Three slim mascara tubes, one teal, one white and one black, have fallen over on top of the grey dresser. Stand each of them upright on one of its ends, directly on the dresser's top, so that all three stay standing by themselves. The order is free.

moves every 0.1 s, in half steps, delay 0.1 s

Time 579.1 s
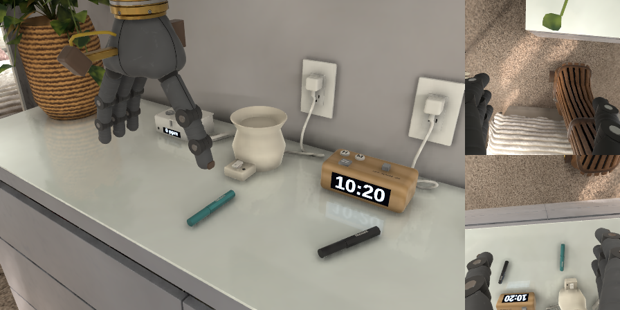C528 R473554364500600500420500560126t500425645i523574647m500574647r477574647e454476283 L304554469500600500580500439126t500576645i523426647m500426647r477426647e240439473

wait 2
R500504502502502502500e496514496
R502510504504502502500e493534491
R501518506505504505500e489552491
R501522508507506507500e487562494
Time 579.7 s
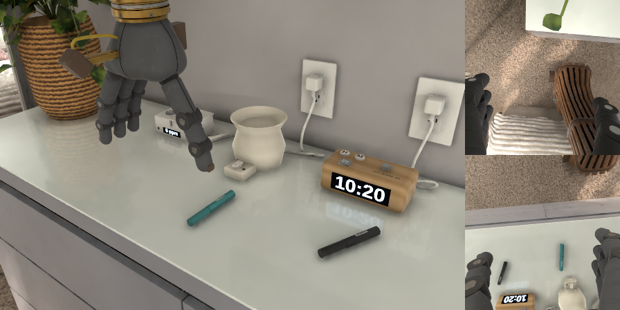C528 R473555365499600501421498561126t500425645i523574647m500574647r477574647e454480282 L304554469500600500580500439126t500576645i523426647m500426647r477426647e240439473

R499524512509506507500
R497522512507504507500
R495518509505502505500
R495512507504502502500
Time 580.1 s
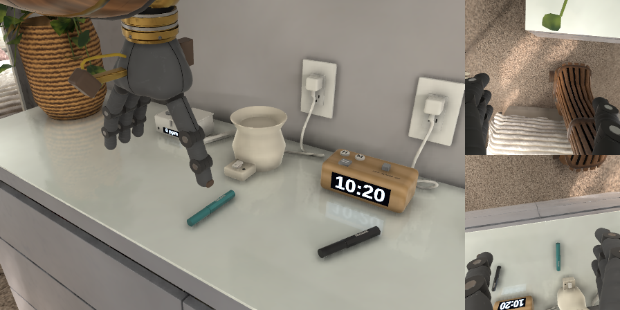C528 R473560367494600507424490564126t500425645i523574647m500574647r477574647e451493281 L304554469500600500580500439126t500576645i523426647m500426647r477426647e240439473

hold
hold
hold
hold
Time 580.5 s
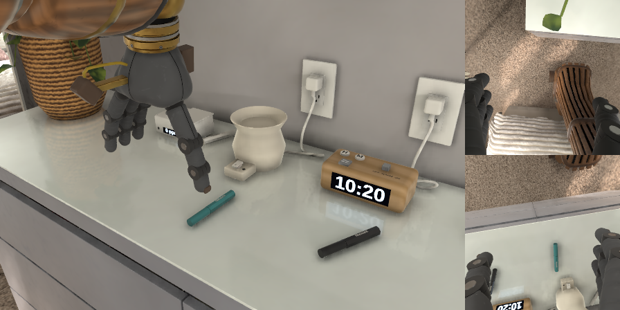C528 R472562368492599509424488564126t500425645i523574647m500574647r477574647e450497282 L304554469500600500580500439126t500576645i523426647m500426647r477426647e240439473

R510500501500502500500t500507500i500493500m500493500r500493500
R522502501500504500500t500512500i500488500m500488500r500488500
R544508501500506498500i500489500m500489500r500489500
R564510503500510496500t500509499i500490499m500490499r500490499
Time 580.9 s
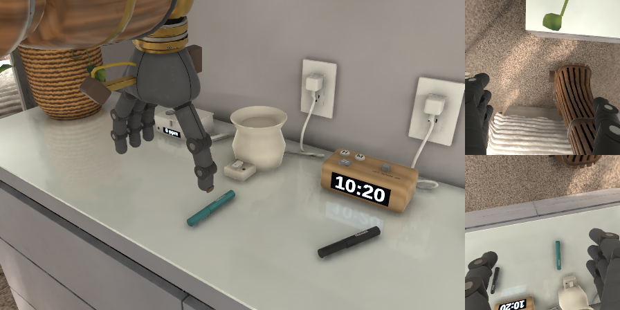C528 R476562368493599509426489566114t500433646i523564647m500564647r477564647e449500282 L304554469500600500580500439126t500576645i523426647m500426647r477426647e240439473

R578514507500514496500t500507499i500489499m500489499r500489499
R587518510498516498500t500506500i500489500m500489500r500489500
R589520512496516498500t500506500i500488500m500488500r500488500
R587520514494516497500t500507500i500487500m500487500r500487500
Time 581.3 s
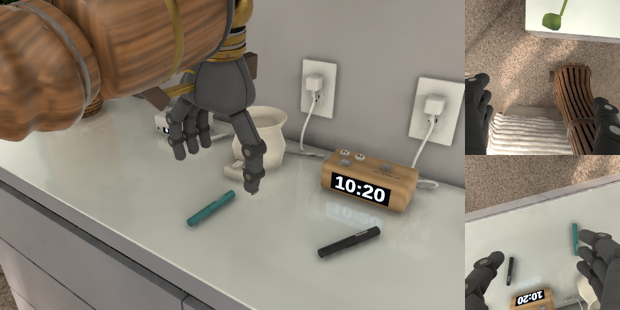C528 R493565370495599510433489573093t500441645i523552647m500552647r477552647e447517293 L304554469500600500580500439126t500576645i523426647m500426647r477426647e240439473

R583518514494516497500t500509500i500488500m500488500r500488500
R579516513494514497500t500509500i500488500m500488500r500488500
R573514513492514497500t500510500i500488500m500488500r500488500
R569512512493514495500t500510500i500488500m500488500r500488500
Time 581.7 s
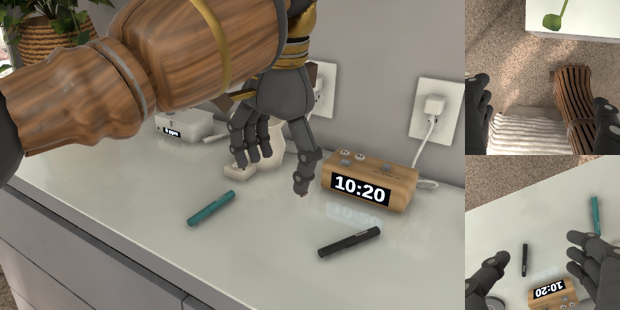C528 R511570373496600506441492581070t500449645i523537647m500537647r477537647e449527312 L304554469500600500580500439126t500576645i523426647m500426647r477426647e240439473

R567512512495512495500t500511500i500488500m500488500r500488500
R563512511495512495500t500510500i500495500m500495500r500495500
R559510509495512495500t500511500i500495500m500495500r500495500
R553508508495510495500t500512500
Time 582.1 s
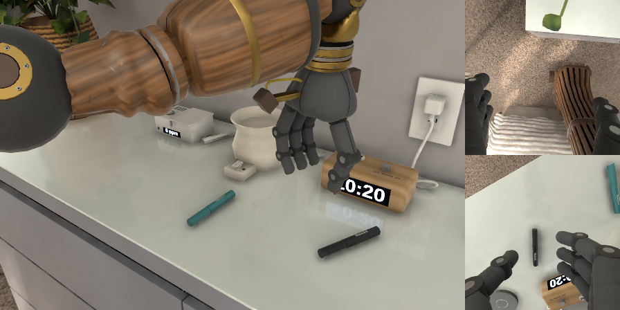C528 R525572376497600502449497586048t500460645i523526647m500526647r477526647e452525330 L304554469500600500580500439126t500576645i523426647m500426647r477426647e240439473

R545506507495508495500t500512499
R538504506495506495500t500503499i500497500m500497500r500497500
R526502503496504496500t500510498i500494499m500494499r500494499
R514500502498504496500t500502500i500499500m500499500r500499500
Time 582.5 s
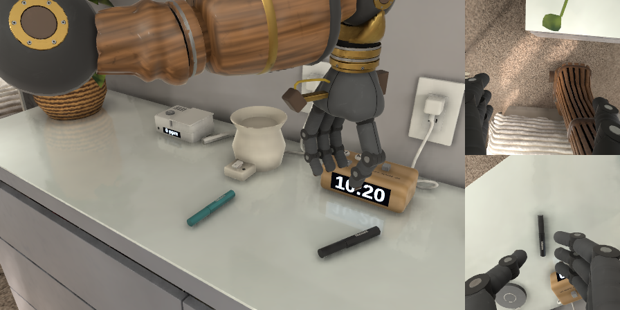C528 R534574378499600499454501589034t500470645i523523647m500523647r477523647e456518342 L304554469500600500580500439126t500576645i523426647m500426647r477426647e240439473

Rt500509498i500497499m500497499r500497499
Rt500501500i500503500m500503500r500503500
hold
Rt500499501
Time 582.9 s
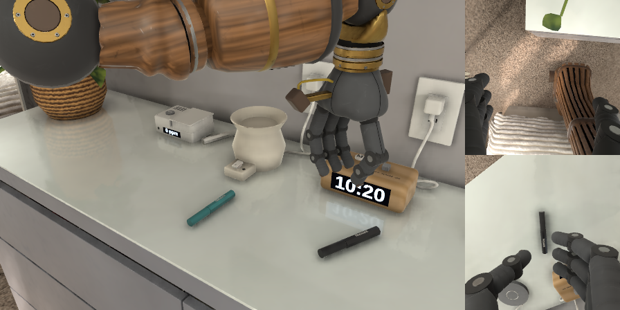C528 R535574378501600499455502589027t500476644i523521646m500521646r477521646e456517344 L304554469500600500580500439126t500576645i523426647m500426647r477426647e240439473

R500500500
R500508498e500508500 L500508500e498510500
R500524498e500524500 L500522498e498526500
R500540500e500538502 L500538498e500538500
R500550502e500544502 L500550500e507540505
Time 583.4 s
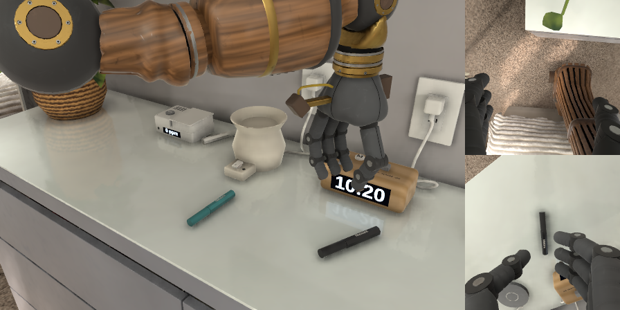C528 R535577377501600499455502589030t500475645i523523646m500523646r477523646e456519344 L304557469500600500580500439126t500576645i523426647m500426647r477426647e240441473

R500550500e500544502 L500552502e511540505
R500546500e500542502 L500548500e508540503
R500540500e500542500 L500540500e502540500
R500538498e500542500 L498538498e498542498
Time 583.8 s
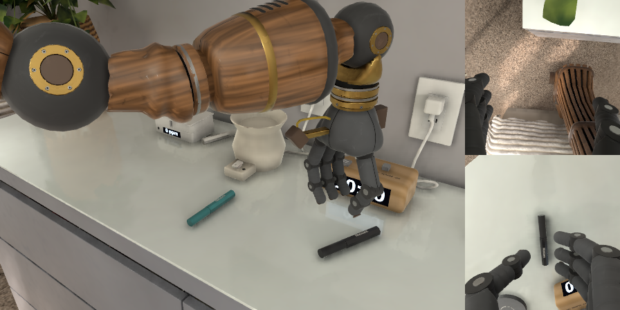C528 R536588378501600498455502589030t500475645i523523646m500523646r477523646e456529344 L304568469500600500580500439126t500576645i523426647m500426647r477426647e242450474

R498536498e500542498 L498536498e494544497
R498528500e500540498 L500528500e487544494
R500514500e500526498 L500514500e487528494
hold
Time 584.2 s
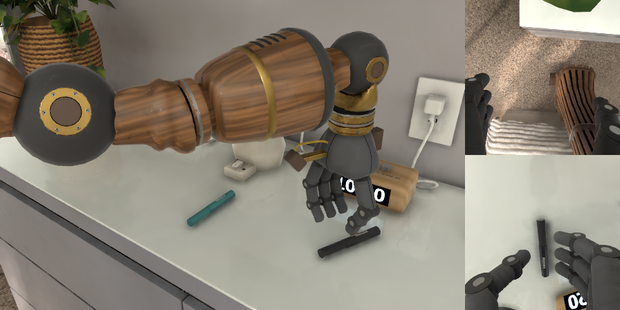C528 R535596378501600499455502589030t500475645i523523646m500523646r477523646e456538344 L304575469500600500580500439126t500576645i523426647m500426647r477426647e241460473

hold
hold
hold
R498512500
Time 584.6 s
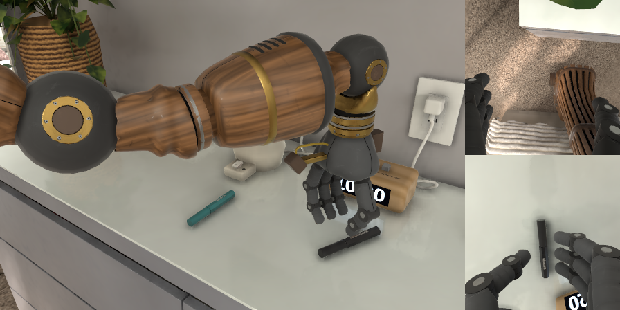C528 R535596377501600499455502589030t500475645i523523646m500523646r477523646e456539344 L304576469500600500580500439126t500576645i523426647m500426647r477426647e240461473

R498522500
R496534500 L500500500
R496540500
R498540500
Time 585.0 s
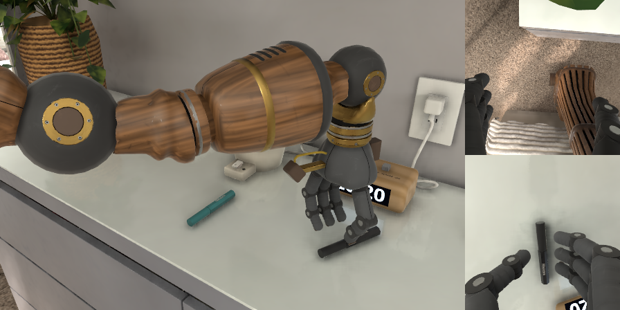C528 R535600378501600499455502589030t500475645i523523646m500523646r477523646e456540344 L304576469500600500580500439126t500576645i523426647m500426647r477426647e240461473

R500530500
R500518500
R498510500
hold
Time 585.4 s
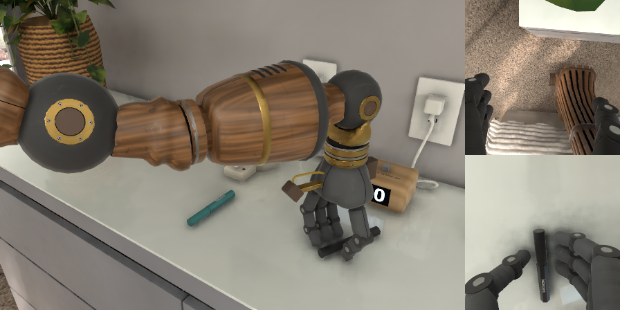C528 R535607378501600499455501589030t500475645i523523646m500523646r477523646e456540346 L304576469500600500580500439126t500576645i523426647m500426647r477426647e240461473

Ri500501501m500501501r500501501
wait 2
Rt500504500i500496500m500496500r500496500
R500504500r500495500
Rt500504500i500495500m500495500
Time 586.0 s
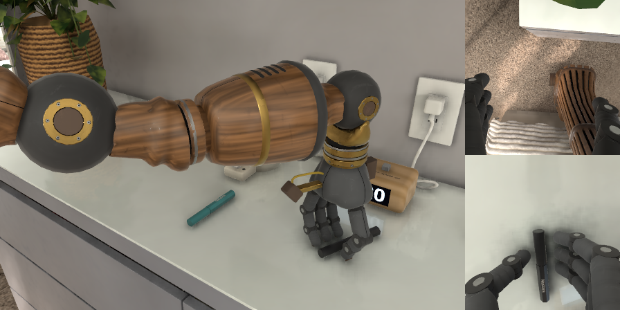C528 R535607378501600499455501589029t500476645i523522646m500522646r477522646e455540346 L304576469500600500580500439126t500576645i523426647m500426647r477426647e240461473

Rt500504500i500496500m500496500r500495500
Rt500504500i500496500m500496500r500496500
Rt500504500i500496500m500496500r500495500
Rt500504500i500496500m500496500r500495500
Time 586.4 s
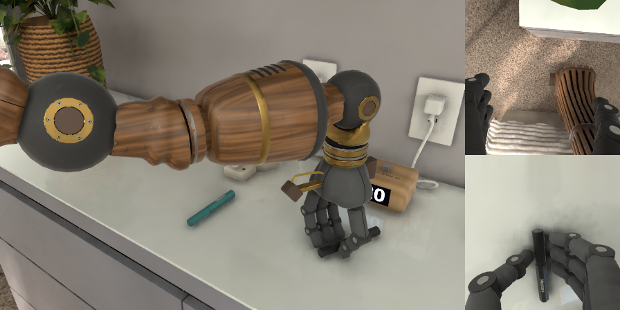C528 R535607378501600499455501589019t500480645i523517646m500517646r477517646e455540346 L304576469500600500580500439126t500576645i523426647m500426647r477426647e240461473

Rt500504500i500496500m500496500
Rt500504500i500496500m500496500r500496500
Rt500499500i500496500m500496500r500495500
Rt500501500i500500499m500500499r500499500
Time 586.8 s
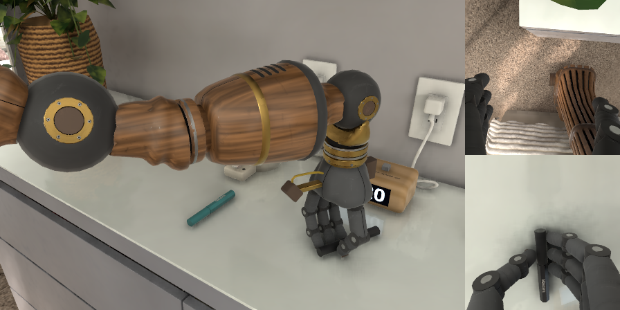C528 R535607378501600499455501589012t500484645i523514646m500514646r477513647e455540346 L304576469500600500580500439126t500576645i523426647m500426647r477426647e240461473

Rt500505498i500499499m500499499r500499499
Rt500509497i500498499m500498499r500498499
Rt500510496i500497499m500497499
Rt500508497i500496499r500496499
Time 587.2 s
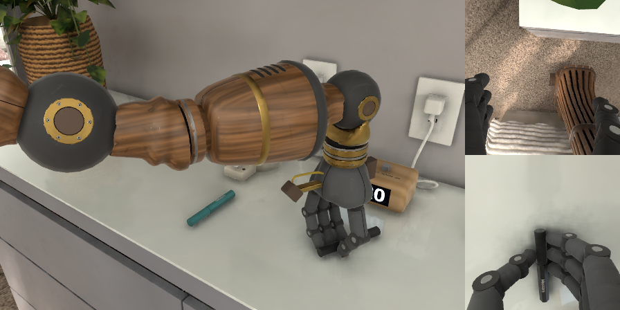C528 R535607378501600499455501589011t500484645i523514646m500513646r477513646e455540346 L304576469500600500580500439126t500576645i523426647m500426647r477426647e240461473

Rm500496499
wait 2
R500500498
R498494498500502500500
R496484500502504502500
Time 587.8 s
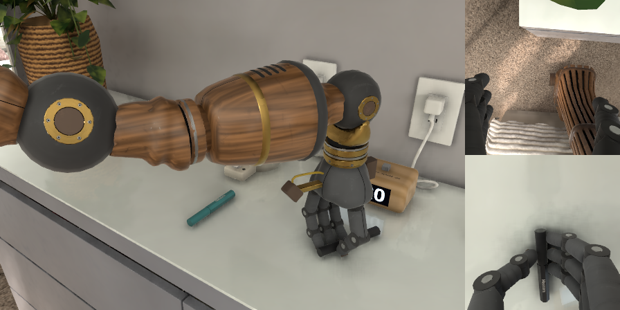C528 R535607378501600499455501589010t500485644i523513646m500513646r477513647e455540346 L304576469500600500580500439126t500576645i523426647m500426647r477426647e240461473

R494476499505508507500
R490474501511516511500
R484476500516520514500
R482478500518524518500
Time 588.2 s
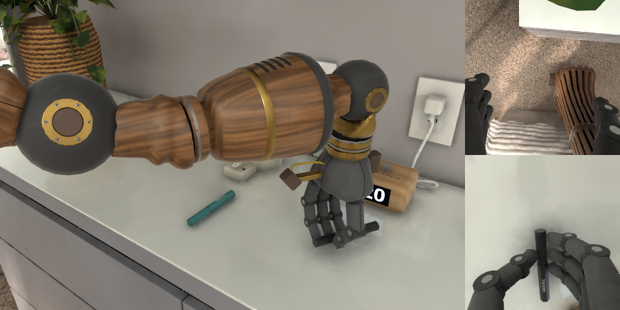C528 R533602378495600505463494593010t500485644i523513646m500513646r477513647e456539344 L304576469500600500580500439126t500576645i523426647m500426647r477426647e240461473

R480482500520524520500
R480484502520524520500
R478488501518524520500
R478488501518526522500
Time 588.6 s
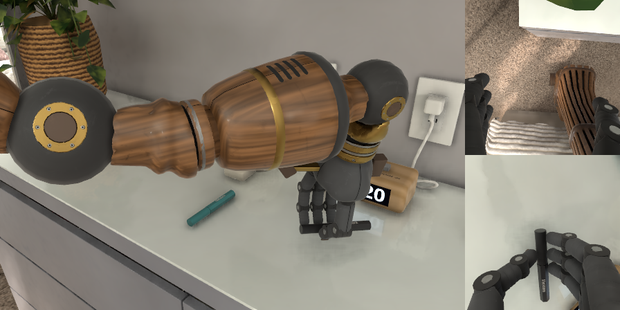C528 R528599379483596521483476596010t500485644i523513646m500513646r477513647e457539339 L304576469500600500580500439126t500576645i523426647m500426647r477426647e240461473

R480488502518526522500
R482488502518524522500
R482488502520524522500
R482488502517524524500
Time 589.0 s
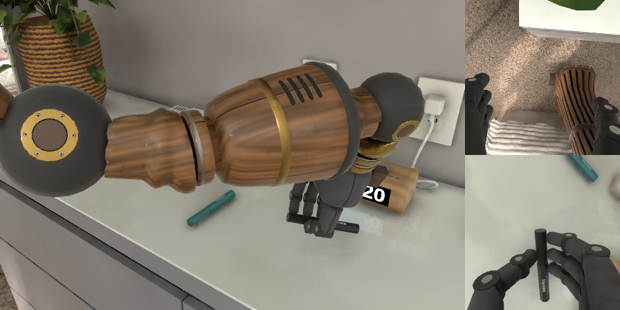C528 R524596380473589537506463593010t500485644i523513646m500513646r477513647e458538333 L304576469500600500580500439126t500576645i523426647m500426647r477426647e240461473

R484488500517524524500
R482490502517522524500
R484490502517522524500
R486490502517522524500
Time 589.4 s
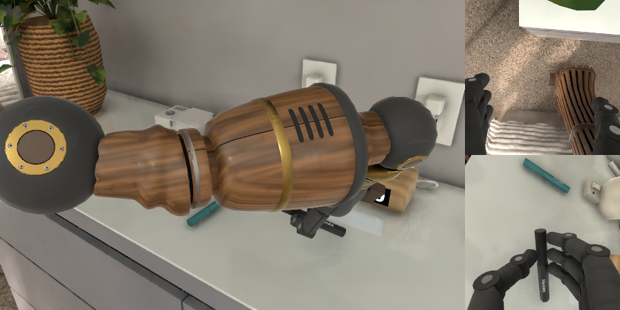C528 R520593381466577553530455584010t500485644i523513646m500513646r477513647e457539328 L304576469500600500580500439126t500576645i523426647m500426647r477426647e240461473

R485490504517522524500
R486490502517522524500
R488490503515522526500
R488490503515522526500r500495498
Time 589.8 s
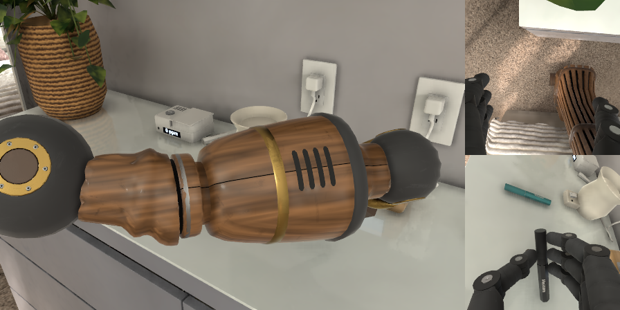C528 R517591382463563568552453572010t500485644i523513646m500513646r477513647e456541323 L304576469500600500580500439126t500576645i523426647m500426647r477426647e240461473

R487492505517522526500
R488492503517520526500
R490492503517520526500
R492492503517520528500
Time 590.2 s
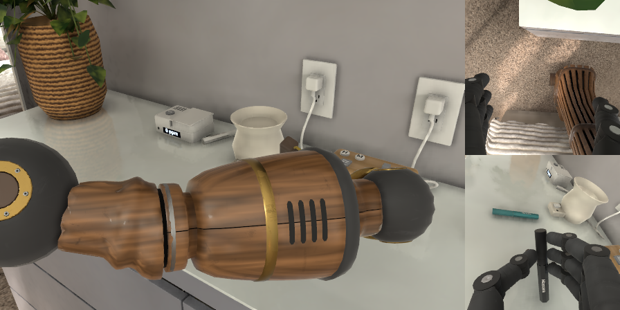C528 R514589383464547581571458556010t500485644i523514646m500513646r477512646e454544318 L304576469500600500580500439126t500576645i523426647m500426647r477426647e240461473

R491492505517520528500
R491494505515520528500
R492494503515518528500
R492494503517518528500
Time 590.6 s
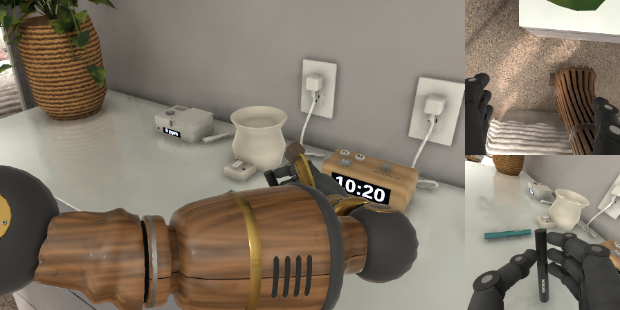C528 R513587384469530590586469540010t500485644i523514646m500513646r477512646e450547313 L304576469500600500580500439126t500576645i523426647m500426647r477426647e240461473

R491496505517518528500
R492498503517518528500
R494500503517516528500
R494502503515516526500
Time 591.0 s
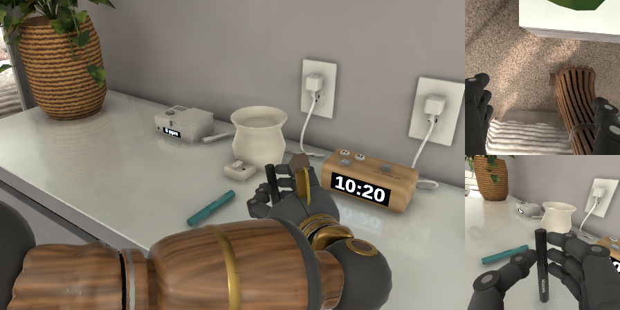C528 R511586385477512596596485525010t500485644i523514646m500513646r477512646e446551309 L304576469500600500580500439126t500576645i523426647m500426647r477426647e240461473

R494504503513514524500
R494504501510510517500
R498502500507506511500
hold
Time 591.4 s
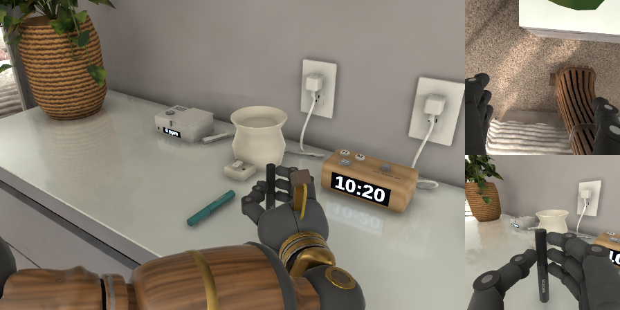C528 R510587386485501599599499515010t500485644i523514646m500513646r477512646e443554306 L304576469500600500580500439126t500576645i523426647m500426647r477426647e240461473

hold
R500500500500500500500
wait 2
R498504500
R498510500500500498500
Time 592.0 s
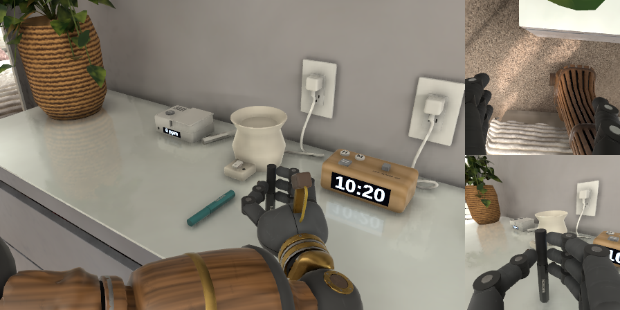C528 R510587386485500599599500515010t500485644i523514646m500513646r477512646e442554306 L304576469500600500580500439126t500576645i523426647m500426647r477426647e240461473

R496514500500500496500
R496516500
R498514500500500498500
R500510500
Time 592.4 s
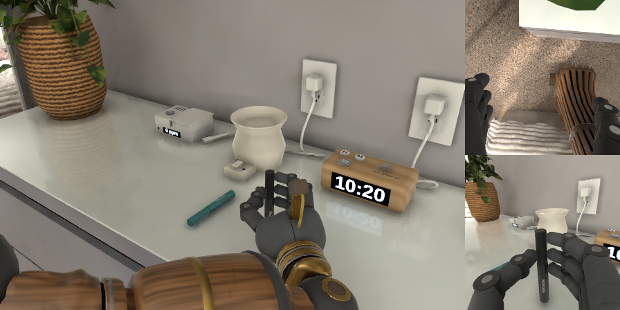C528 R510590386485500599599498515010t500485644i523514646m500513646r477512646e442555308 L304576469500600500580500439126t500576645i523426647m500426647r477426647e240461473

R500508500
R500506500
hold
hold
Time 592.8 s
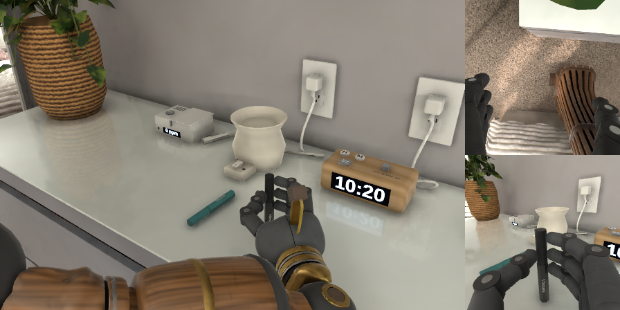C528 R510591386485500599599497515010t500485644i523514646m500513646r477512646e443556310 L304576469500600500580500439126t500576645i523426647m500426647r477426647e240461473

Rt500505499i500497499m500497499r500496499
R500502500t500502500i500499500m500499500r500499500
Rt500499500i500501500m500501500r500501500
Rt500498500i500502500m500502500r500502500
Rt500497500i500504500m500504500r500504500
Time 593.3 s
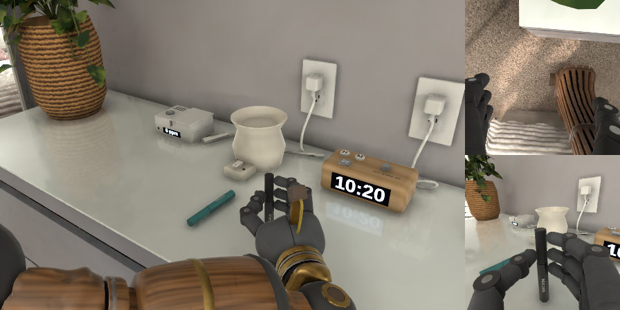C528 R510591386485500599599497515013t500484645i523514647m500514647r477513647e442556310 L304576469500600500580500439126t500576645i523426647m500426647r477426647e240461473

Rt500496500i500505500m500505500r500505500
R500498500t500493500i500507500m500508500r500509500
Ri500506500
hold
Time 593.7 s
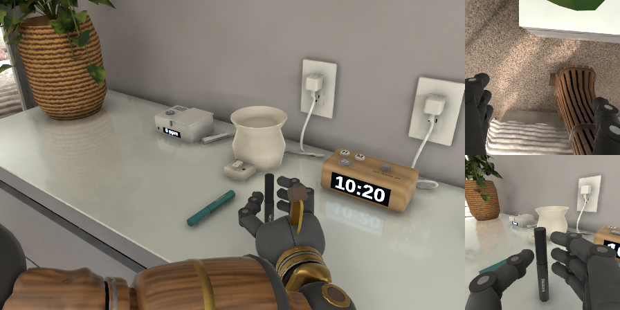C528 R510591386485500599599497515024t500479645i523520647m500520646r477520647e442556310 L304576469500600500580500439126t500576645i523426647m500426647r477426647e240461473

hold
R500500496
R501500490t500499500
R502498480
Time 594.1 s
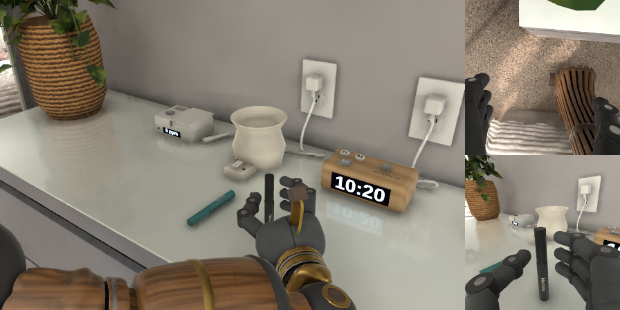C528 R510592385485500599599497515029t500476645i523523647m500523647r477523647e442556310 L304576469500600500580500439126t500576645i523426647m500426647r477426647e240461473

R502494468
R499492458496498502500
R491496453489494505500
R479500459483490508500
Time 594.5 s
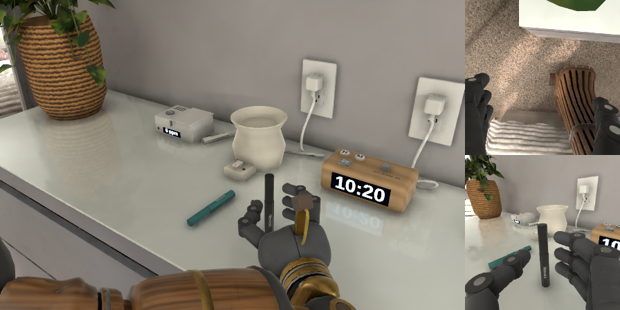C528 R510591378484503599599499516030t500475645i523523647m500523647r477523647e443554306 L304576469500600500580500439126t500576645i523426647m500426647r477426647e240461473

R467506470477488511500
R458510483472486513500
R451512492470484513500
R447512502468484512500
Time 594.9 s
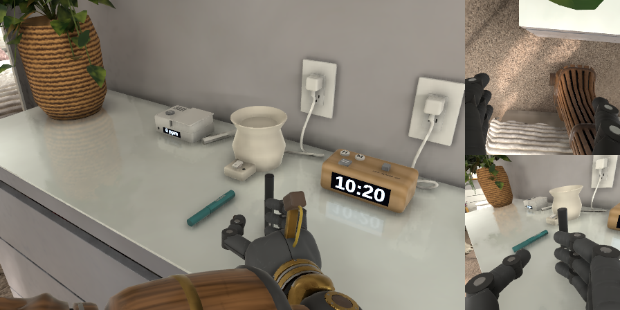C528 R502593372474519595596511524030t500475645i523523647m500523647r477523647e441550295 L304576469500600500580500439126t500576645i523426647m500426647r477426647e240461473

R446512512466486512500
R448510518466486512500
R451508524467488510500
R454506529465490508500
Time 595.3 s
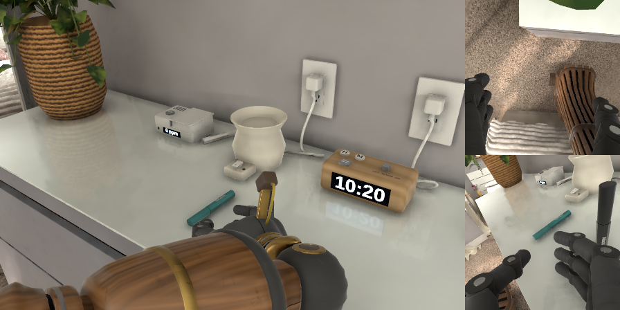C528 R490596375462538584592526529030t500475645i523523647m500523647r477523647e441545288 L304576469500600500580500439126t500576645i523426647m500426647r477426647e240461473

R458506533463492506500
R465502538463496504500
R471502539464502502500
R479502540464506498500
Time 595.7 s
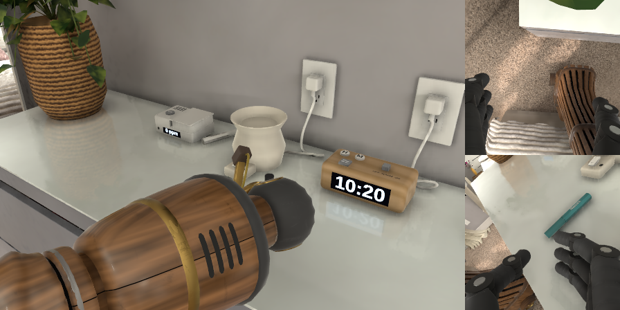C528 R481597382457558569589538524030t500475645i523523647m500523647r477523647e441545289 L304576469500600500580500439126t500576645i523426647m500426647r477426647e240461473

R485502543464510496500
R493500543466516496500
R497500540466520494500
R502500536468522494500
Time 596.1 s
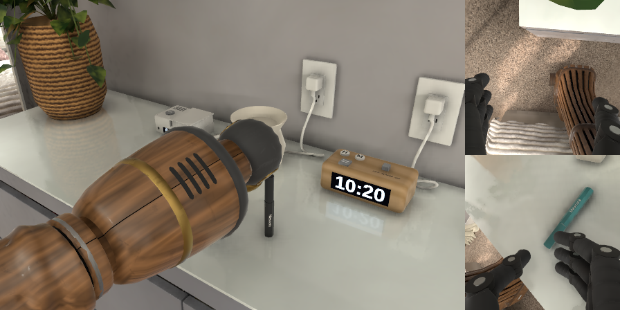C528 R479599391464576555592539505030t500475645i523523647m500523647r477523647e441550296 L304576469500600500580500439126t500576645i523426647m500426647r477426647e240461473

R506498535471522493500
R508498531471522493500
R509498527471524493500
R513498526471524491500
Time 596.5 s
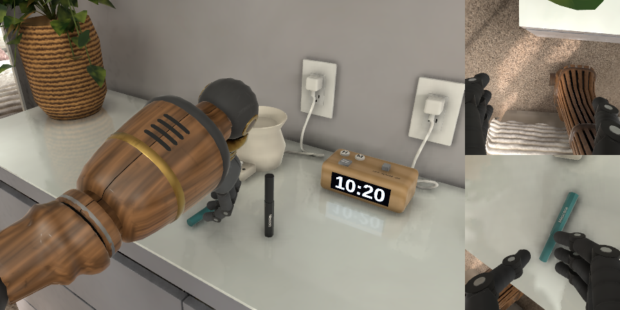C528 R481599398477588541592533481030t500475645i523523647m500523647r477523647e440558307 L304576469500600500580500439126t500576645i523426647m500426647r477426647e240461473

R515496524473524491500
R515494524473526493500
R518494522473526493500
R517494524473526493500
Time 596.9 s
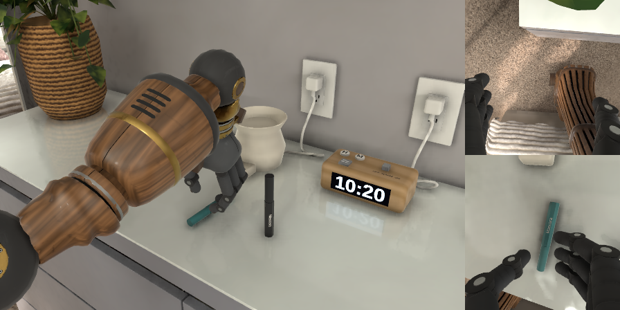C528 R484598403489596525588522458030t500475645i523523647m500523647r477523647e438563323 L304576469500600500580500439126t500576645i523426647m500426647r477426647e240461473

R515494526475526491500
R513492524477522491500
R510492519479520493500
R505492513484514496500
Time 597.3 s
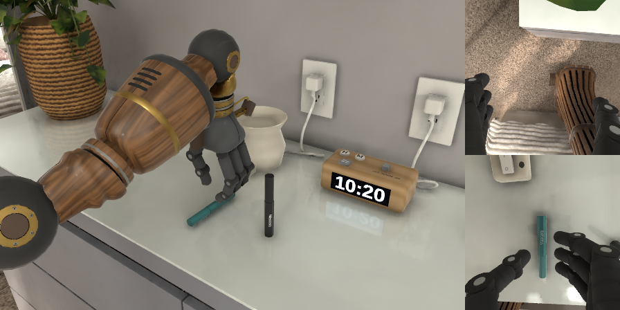C528 R488597408497600509579507440030t500475645i523523647m500523647r477523647e436565340 L304576469500600500580500439126t500576645i523426647m500426647r477426647e240461473

R501494506490508497500
hold
R500500500
hold
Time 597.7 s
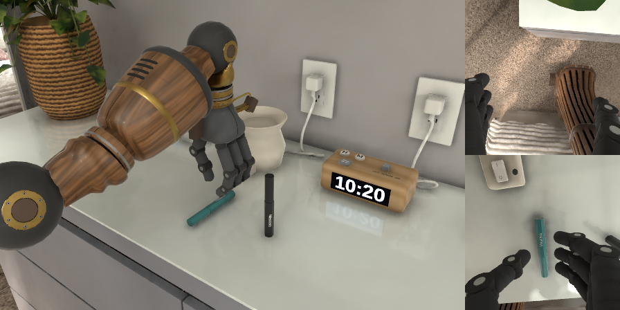C528 R488596409499600502576502435030t500475645i523523647m500523647r477523647e435565347 L304576469500600500580500439126t500576645i523426647m500426647r477426647e240461473

hold
R498510502
R498520502
R500534500498498502500
R500540500
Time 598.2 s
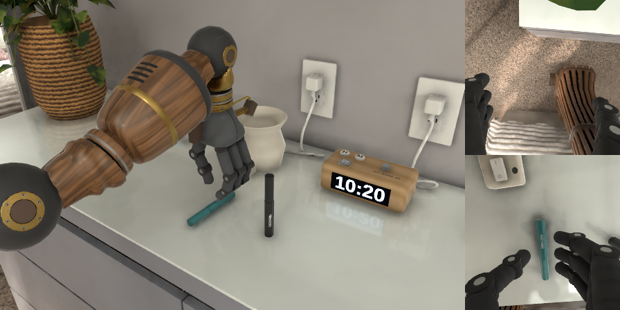C528 R488598409499600502576502435030t500475645i523523647m500523647r477523647e434565347 L304576469500600500580500439126t500576645i523426647m500426647r477426647e240461473

R500538500498498500500
R500530500
R498518500
R498510500
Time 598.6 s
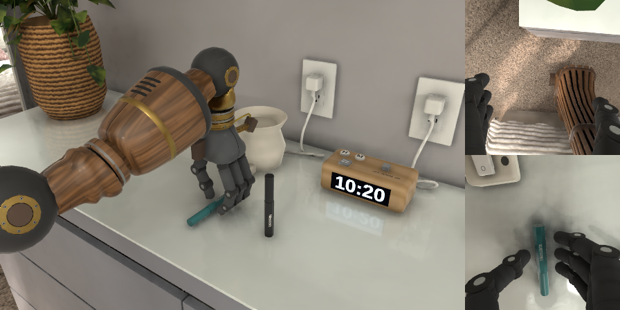C528 R488606409498600501577502436030t500475645i523523647m500523647r477523647e432567348 L304576469500600500580500439126t500576645i523426647m500426647r477426647e240461473

hold
hold
hold
Rt500505500i500495500m500496500r500495500
R500502500
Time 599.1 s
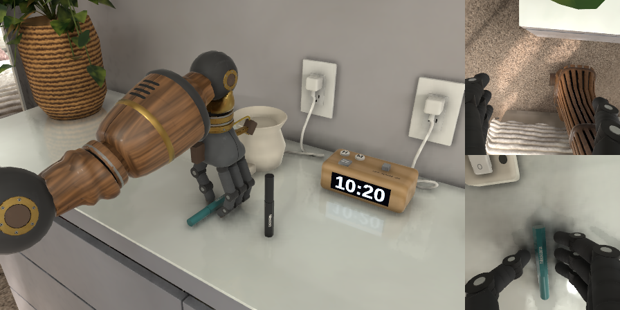C528 R488607409499600501577501436030t500475645i523523646m500523646r477523646e431567348 L304576469500600500580500439126t500576645i523426647m500426647r477426647e240461473

Rt500505500m500495500
Rt500505500i500495500m500495500r500495500
Rt500505500r500495500
Rt500505500i500495500m500495500
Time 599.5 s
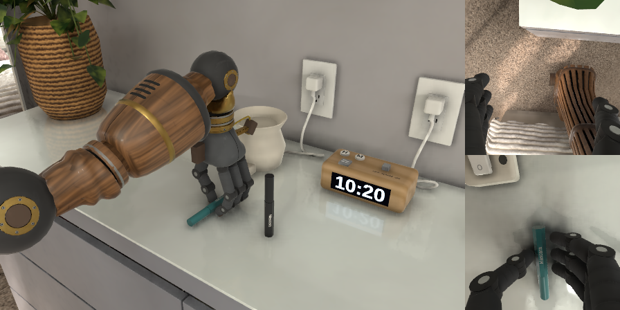C528 R488607410499600501577501436019t500481645i523517646m500517646r477518646e431567348 L304576469500600500580500439126t500576645i523426647m500426647r477426647e240461473

Rt500505500i500495500m500495500r500495500
Rt500506500i500495500m500495500r500495500
R500502498t500501500i500495500m500495500r500495500
Rt500503499i500499500m500499500r500500499
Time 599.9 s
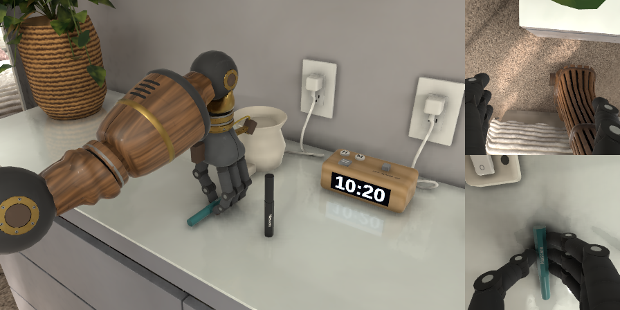C528 R488607410499600501577502436012t500484646i523513647m500513647r477513647e432567348 L304576469500600500580500439126t500576645i523426647m500426647r477426647e240461473

R500502498t500507497i500498499m500498499r500499499
R500498498t500510495i500497498m500497498r500497498
R500494496500498500500
R499484490498494498500t500510496i500496498m500495498r500495498
R496476479496490498500t500509497i500495498
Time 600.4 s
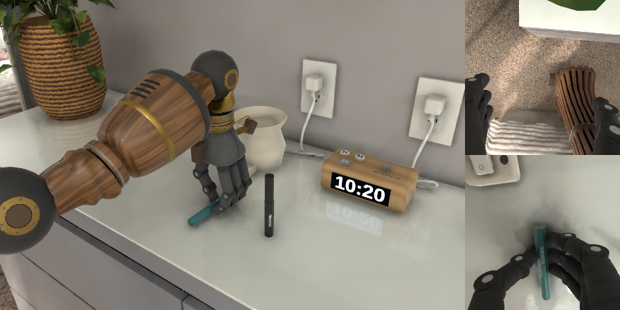C528 R488607409499600501577502437011t500485645i523513647m500514647r477514646e432567348 L304576469500600500580500439126t500576645i523426647m500426647r477426647e240461473

R496478469498484496500
R494484461501476494500
R494488467507474491500
R495490477514476487500
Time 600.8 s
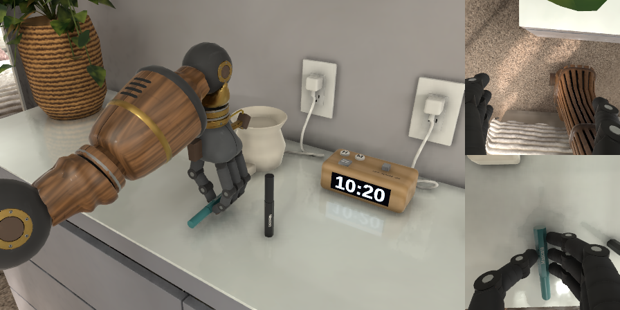C528 R487602403502600500585498447010t500485645i523513646m500513647r477514646e432568341 L304576469500600500580500439126t500576645i523426647m500426647r477426647e240461473

R495488491520478486500
R498484504526480487500
R497480510528482485500
R497478512530486485500
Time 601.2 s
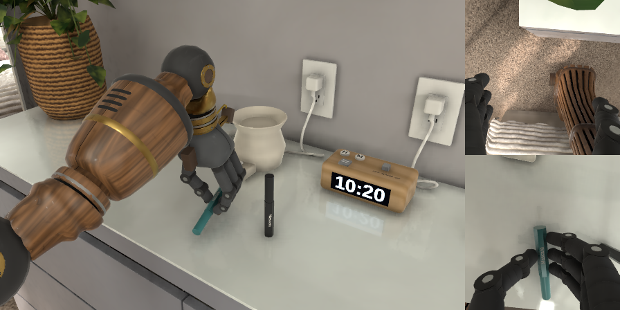C528 R487600401511598515592495461010t500485645i523513646m500513647r477514646e432568326 L304576469500600500580500439126t500576645i523426647m500426647r477426647e240461473

R496478514532488486500
R498478514532488484500
R501476512532490484500
R503476510532492484500
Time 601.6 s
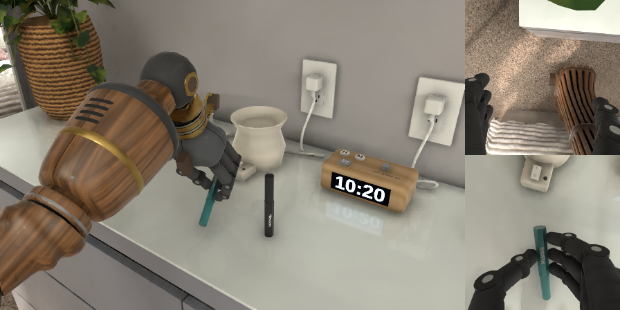C528 R486595405520590539595492470010t500485645i523513646m500513647r477514646e432565311 L304576469500600500580500439126t500576645i523426647m500426647r477426647e240461473

R505478509532494484500
R507480507534496486500
R506482503534498486500
R500484500534500486500
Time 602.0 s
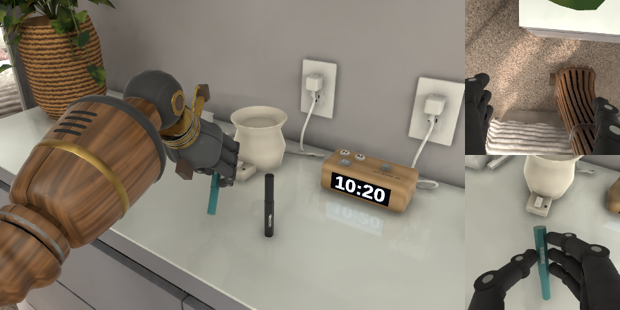C528 R487590407528575560595488471010t500485645i523513646m500513647r477514646e434558297 L304576469500600500580500439126t500576645i523426647m500426647r477426647e240461473

R494490497536500488500
R489492495536500488500
R483494490535498490500
R479498488535498492500
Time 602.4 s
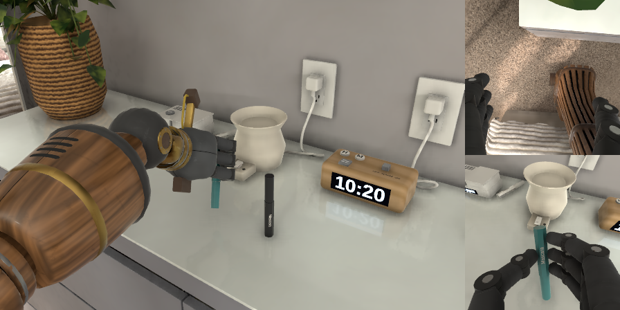C528 R487587407534555577594486468010t500485645i523513646m500513647r477514646e432551284 L304576469500600500580500439126t500576645i523426647m500426647r477426647e240461473

R480500482537500492500
R480502478539500494500
R483502474537500496500
R487506472537502496500
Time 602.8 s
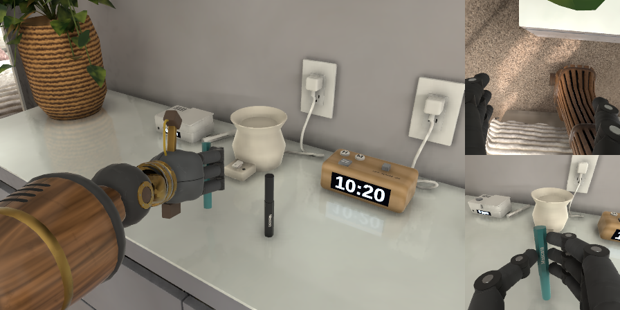C528 R482586404535530589594491466010t500485645i523513646m500513647r477514646e427548276 L304576469500600500580500439126t500576645i523426647m500426647r477426647e240461473

R487508472535502496500
R485510472530500498500
R488510479522500499500t500508497
R493508487514502500500
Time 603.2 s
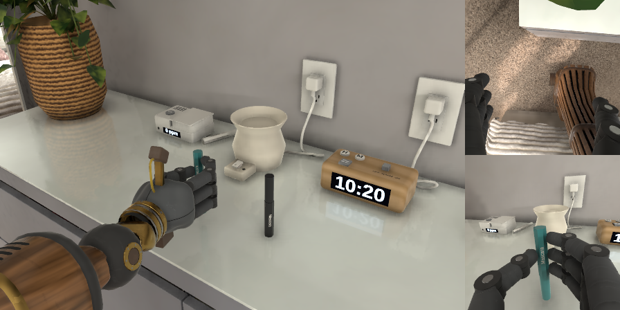C528 R479587398537506593593498464010t500485645i523513646m500513647r477514646e419553274 L304576469500600500580500439126t500576645i523426647m500426647r477426647e240461473

hold
R500500498502500500500
hold
hold
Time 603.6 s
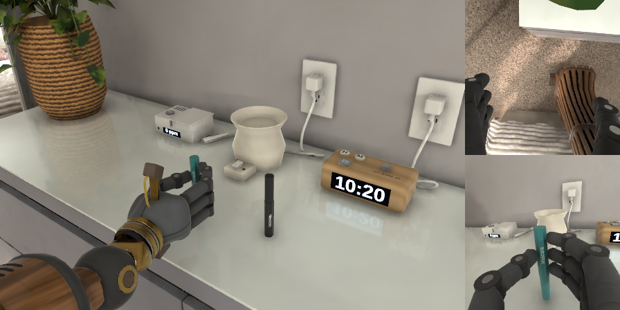C528 R479588396537500593593500463010t500485645i523513646m500513647r477514646e416555274 L304576469500600500580500439126t500576645i523426647m500426647r477426647e240461473

R500506500
R498512500
R498516500
R500516500
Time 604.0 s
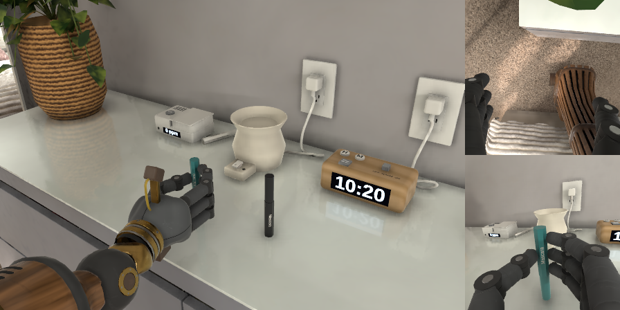C528 R478590396537500593593500463010t500485645i523513646m500513647r477514646e415557275 L304576469500600500580500439126t500576645i523426647m500426647r477426647e240461473

R500512500
R500508500
Rm500494498
hold
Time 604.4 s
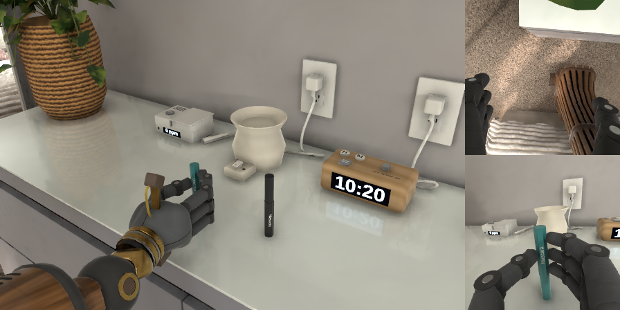C528 R478592396537500593593500463010t500485645i523513646m500513647r477514646e413559276 L304576469500600500580500439126t500576645i523426647m500426647r477426647e240461473

hold
Rt500504499i500497499m500497499r500497499
R502502498t500501500i500500501m500501500r500500501
Rt500499500i500502500m500502500r500502500
R500502498t500497500i500503500m500503500r500503500
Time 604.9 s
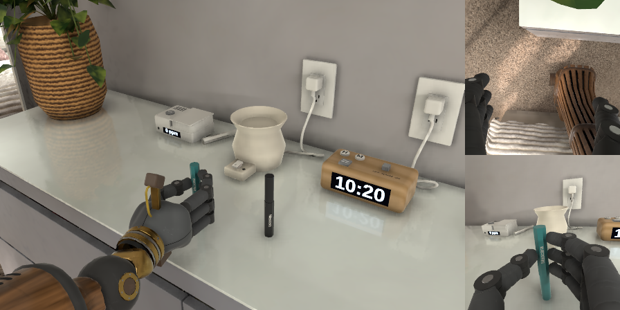C528 R478592396537500593593500463011t500485645i523514647m500514647r477514647e413559276 L304576469500600500580500439126t500576645i523426647m500426647r477426647e240461473

Rt500496499i500504499m500504499r500504499
Rt500492500i500508500m500508500r500508500
Ri500507500
hold
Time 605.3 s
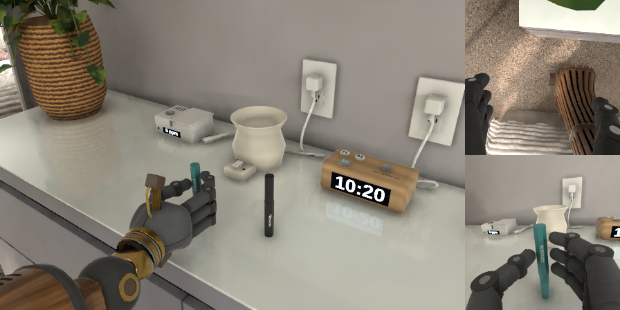C528 R479593396537500593593500463020t500481645i523518647m500518646r477518646e413559276 L304576469500600500580500439126t500576645i523426647m500426647r477426647e240461473

Rt500497500
hold
Rt500496500i500503500m500503500r500503500
R498500498t500488500i500511500m500512500r500511500
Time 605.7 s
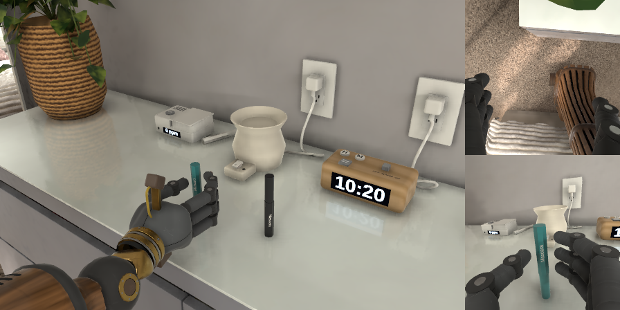C528 R479592396537500593593500463030t500476645i523523647m500523647r477523647e413559276 L304576469500600500580500439126t500576645i523426647m500426647r477426647e240461473

R497500492t500480500i500519500m500519500r500519500
R492498481t500475500i500524500m500524500r500524500
R489492473t500474500i500527500m500527500r500527500
R494486461500498496500t500471499i500526499m500526499r500528499
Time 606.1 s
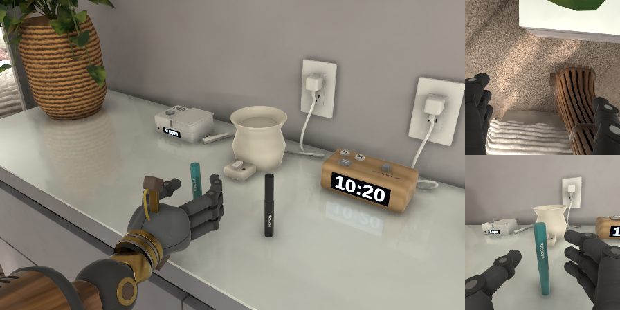C528 R478593394537500593593500463063t500460646i523540647m500540647r477540647e413557274 L304576469500600500580500439126t500576645i523426647m500426647r477426647e240461473

R506484450501498494500t500472499i500522500m500522500r500521500
R529480445499500488500t500481499i500514500
R551474444500502482500i500507500m500507500r500507500
R570470450501502478500i500505499m500505499r500505499
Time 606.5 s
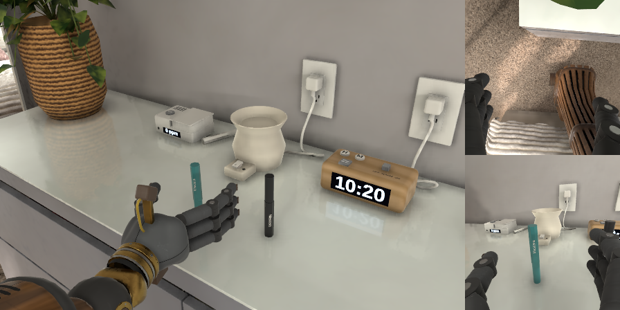C528 R480589384536499593593495464123t500428645i523569647m500569647r477569647e421544268 L304576469500600500580500439126t500576645i523426647m500426647r477426647e240461473

R579464459499504476500t500498499
R581456481497508477500t500498500
R576452507494510479500i500501500m500501500
R562450537488508484500r500501500
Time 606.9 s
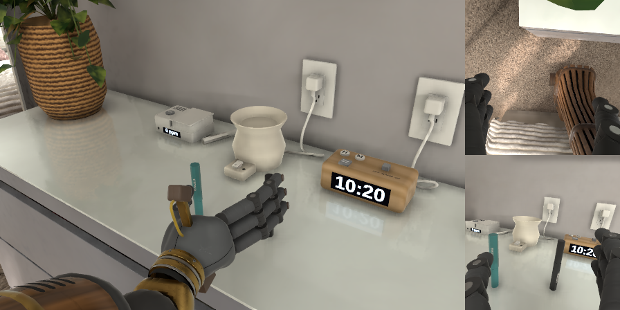C528 R496581376538494592590479462126t500425645i523574646m500574646r477573646e432532268 L304576469500600500580500439126t500576645i523426647m500426647r477426647e240461473

R545452562483508490500
R525460577480506496500
R506470583476502499500
R490482581474500501500
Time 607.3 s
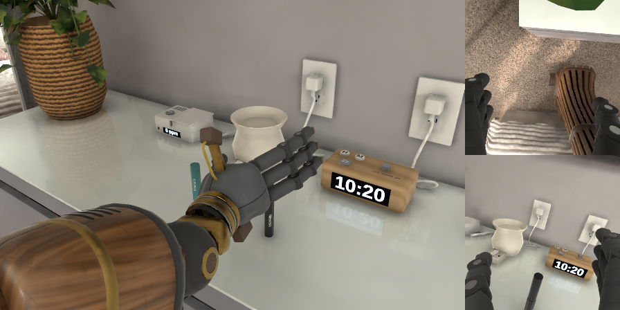C528 R507571387542501591586467460126t500424645i523574647m500574646r477574646e439529273 L304576469500600500580500439126t500576645i523426647m500426647r477426647e240461473

R479492576473498503500
R470498569473494505500
R463502562471494507500
R459506558473492507500
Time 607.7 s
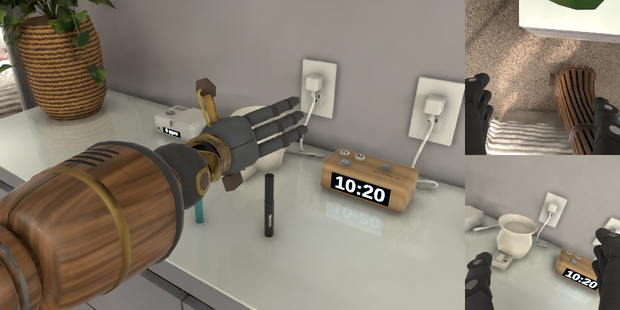C528 R503569404541520589587461469126t500424645i523574647m500574647r477574646e438538279 L304576469500600500580500439126t500576645i523426647m500426647r477426647e240461473

R457508553473492505500
R454508551471492505500
R454508549471492503500
R454508547473490503500
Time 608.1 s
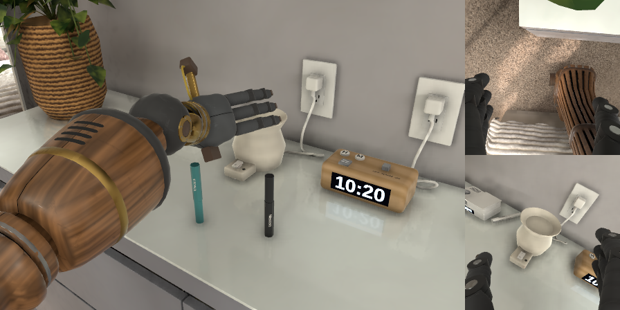C528 R493571416535539585590460482126t500424645i523574647m500574647r477574646e435552290 L304576469500600500580500439126t500576645i523426647m500426647r477426647e240461473

R454508547471490505500
R456508547471490505500
R456508549471490505500
R456510549469488506500
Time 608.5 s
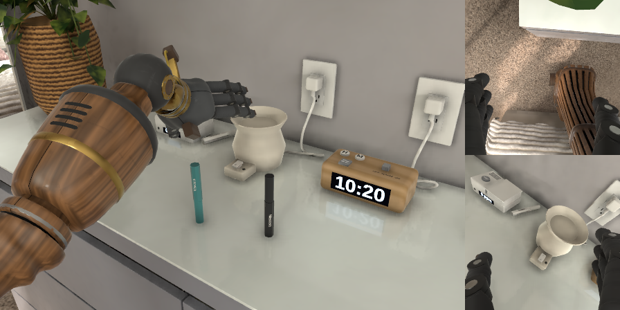C528 R483574427528557577591459497126t500424645i523574647m500574647r477574646e430566309 L304576469500600500580500439126t500576645i523426647m500426647r477426647e240461473

R456510551467488506500
R459510554467488508500
R461512558467486510500
R467514559466486512500
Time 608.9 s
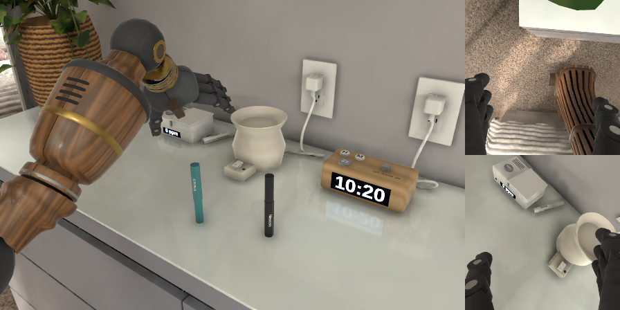C528 R474576438518575564593465514126t500424645i523574647m500574647r477574646e423574337 L304576469500600500580500439126t500576645i523426647m500426647r477426647e240461473

R475516559466486512500
R483520556467488510500
R490522553469488508500
R499522546471490507500
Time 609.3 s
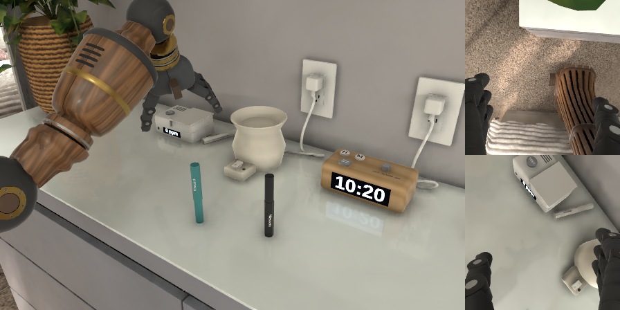C528 R468581450505589544593479531126t500424645i523574647m500574647r477574646e419569365 L304576469500600500580500439126t500576645i523426647m500426647r477426647e240461473

R506522539473492503500
R510522535476494501500
R512522532478494501500
R513522528480492502500
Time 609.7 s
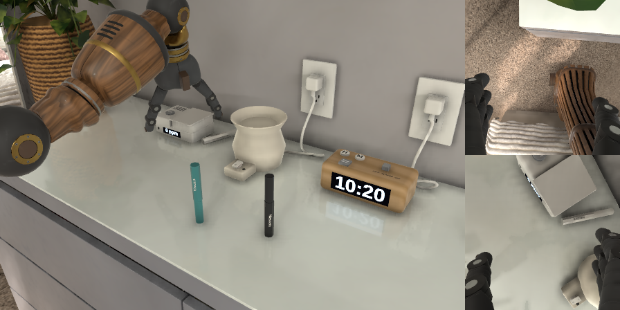C528 R468586459499597525591490541126t500424645i523574647m500574647r477574646e419559381 L304576469500600500580500439126t500576645i523426647m500426647r477426647e240461473

R511522523480492500500
R510520521482494498500
R508518521484494496500
R508514517486494496500
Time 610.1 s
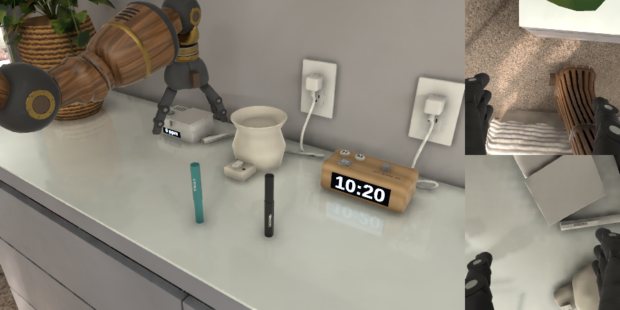C528 R471591465497600509588498547126t500424645i523574647m500574647r477574646e422547391 L304576469500600500580500439126t500576645i523426647m500426647r477426647e240461473

R505510513488494497500
R501506506492494497500
R500504504
hold
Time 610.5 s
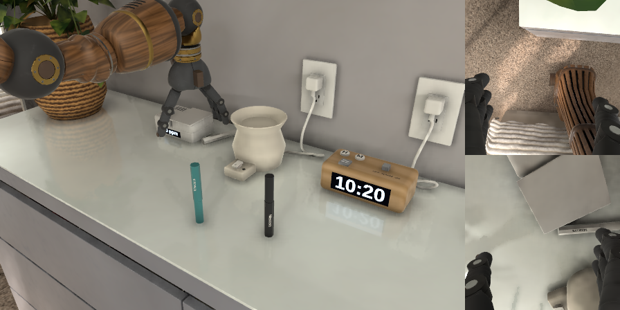C528 R472594467499600500586501551126t500424645i523574647m500574647r477574646e423538397 L304576469500600500580500439126t500576645i523426647m500426647r477426647e240461473

R500500500498500500500
hold
hold
R500508498
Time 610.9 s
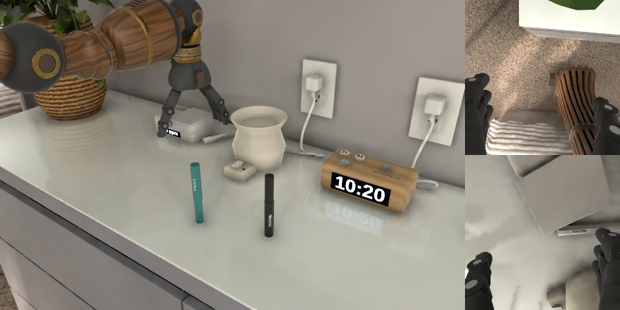C528 R472594468499600499586501551126t500424645i523574647m500574647r477574646e423536398 L304576469500600500580500439126t500576645i523426647m500426647r477426647e240461473

R500518498
R502532498502498500500
R502540500
R500538500
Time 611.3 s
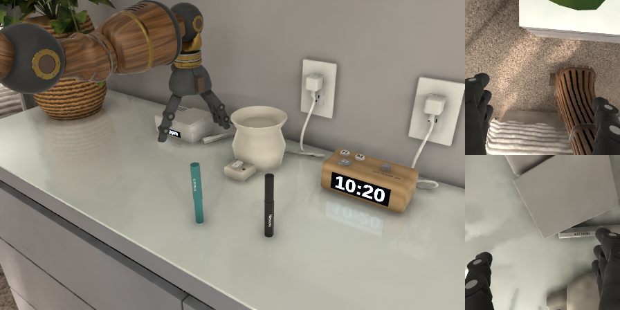C528 R472598468499600500585501552126t500424645i523574647m500574647r477574646e423537397 L304576469500600500580500439126t500576645i523426647m500426647r477426647e240461473

R500528500
R500518500
R500510500
hold
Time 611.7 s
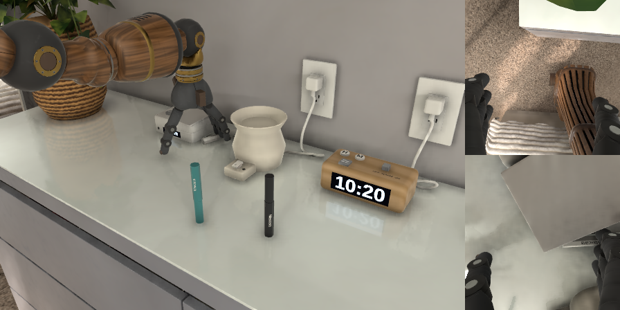C528 R472605468499600500585501552126t500424645i523574647m500574646r477574646e424536398 L304576469500600500580500439126t500576645i523426647m500426647r477426647e240461473

R498504498
hold
hold
R496504496m500499500
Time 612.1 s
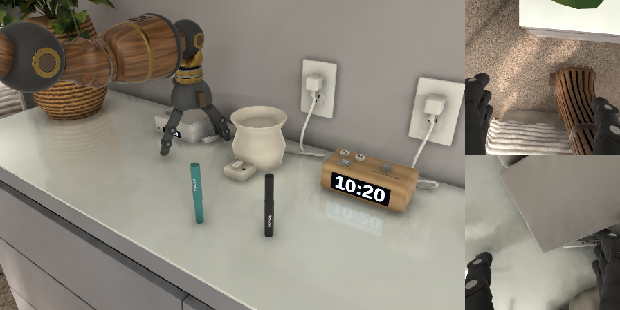C528 R472605468500600501585500552126t500424645i523574646m500575646r477574646e424536398 L304576469500600500580500439126t500576645i523426647m500426647r477426647e240461473

R495504489
R490504483m500498501
R485504474i500498501
R479504469i500497501
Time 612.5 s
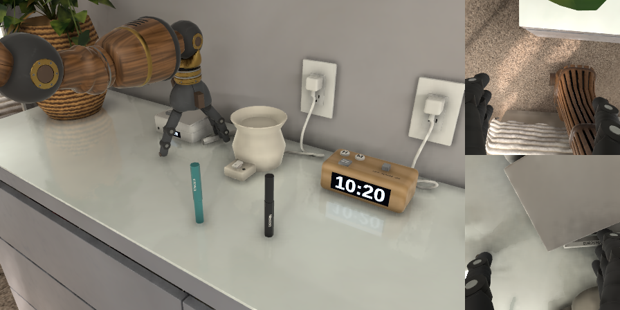C528 R471606466500600501585499552126t500424645i523576646m500576646r477574646e422541396 L304576469500600500580500439126t500576645i523426647m500426647r477426647e240461473

R476504465m500497501
R472502461i500496501m500496501
R471504458
R471504456i500497501m500497501
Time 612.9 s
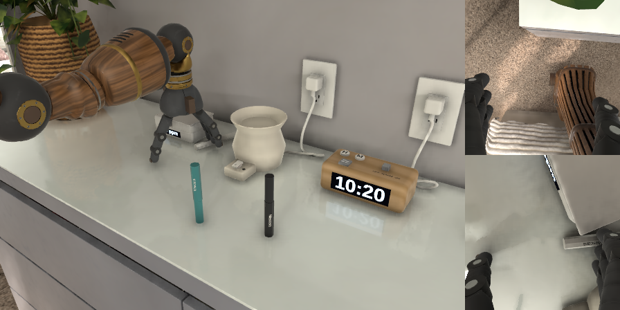C528 R467605459501600501585499552126t500424645i523575646m500574646r477574646e417553389 L304576469500600500580500439126t500576645i523426647m500426647r477426647e240461473

R471504456
R471504456i500497502
R471504456
R473504459m500497502
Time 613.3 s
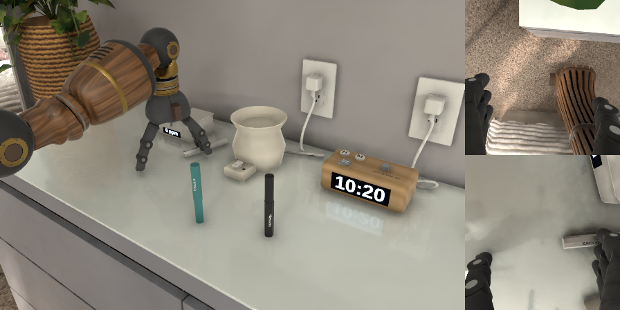C528 R461606450501600501585499552126t500424645i523575646m500574646r477574646e411563381 L304576469500600500580500439126t500576645i523426647m500426647r477426647e240461473

R474502463
R477502469
R483502476i500496501
R488496482
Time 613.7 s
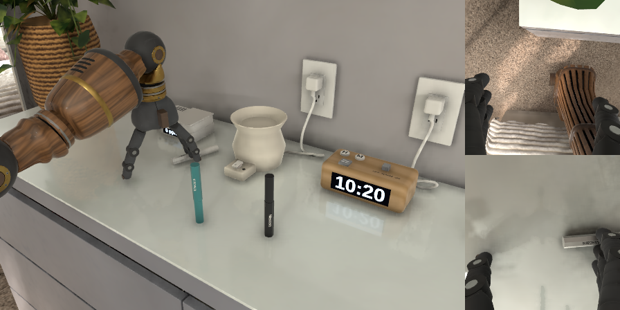C528 R455605443501600501585499552126t500424645i523574647m500574647r477574646e406569375 L304576469500600500580500439126t500576645i523426647m500426647r477426647e240461473

R493492489
R496492496i500499500m500499500
R500492498i500502499m500502499
R500494500i500503499
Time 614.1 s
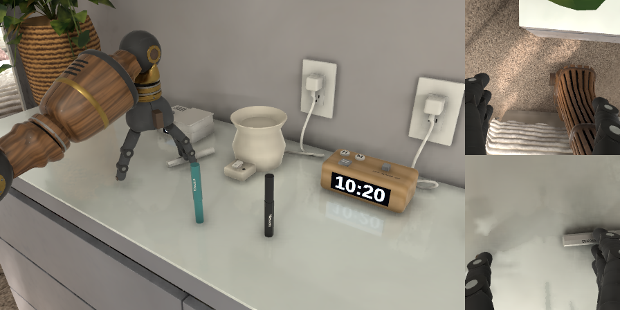C528 R454604440500600500585500552126t500424645i523571648m500571648r477574646e405571374 L304576469500600500580500439126t500576645i523426647m500426647r477426647e240461473

hold
hold
hold
R500494500t500509500i500491500m500492499r500491500
R500490500502498498500t500512500i500488500m500489499r500487500
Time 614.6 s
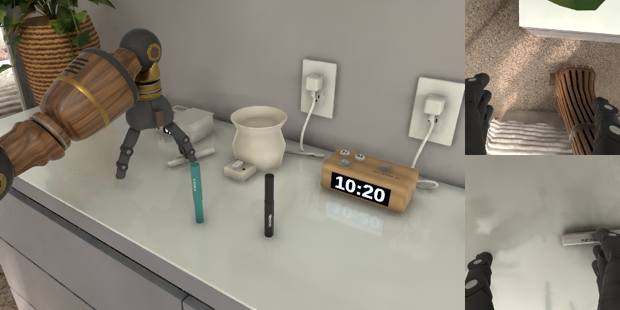C528 R454604440499600500585501552126t500424645i523574647m500573647r477574646e405570374 L304576469500600500580500439126t500576645i523426647m500426647r477426647e240461473

R500484500504496496500i500489500m500490499r500488500
R502480502504490496500t500508499i500489500m500489500r500489500
R505482505502482496500t500507499i500489500m500488500r500488500
R509486507500474496500t500507500i500489500m500488500r500488500
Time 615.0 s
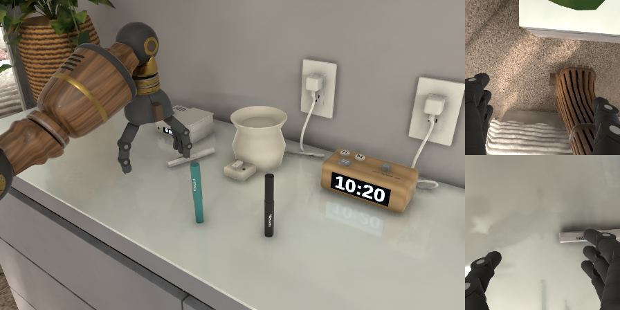C528 R454600441502600503582497557104t500437645i523558647m500558647r477558647e405571374 L304576469500600500580500439126t500576645i523426647m500426647r477426647e240461473

R509492509498468498500t500507500i500489500m500488500r500488500
R511496511498464500500t500508500i500489500m500488500r500488500
R511498511498462500500t500508500i500489500m500488500r500488500
R511498509498462500500t500509500i500489500m500488500r500488500
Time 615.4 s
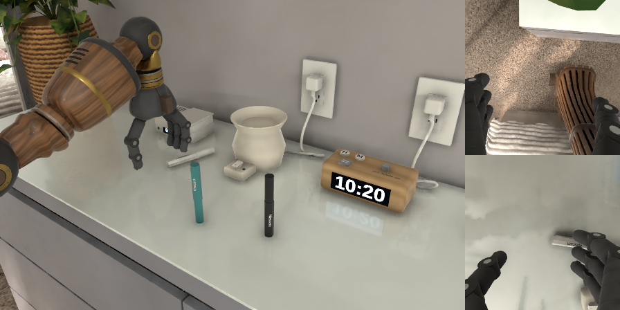C528 R457599443502600502565497576081t500445645i523545647m500544647r477543647e407569376 L304576469500600500580500439126t500576645i523426647m500426647r477426647e240461473

R511498509498464500500t500510500i500488500m500488500r500488500
R511498509498464500500t500511500i500488500m500488500r500488500
R511498509498462500500t500511500i500488500m500488500r500489500
R511498509500462500500t500510500i500494500m500495500r500495500
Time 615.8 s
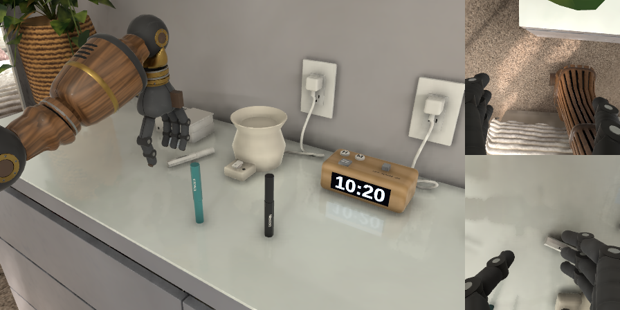C528 R459598445502600501541498591057t500455646i523531647m500530647r477529647e409566379 L304576469500600500580500439126t500576645i523426647m500426647r477426647e240461473

R511498509500464500500t500511500i500494500m500495500r500496500
R513496512498464500500t500512500
R511496511498462500500t500513500m500498500
R509498509498462500500t500503499i500497500m500498500r500498500
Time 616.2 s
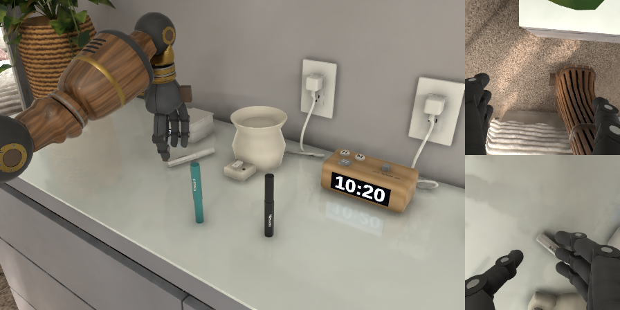C528 R462598448501600500514499599038t500467646i523524647m500524647r477524647e412564381 L304576469500600500580500439126t500576645i523426647m500426647r477426647e240461473

R511498509498464500500t500504499i500499500m500499500r500499500
R511498509498464500500t500504500m500500499
R511496509500464500500t500504500m500501500
R511496509500464500500
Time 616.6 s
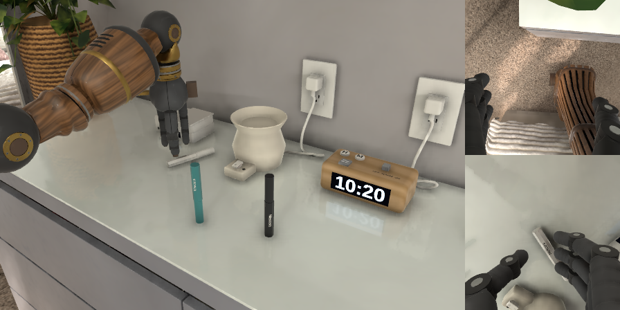C528 R464598450501600499486501599032t500473645i523523647m500523646r477523647e414561383 L304576469500600500580500439126t500576645i523426647m500426647r477426647e240461473

R509498507498462502500
R509496509498462500500
R509496509500468500500
R507498507500472500500
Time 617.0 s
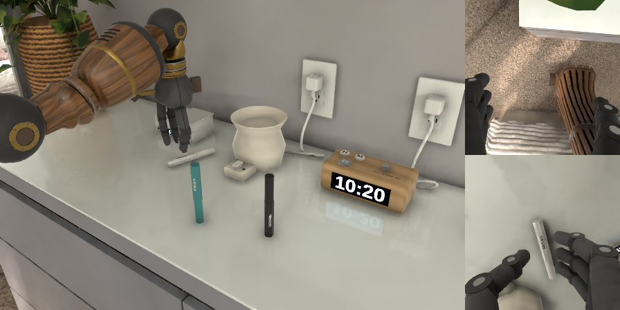C528 R466597452501600499459502591031t500475645i523523647m500523647r477523647e416558385 L304576469500600500580500439126t500576645i523426647m500426647r477426647e240461473

R506498503500480500500
R504498502500488500500
hold
R500498500
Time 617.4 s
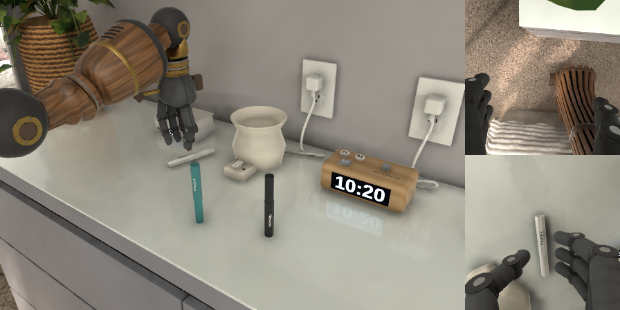C528 R467597453501600499447502585031t500475645i523523647m500523647r477523647e417556386 L304576469500600500580500439126t500576645i523426647m500426647r477426647e240461473

hold
hold
R498508498
R498520498
R498532500
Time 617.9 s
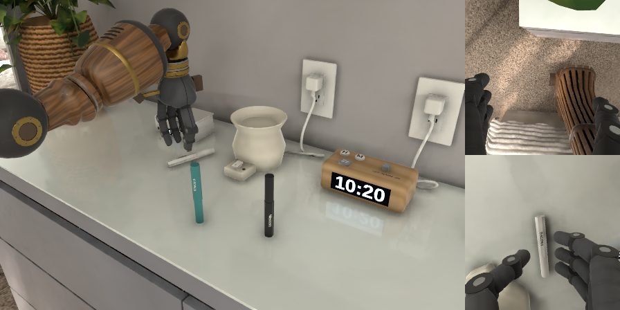C528 R467598453501600499447502585031t500475645i523523647m500523647r477523647e417556386 L304576469500600500580500439126t500576645i523426647m500426647r477426647e240461473

R498538500500498500500
R498536498
R500528500
R500518500
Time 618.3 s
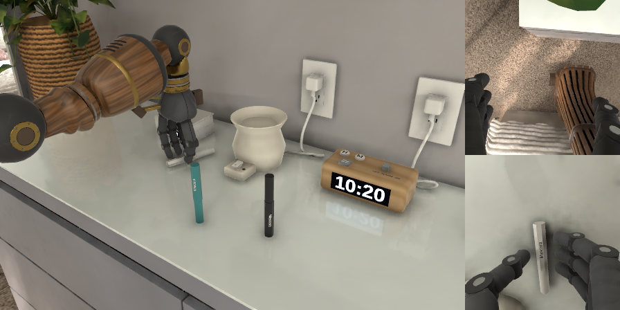C528 R467606453501600498446502584031t500475645i523523647m500523647r477523647e416558385 L304576469500600500580500439126t500576645i523426647m500426647r477426647e240461473

R498508500
R500506498i500501500r500501500
R500506498
Ri500502500
hold
Rt500505499i500497500m500496500r500497500
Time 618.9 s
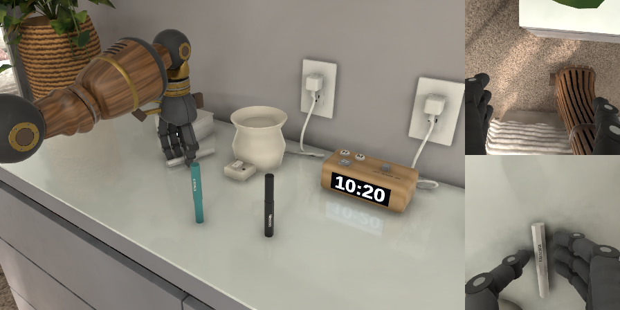C528 R467607453501600499446501584031t500475645i523522646m500523646r477522646e416558385 L304576469500600500580500439126t500576645i523426647m500426647r477426647e240461473

R500504498t500506499r500496500
R500502498t500505500i500496500r500496500
Rt500504500i500496500m500496500r500496500
Rt500504500i500496500m500496500r500496500
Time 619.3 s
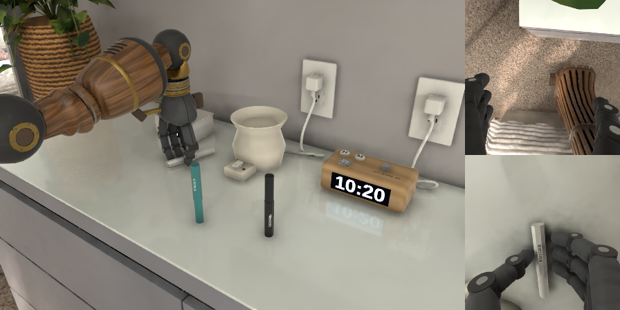C528 R467607453501600499446501584023t500480645i523520646m500520646r477519646e416558385 L304576469500600500580500439126t500576645i523426647m500426647r477426647e240461473

Rt500504500i500496500m500496500r500496500
Rt500504500i500496500m500496500r500496500
Rt500504500i500496500m500496500r500496500
Rt500504500i500496500m500496500r500496500
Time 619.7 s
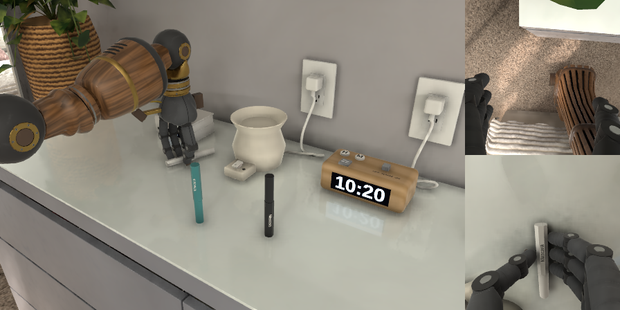C528 R467607453501600499446502584015t500484645i523515646m500516646r477515646e416558385 L304576469500600500580500439126t500576645i523426647m500426647r477426647e240461473

Rt500499500i500499500m500496500r500496500
Rt500499500i500501500m500496500r500501500
Rt500504499i500499500m500500499r500499500
R500498498t500508497i500497499m500499499r500498499
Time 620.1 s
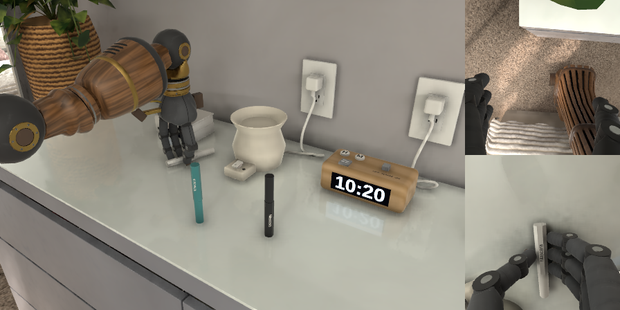C528 R467607453501600499446502584013t500483645i523515646m500513647r477514647e416558385 L304576469500600500580500439126t500576645i523426647m500426647r477426647e240461473

R500494498500502500500t500511496i500496499m500498499r500496499
R498486500502504502500t500509497m500496499
R498478502505508505500i500495498r500495498
R496476502511514509500t500507497
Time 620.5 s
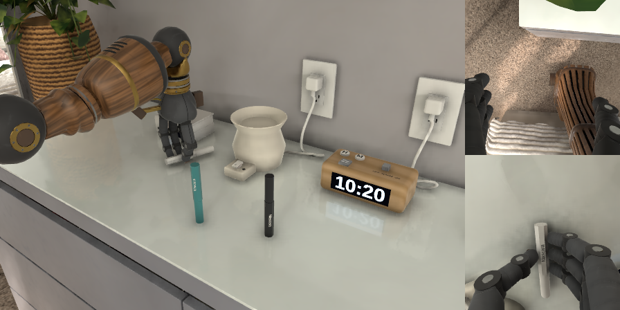C528 R467605453500600500448500585011t500486644i523515647m500514646r477514647e416558385 L304576469500600500580500439126t500576645i523426647m500426647r477426647e240461473

R496478502516520514500
R494484503518524516500
R494486503518526518500
R494488503520526518500
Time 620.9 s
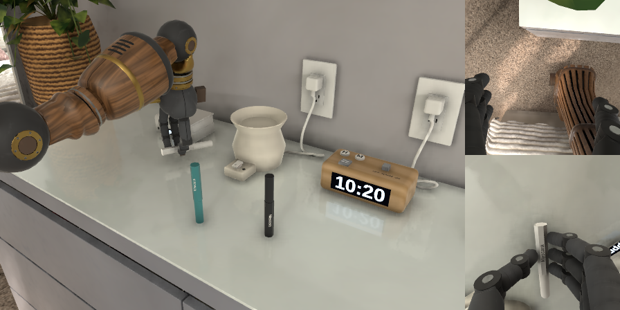C528 R465601454491599512463485592011t500486644i523514646m500514646r477514646e418559381 L304576469500600500580500439126t500576645i523426647m500426647r477426647e240461473

R492490503520526518500
R492492501518526518500
R492490501518524520500
R492492501520524520500
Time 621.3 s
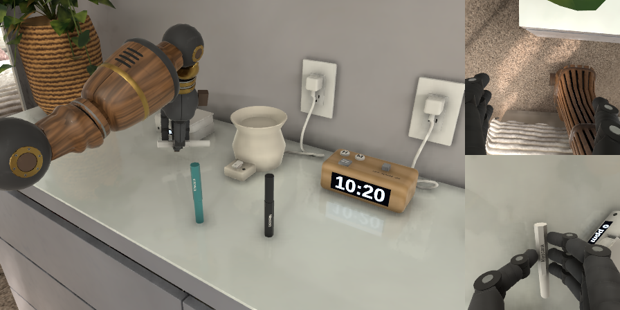C528 R463599455481594529485468594011t500486644i523514646m500514646r477513646e421563374 L304576469500600500580500439126t500576645i523426647m500426647r477426647e240461473

R492492503520526518500
R492492503518526520500
R490492503518524520500
R492492501518524520500
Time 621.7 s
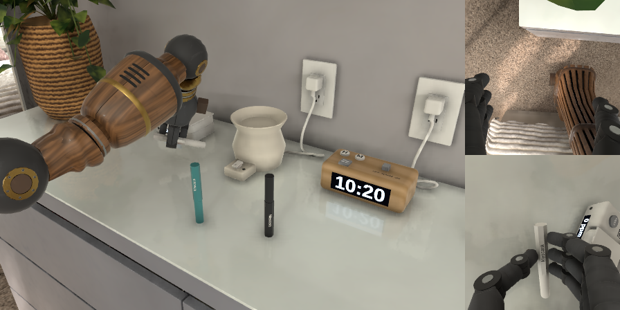C528 R461597456475585545508455589011t500486644i523514646m500514646r477513646e422566367 L304576469500600500580500439126t500576645i523426647m500426647r477426647e240461473

R492492501520524520500
R492492501520524520500
R492492501518524520500
R492492501518524520500
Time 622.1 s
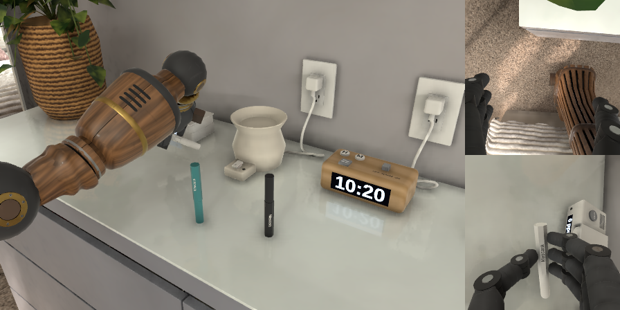C528 R459595457473574562532447578011t500486644i523514646m500514646r477513646e421571358 L304576469500600500580500439126t500576645i523426647m500426647r477426647e240461473

R492492501520524520500
R492492501520524522500
R492492501518524522500
R492492501518524522500
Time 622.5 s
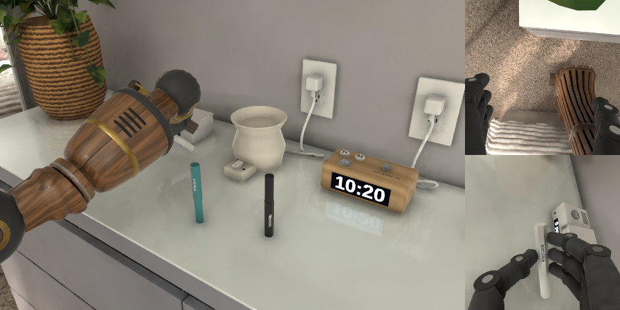C528 R458593457474560576554444563011t500486644i523514646m500514646r477513646e419574350 L304576469500600500580500439126t500576645i523426647m500426647r477426647e240461473

R492492501520522522500
R492492501520522522500
R492492499520522522500
R494492499520522522500
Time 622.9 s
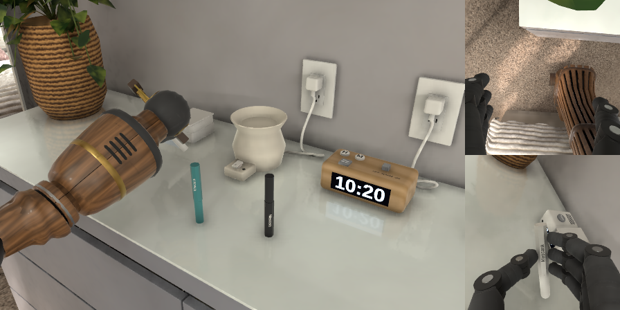C528 R456591458480545587573447544011t500486644i523514646m500514646r477513646e415578342 L304576469500600500580500439126t500576645i523426647m500426647r477426647e240461473

R496492500520522522500
R496492498520522522500
R496494498519520524500
R500494498519518524500
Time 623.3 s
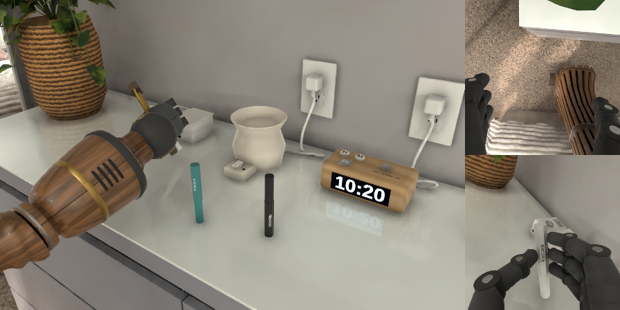C528 R456589458488529595587457524011t500486644i523514646m500514646r477513646e410580336 L304576469500600500580500439126t500576645i523426647m500426647r477426647e240461473

R504494496517518524500
R505496495517518526500
R507496493519518526500
R511500493519518528500
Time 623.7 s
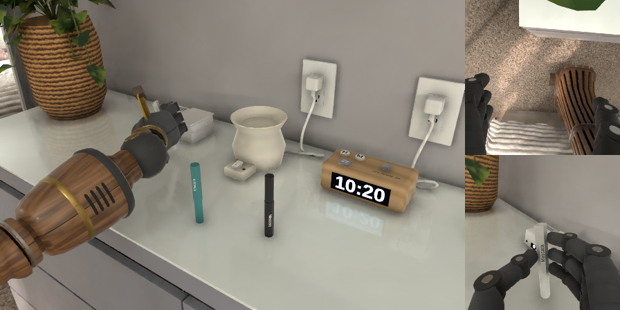C528 R457588457497515599596473507011t500486644i523514646m500514646r477513646e406582333 L304576469500600500580500439126t500576645i523426647m500426647r477426647e240461473

R511502493517516528500
R511504493515516526500
R511504493514514522500
R509504495508510517500
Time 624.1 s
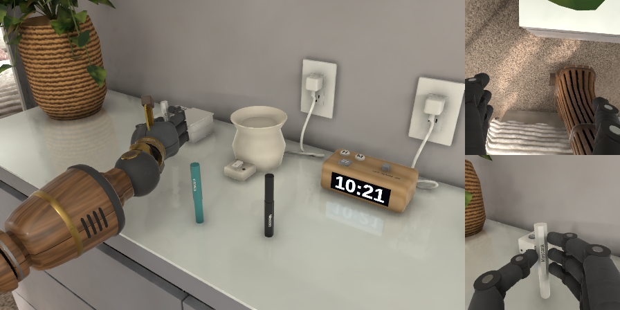C528 R459588456508503600599493493011t500486644i523514646m500514646r477513646e402583331 L304576469500600500580500439126t500576645i523426647m500426647r477426647e240461473

R504502496505506511500
R500500498504504504500
hold
hold
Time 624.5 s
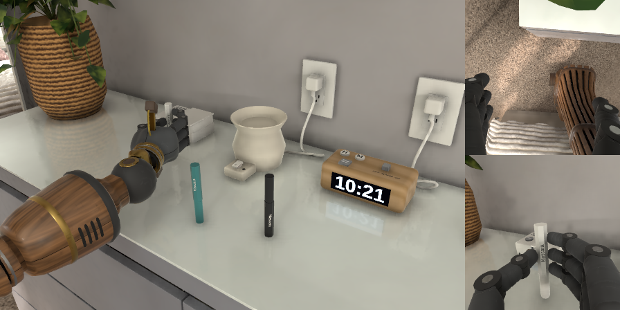C528 R460589455512500599599500488011t500486644i523514646m500514646r477513646e400584330 L304576469500600500580500439126t500576645i523426647m500426647r477426647e240461473

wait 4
R500498500t500507498i500496499m500495498
hold
hold
hold
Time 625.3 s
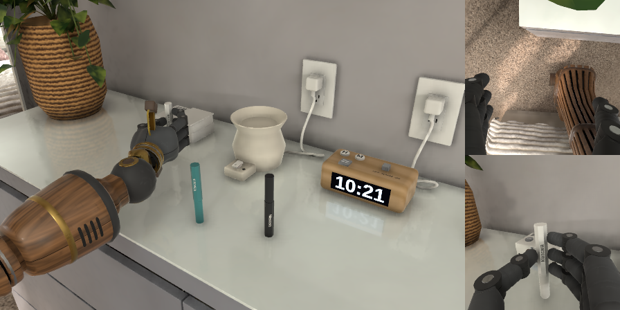C528 R460589455512500599599500488011t500485645i523514646m500514646r477513646e400584330 L304576469500600500580500439126t500576645i523426647m500426647r477426647e240461473

R500504498
R500510500500500498500
R498514500498500498500
R498516500
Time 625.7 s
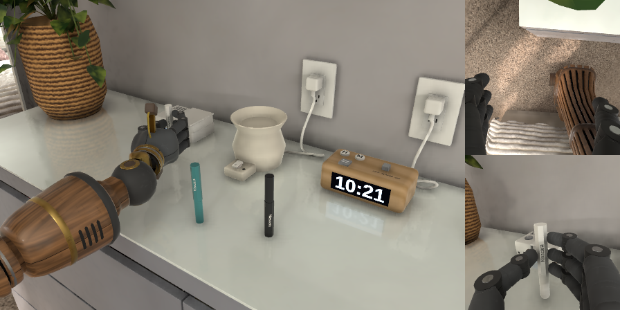C528 R460590455512500599599499488011t500485645i523514646m500514646r477513646e400584330 L304576469500600500580500439126t500576645i523426647m500426647r477426647e240461473

R498518500
R500512500
R500506500
R500506500
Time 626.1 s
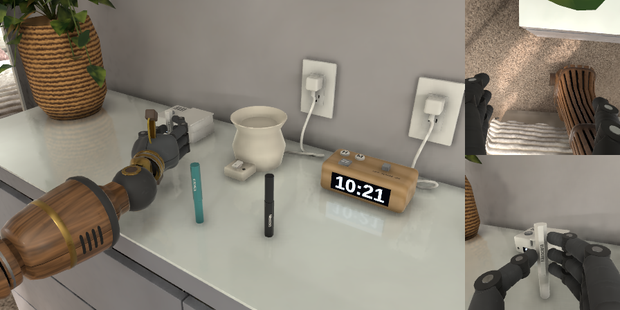C528 R460593455512500599599499488011t500485645i523514646m500514646r477513646e400584331 L304576469500600500580500439126t500576645i523426647m500426647r477426647e240461473

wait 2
Rt500505498i500497499m500497499r500497499
R500502500t500502500i500499500m500499500r500499500
Rt500499500i500501500m500501500r500501500
R500502498t500498500i500502500m500502500r500502500
Rt500497500i500504500m500503500r500504500
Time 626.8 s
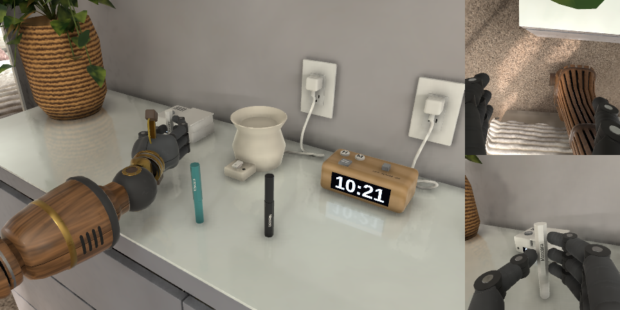C528 R460593455512500599599499488012t500484645i523515647m500514646r477514646e400584331 L304576469500600500580500439126t500576645i523426647m500426647r477426647e240461473

Rt500496500i500505500m500505500r500505500
Rt500492500i500507500m500507500r500508500
Rm500506500
R498500498
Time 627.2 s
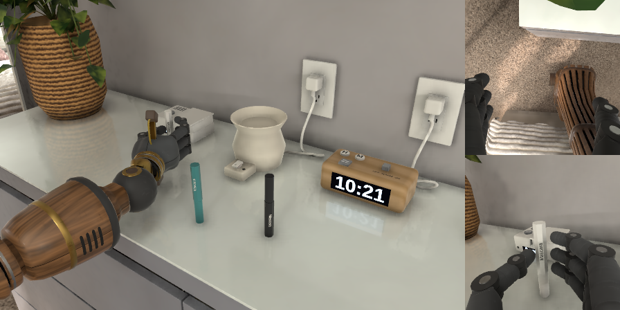C528 R460593455512501599599499488021t500480645i523520647m500519646r477519646e400584331 L304576469500600500580500439126t500576645i523426647m500426647r477426647e240461473

R499500492
R498498482
R497492471500500498500
R499482458
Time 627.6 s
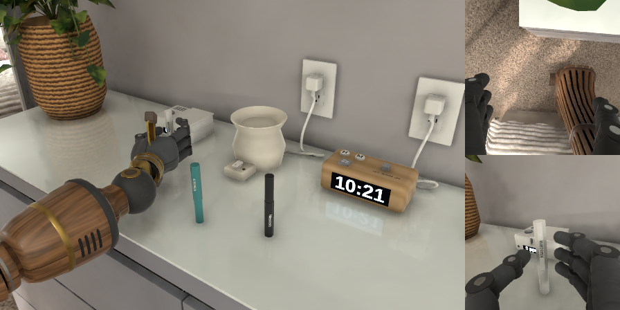C528 R460593453512501599599499488030t500475645i523523647m500523646r477523646e399584329 L304576469500600500580500439126t500576645i523426647m500426647r477426647e240461473

R500472446
R499456441
R497442443500500500500
R493436453
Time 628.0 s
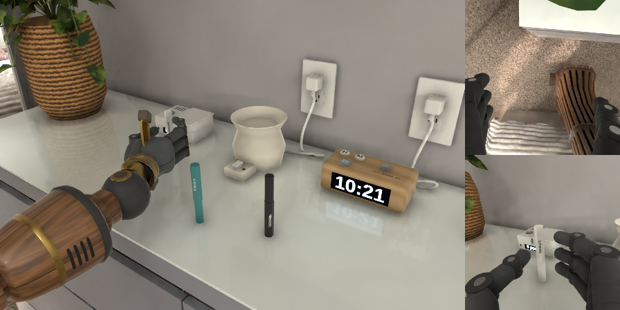C528 R460587442512501599599498488030t500475645i523523647m500523646r477523646e401582316 L304576469500600500580500439126t500576645i523426647m500426647r477426647e240461473

R490440465
R488456479
R491474489
R496488496502500500500
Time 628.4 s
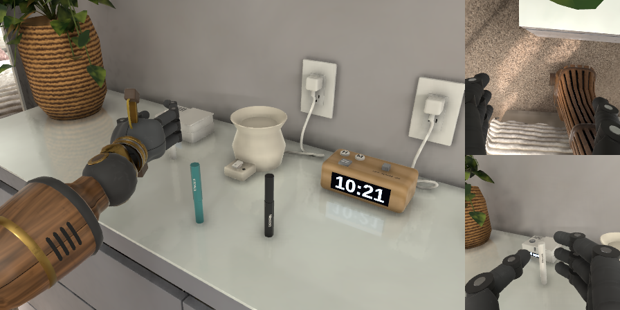C528 R458575434512501599599498488030t500475645i523523647m500523646r477523646e406578304 L304576469500600500580500439126t500576645i523426647m500426647r477426647e240461473

hold
R500498500
hold
hold
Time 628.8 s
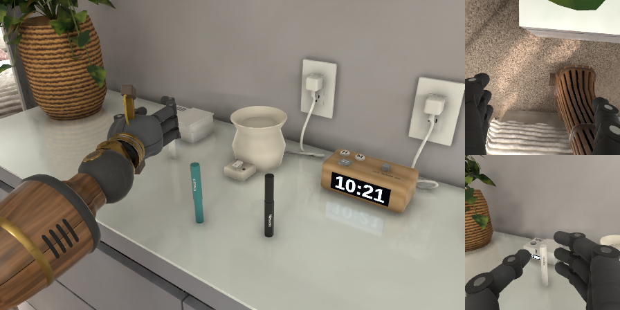C528 R458574434512500599599498488030t500475645i523523647m500523646r477523646e406577303 L304576469500600500580500439126t500576645i523426647m500426647r477426647e240461473

hold
hold
hold
hold
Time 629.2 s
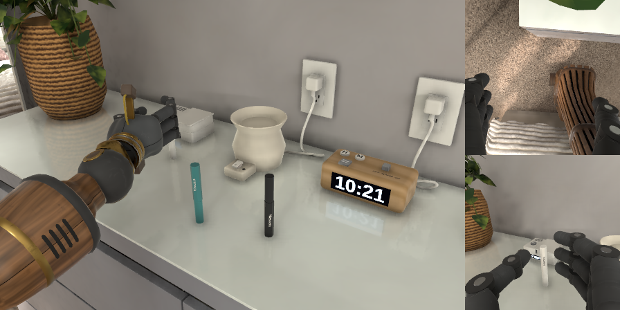C528 R458574434512500599599498488030t500475645i523523647m500523646r477523646e406577303 L304576469500600500580500439126t500576645i523426647m500426647r477426647e240461473

hold
hold
hold
hold
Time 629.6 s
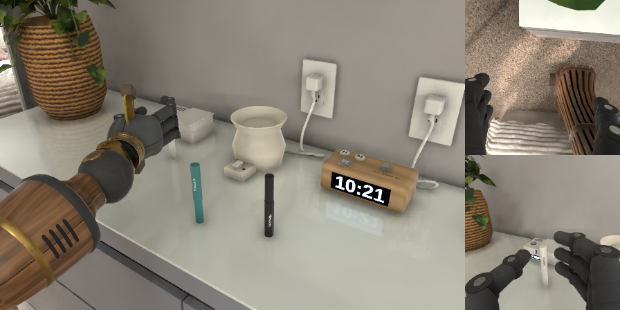C528 R458574434512500599599498488030t500475645i523523647m500523646r477523646e406577303 L304576469500600500580500439126t500576645i523426647m500426647r477426647e240461473

done
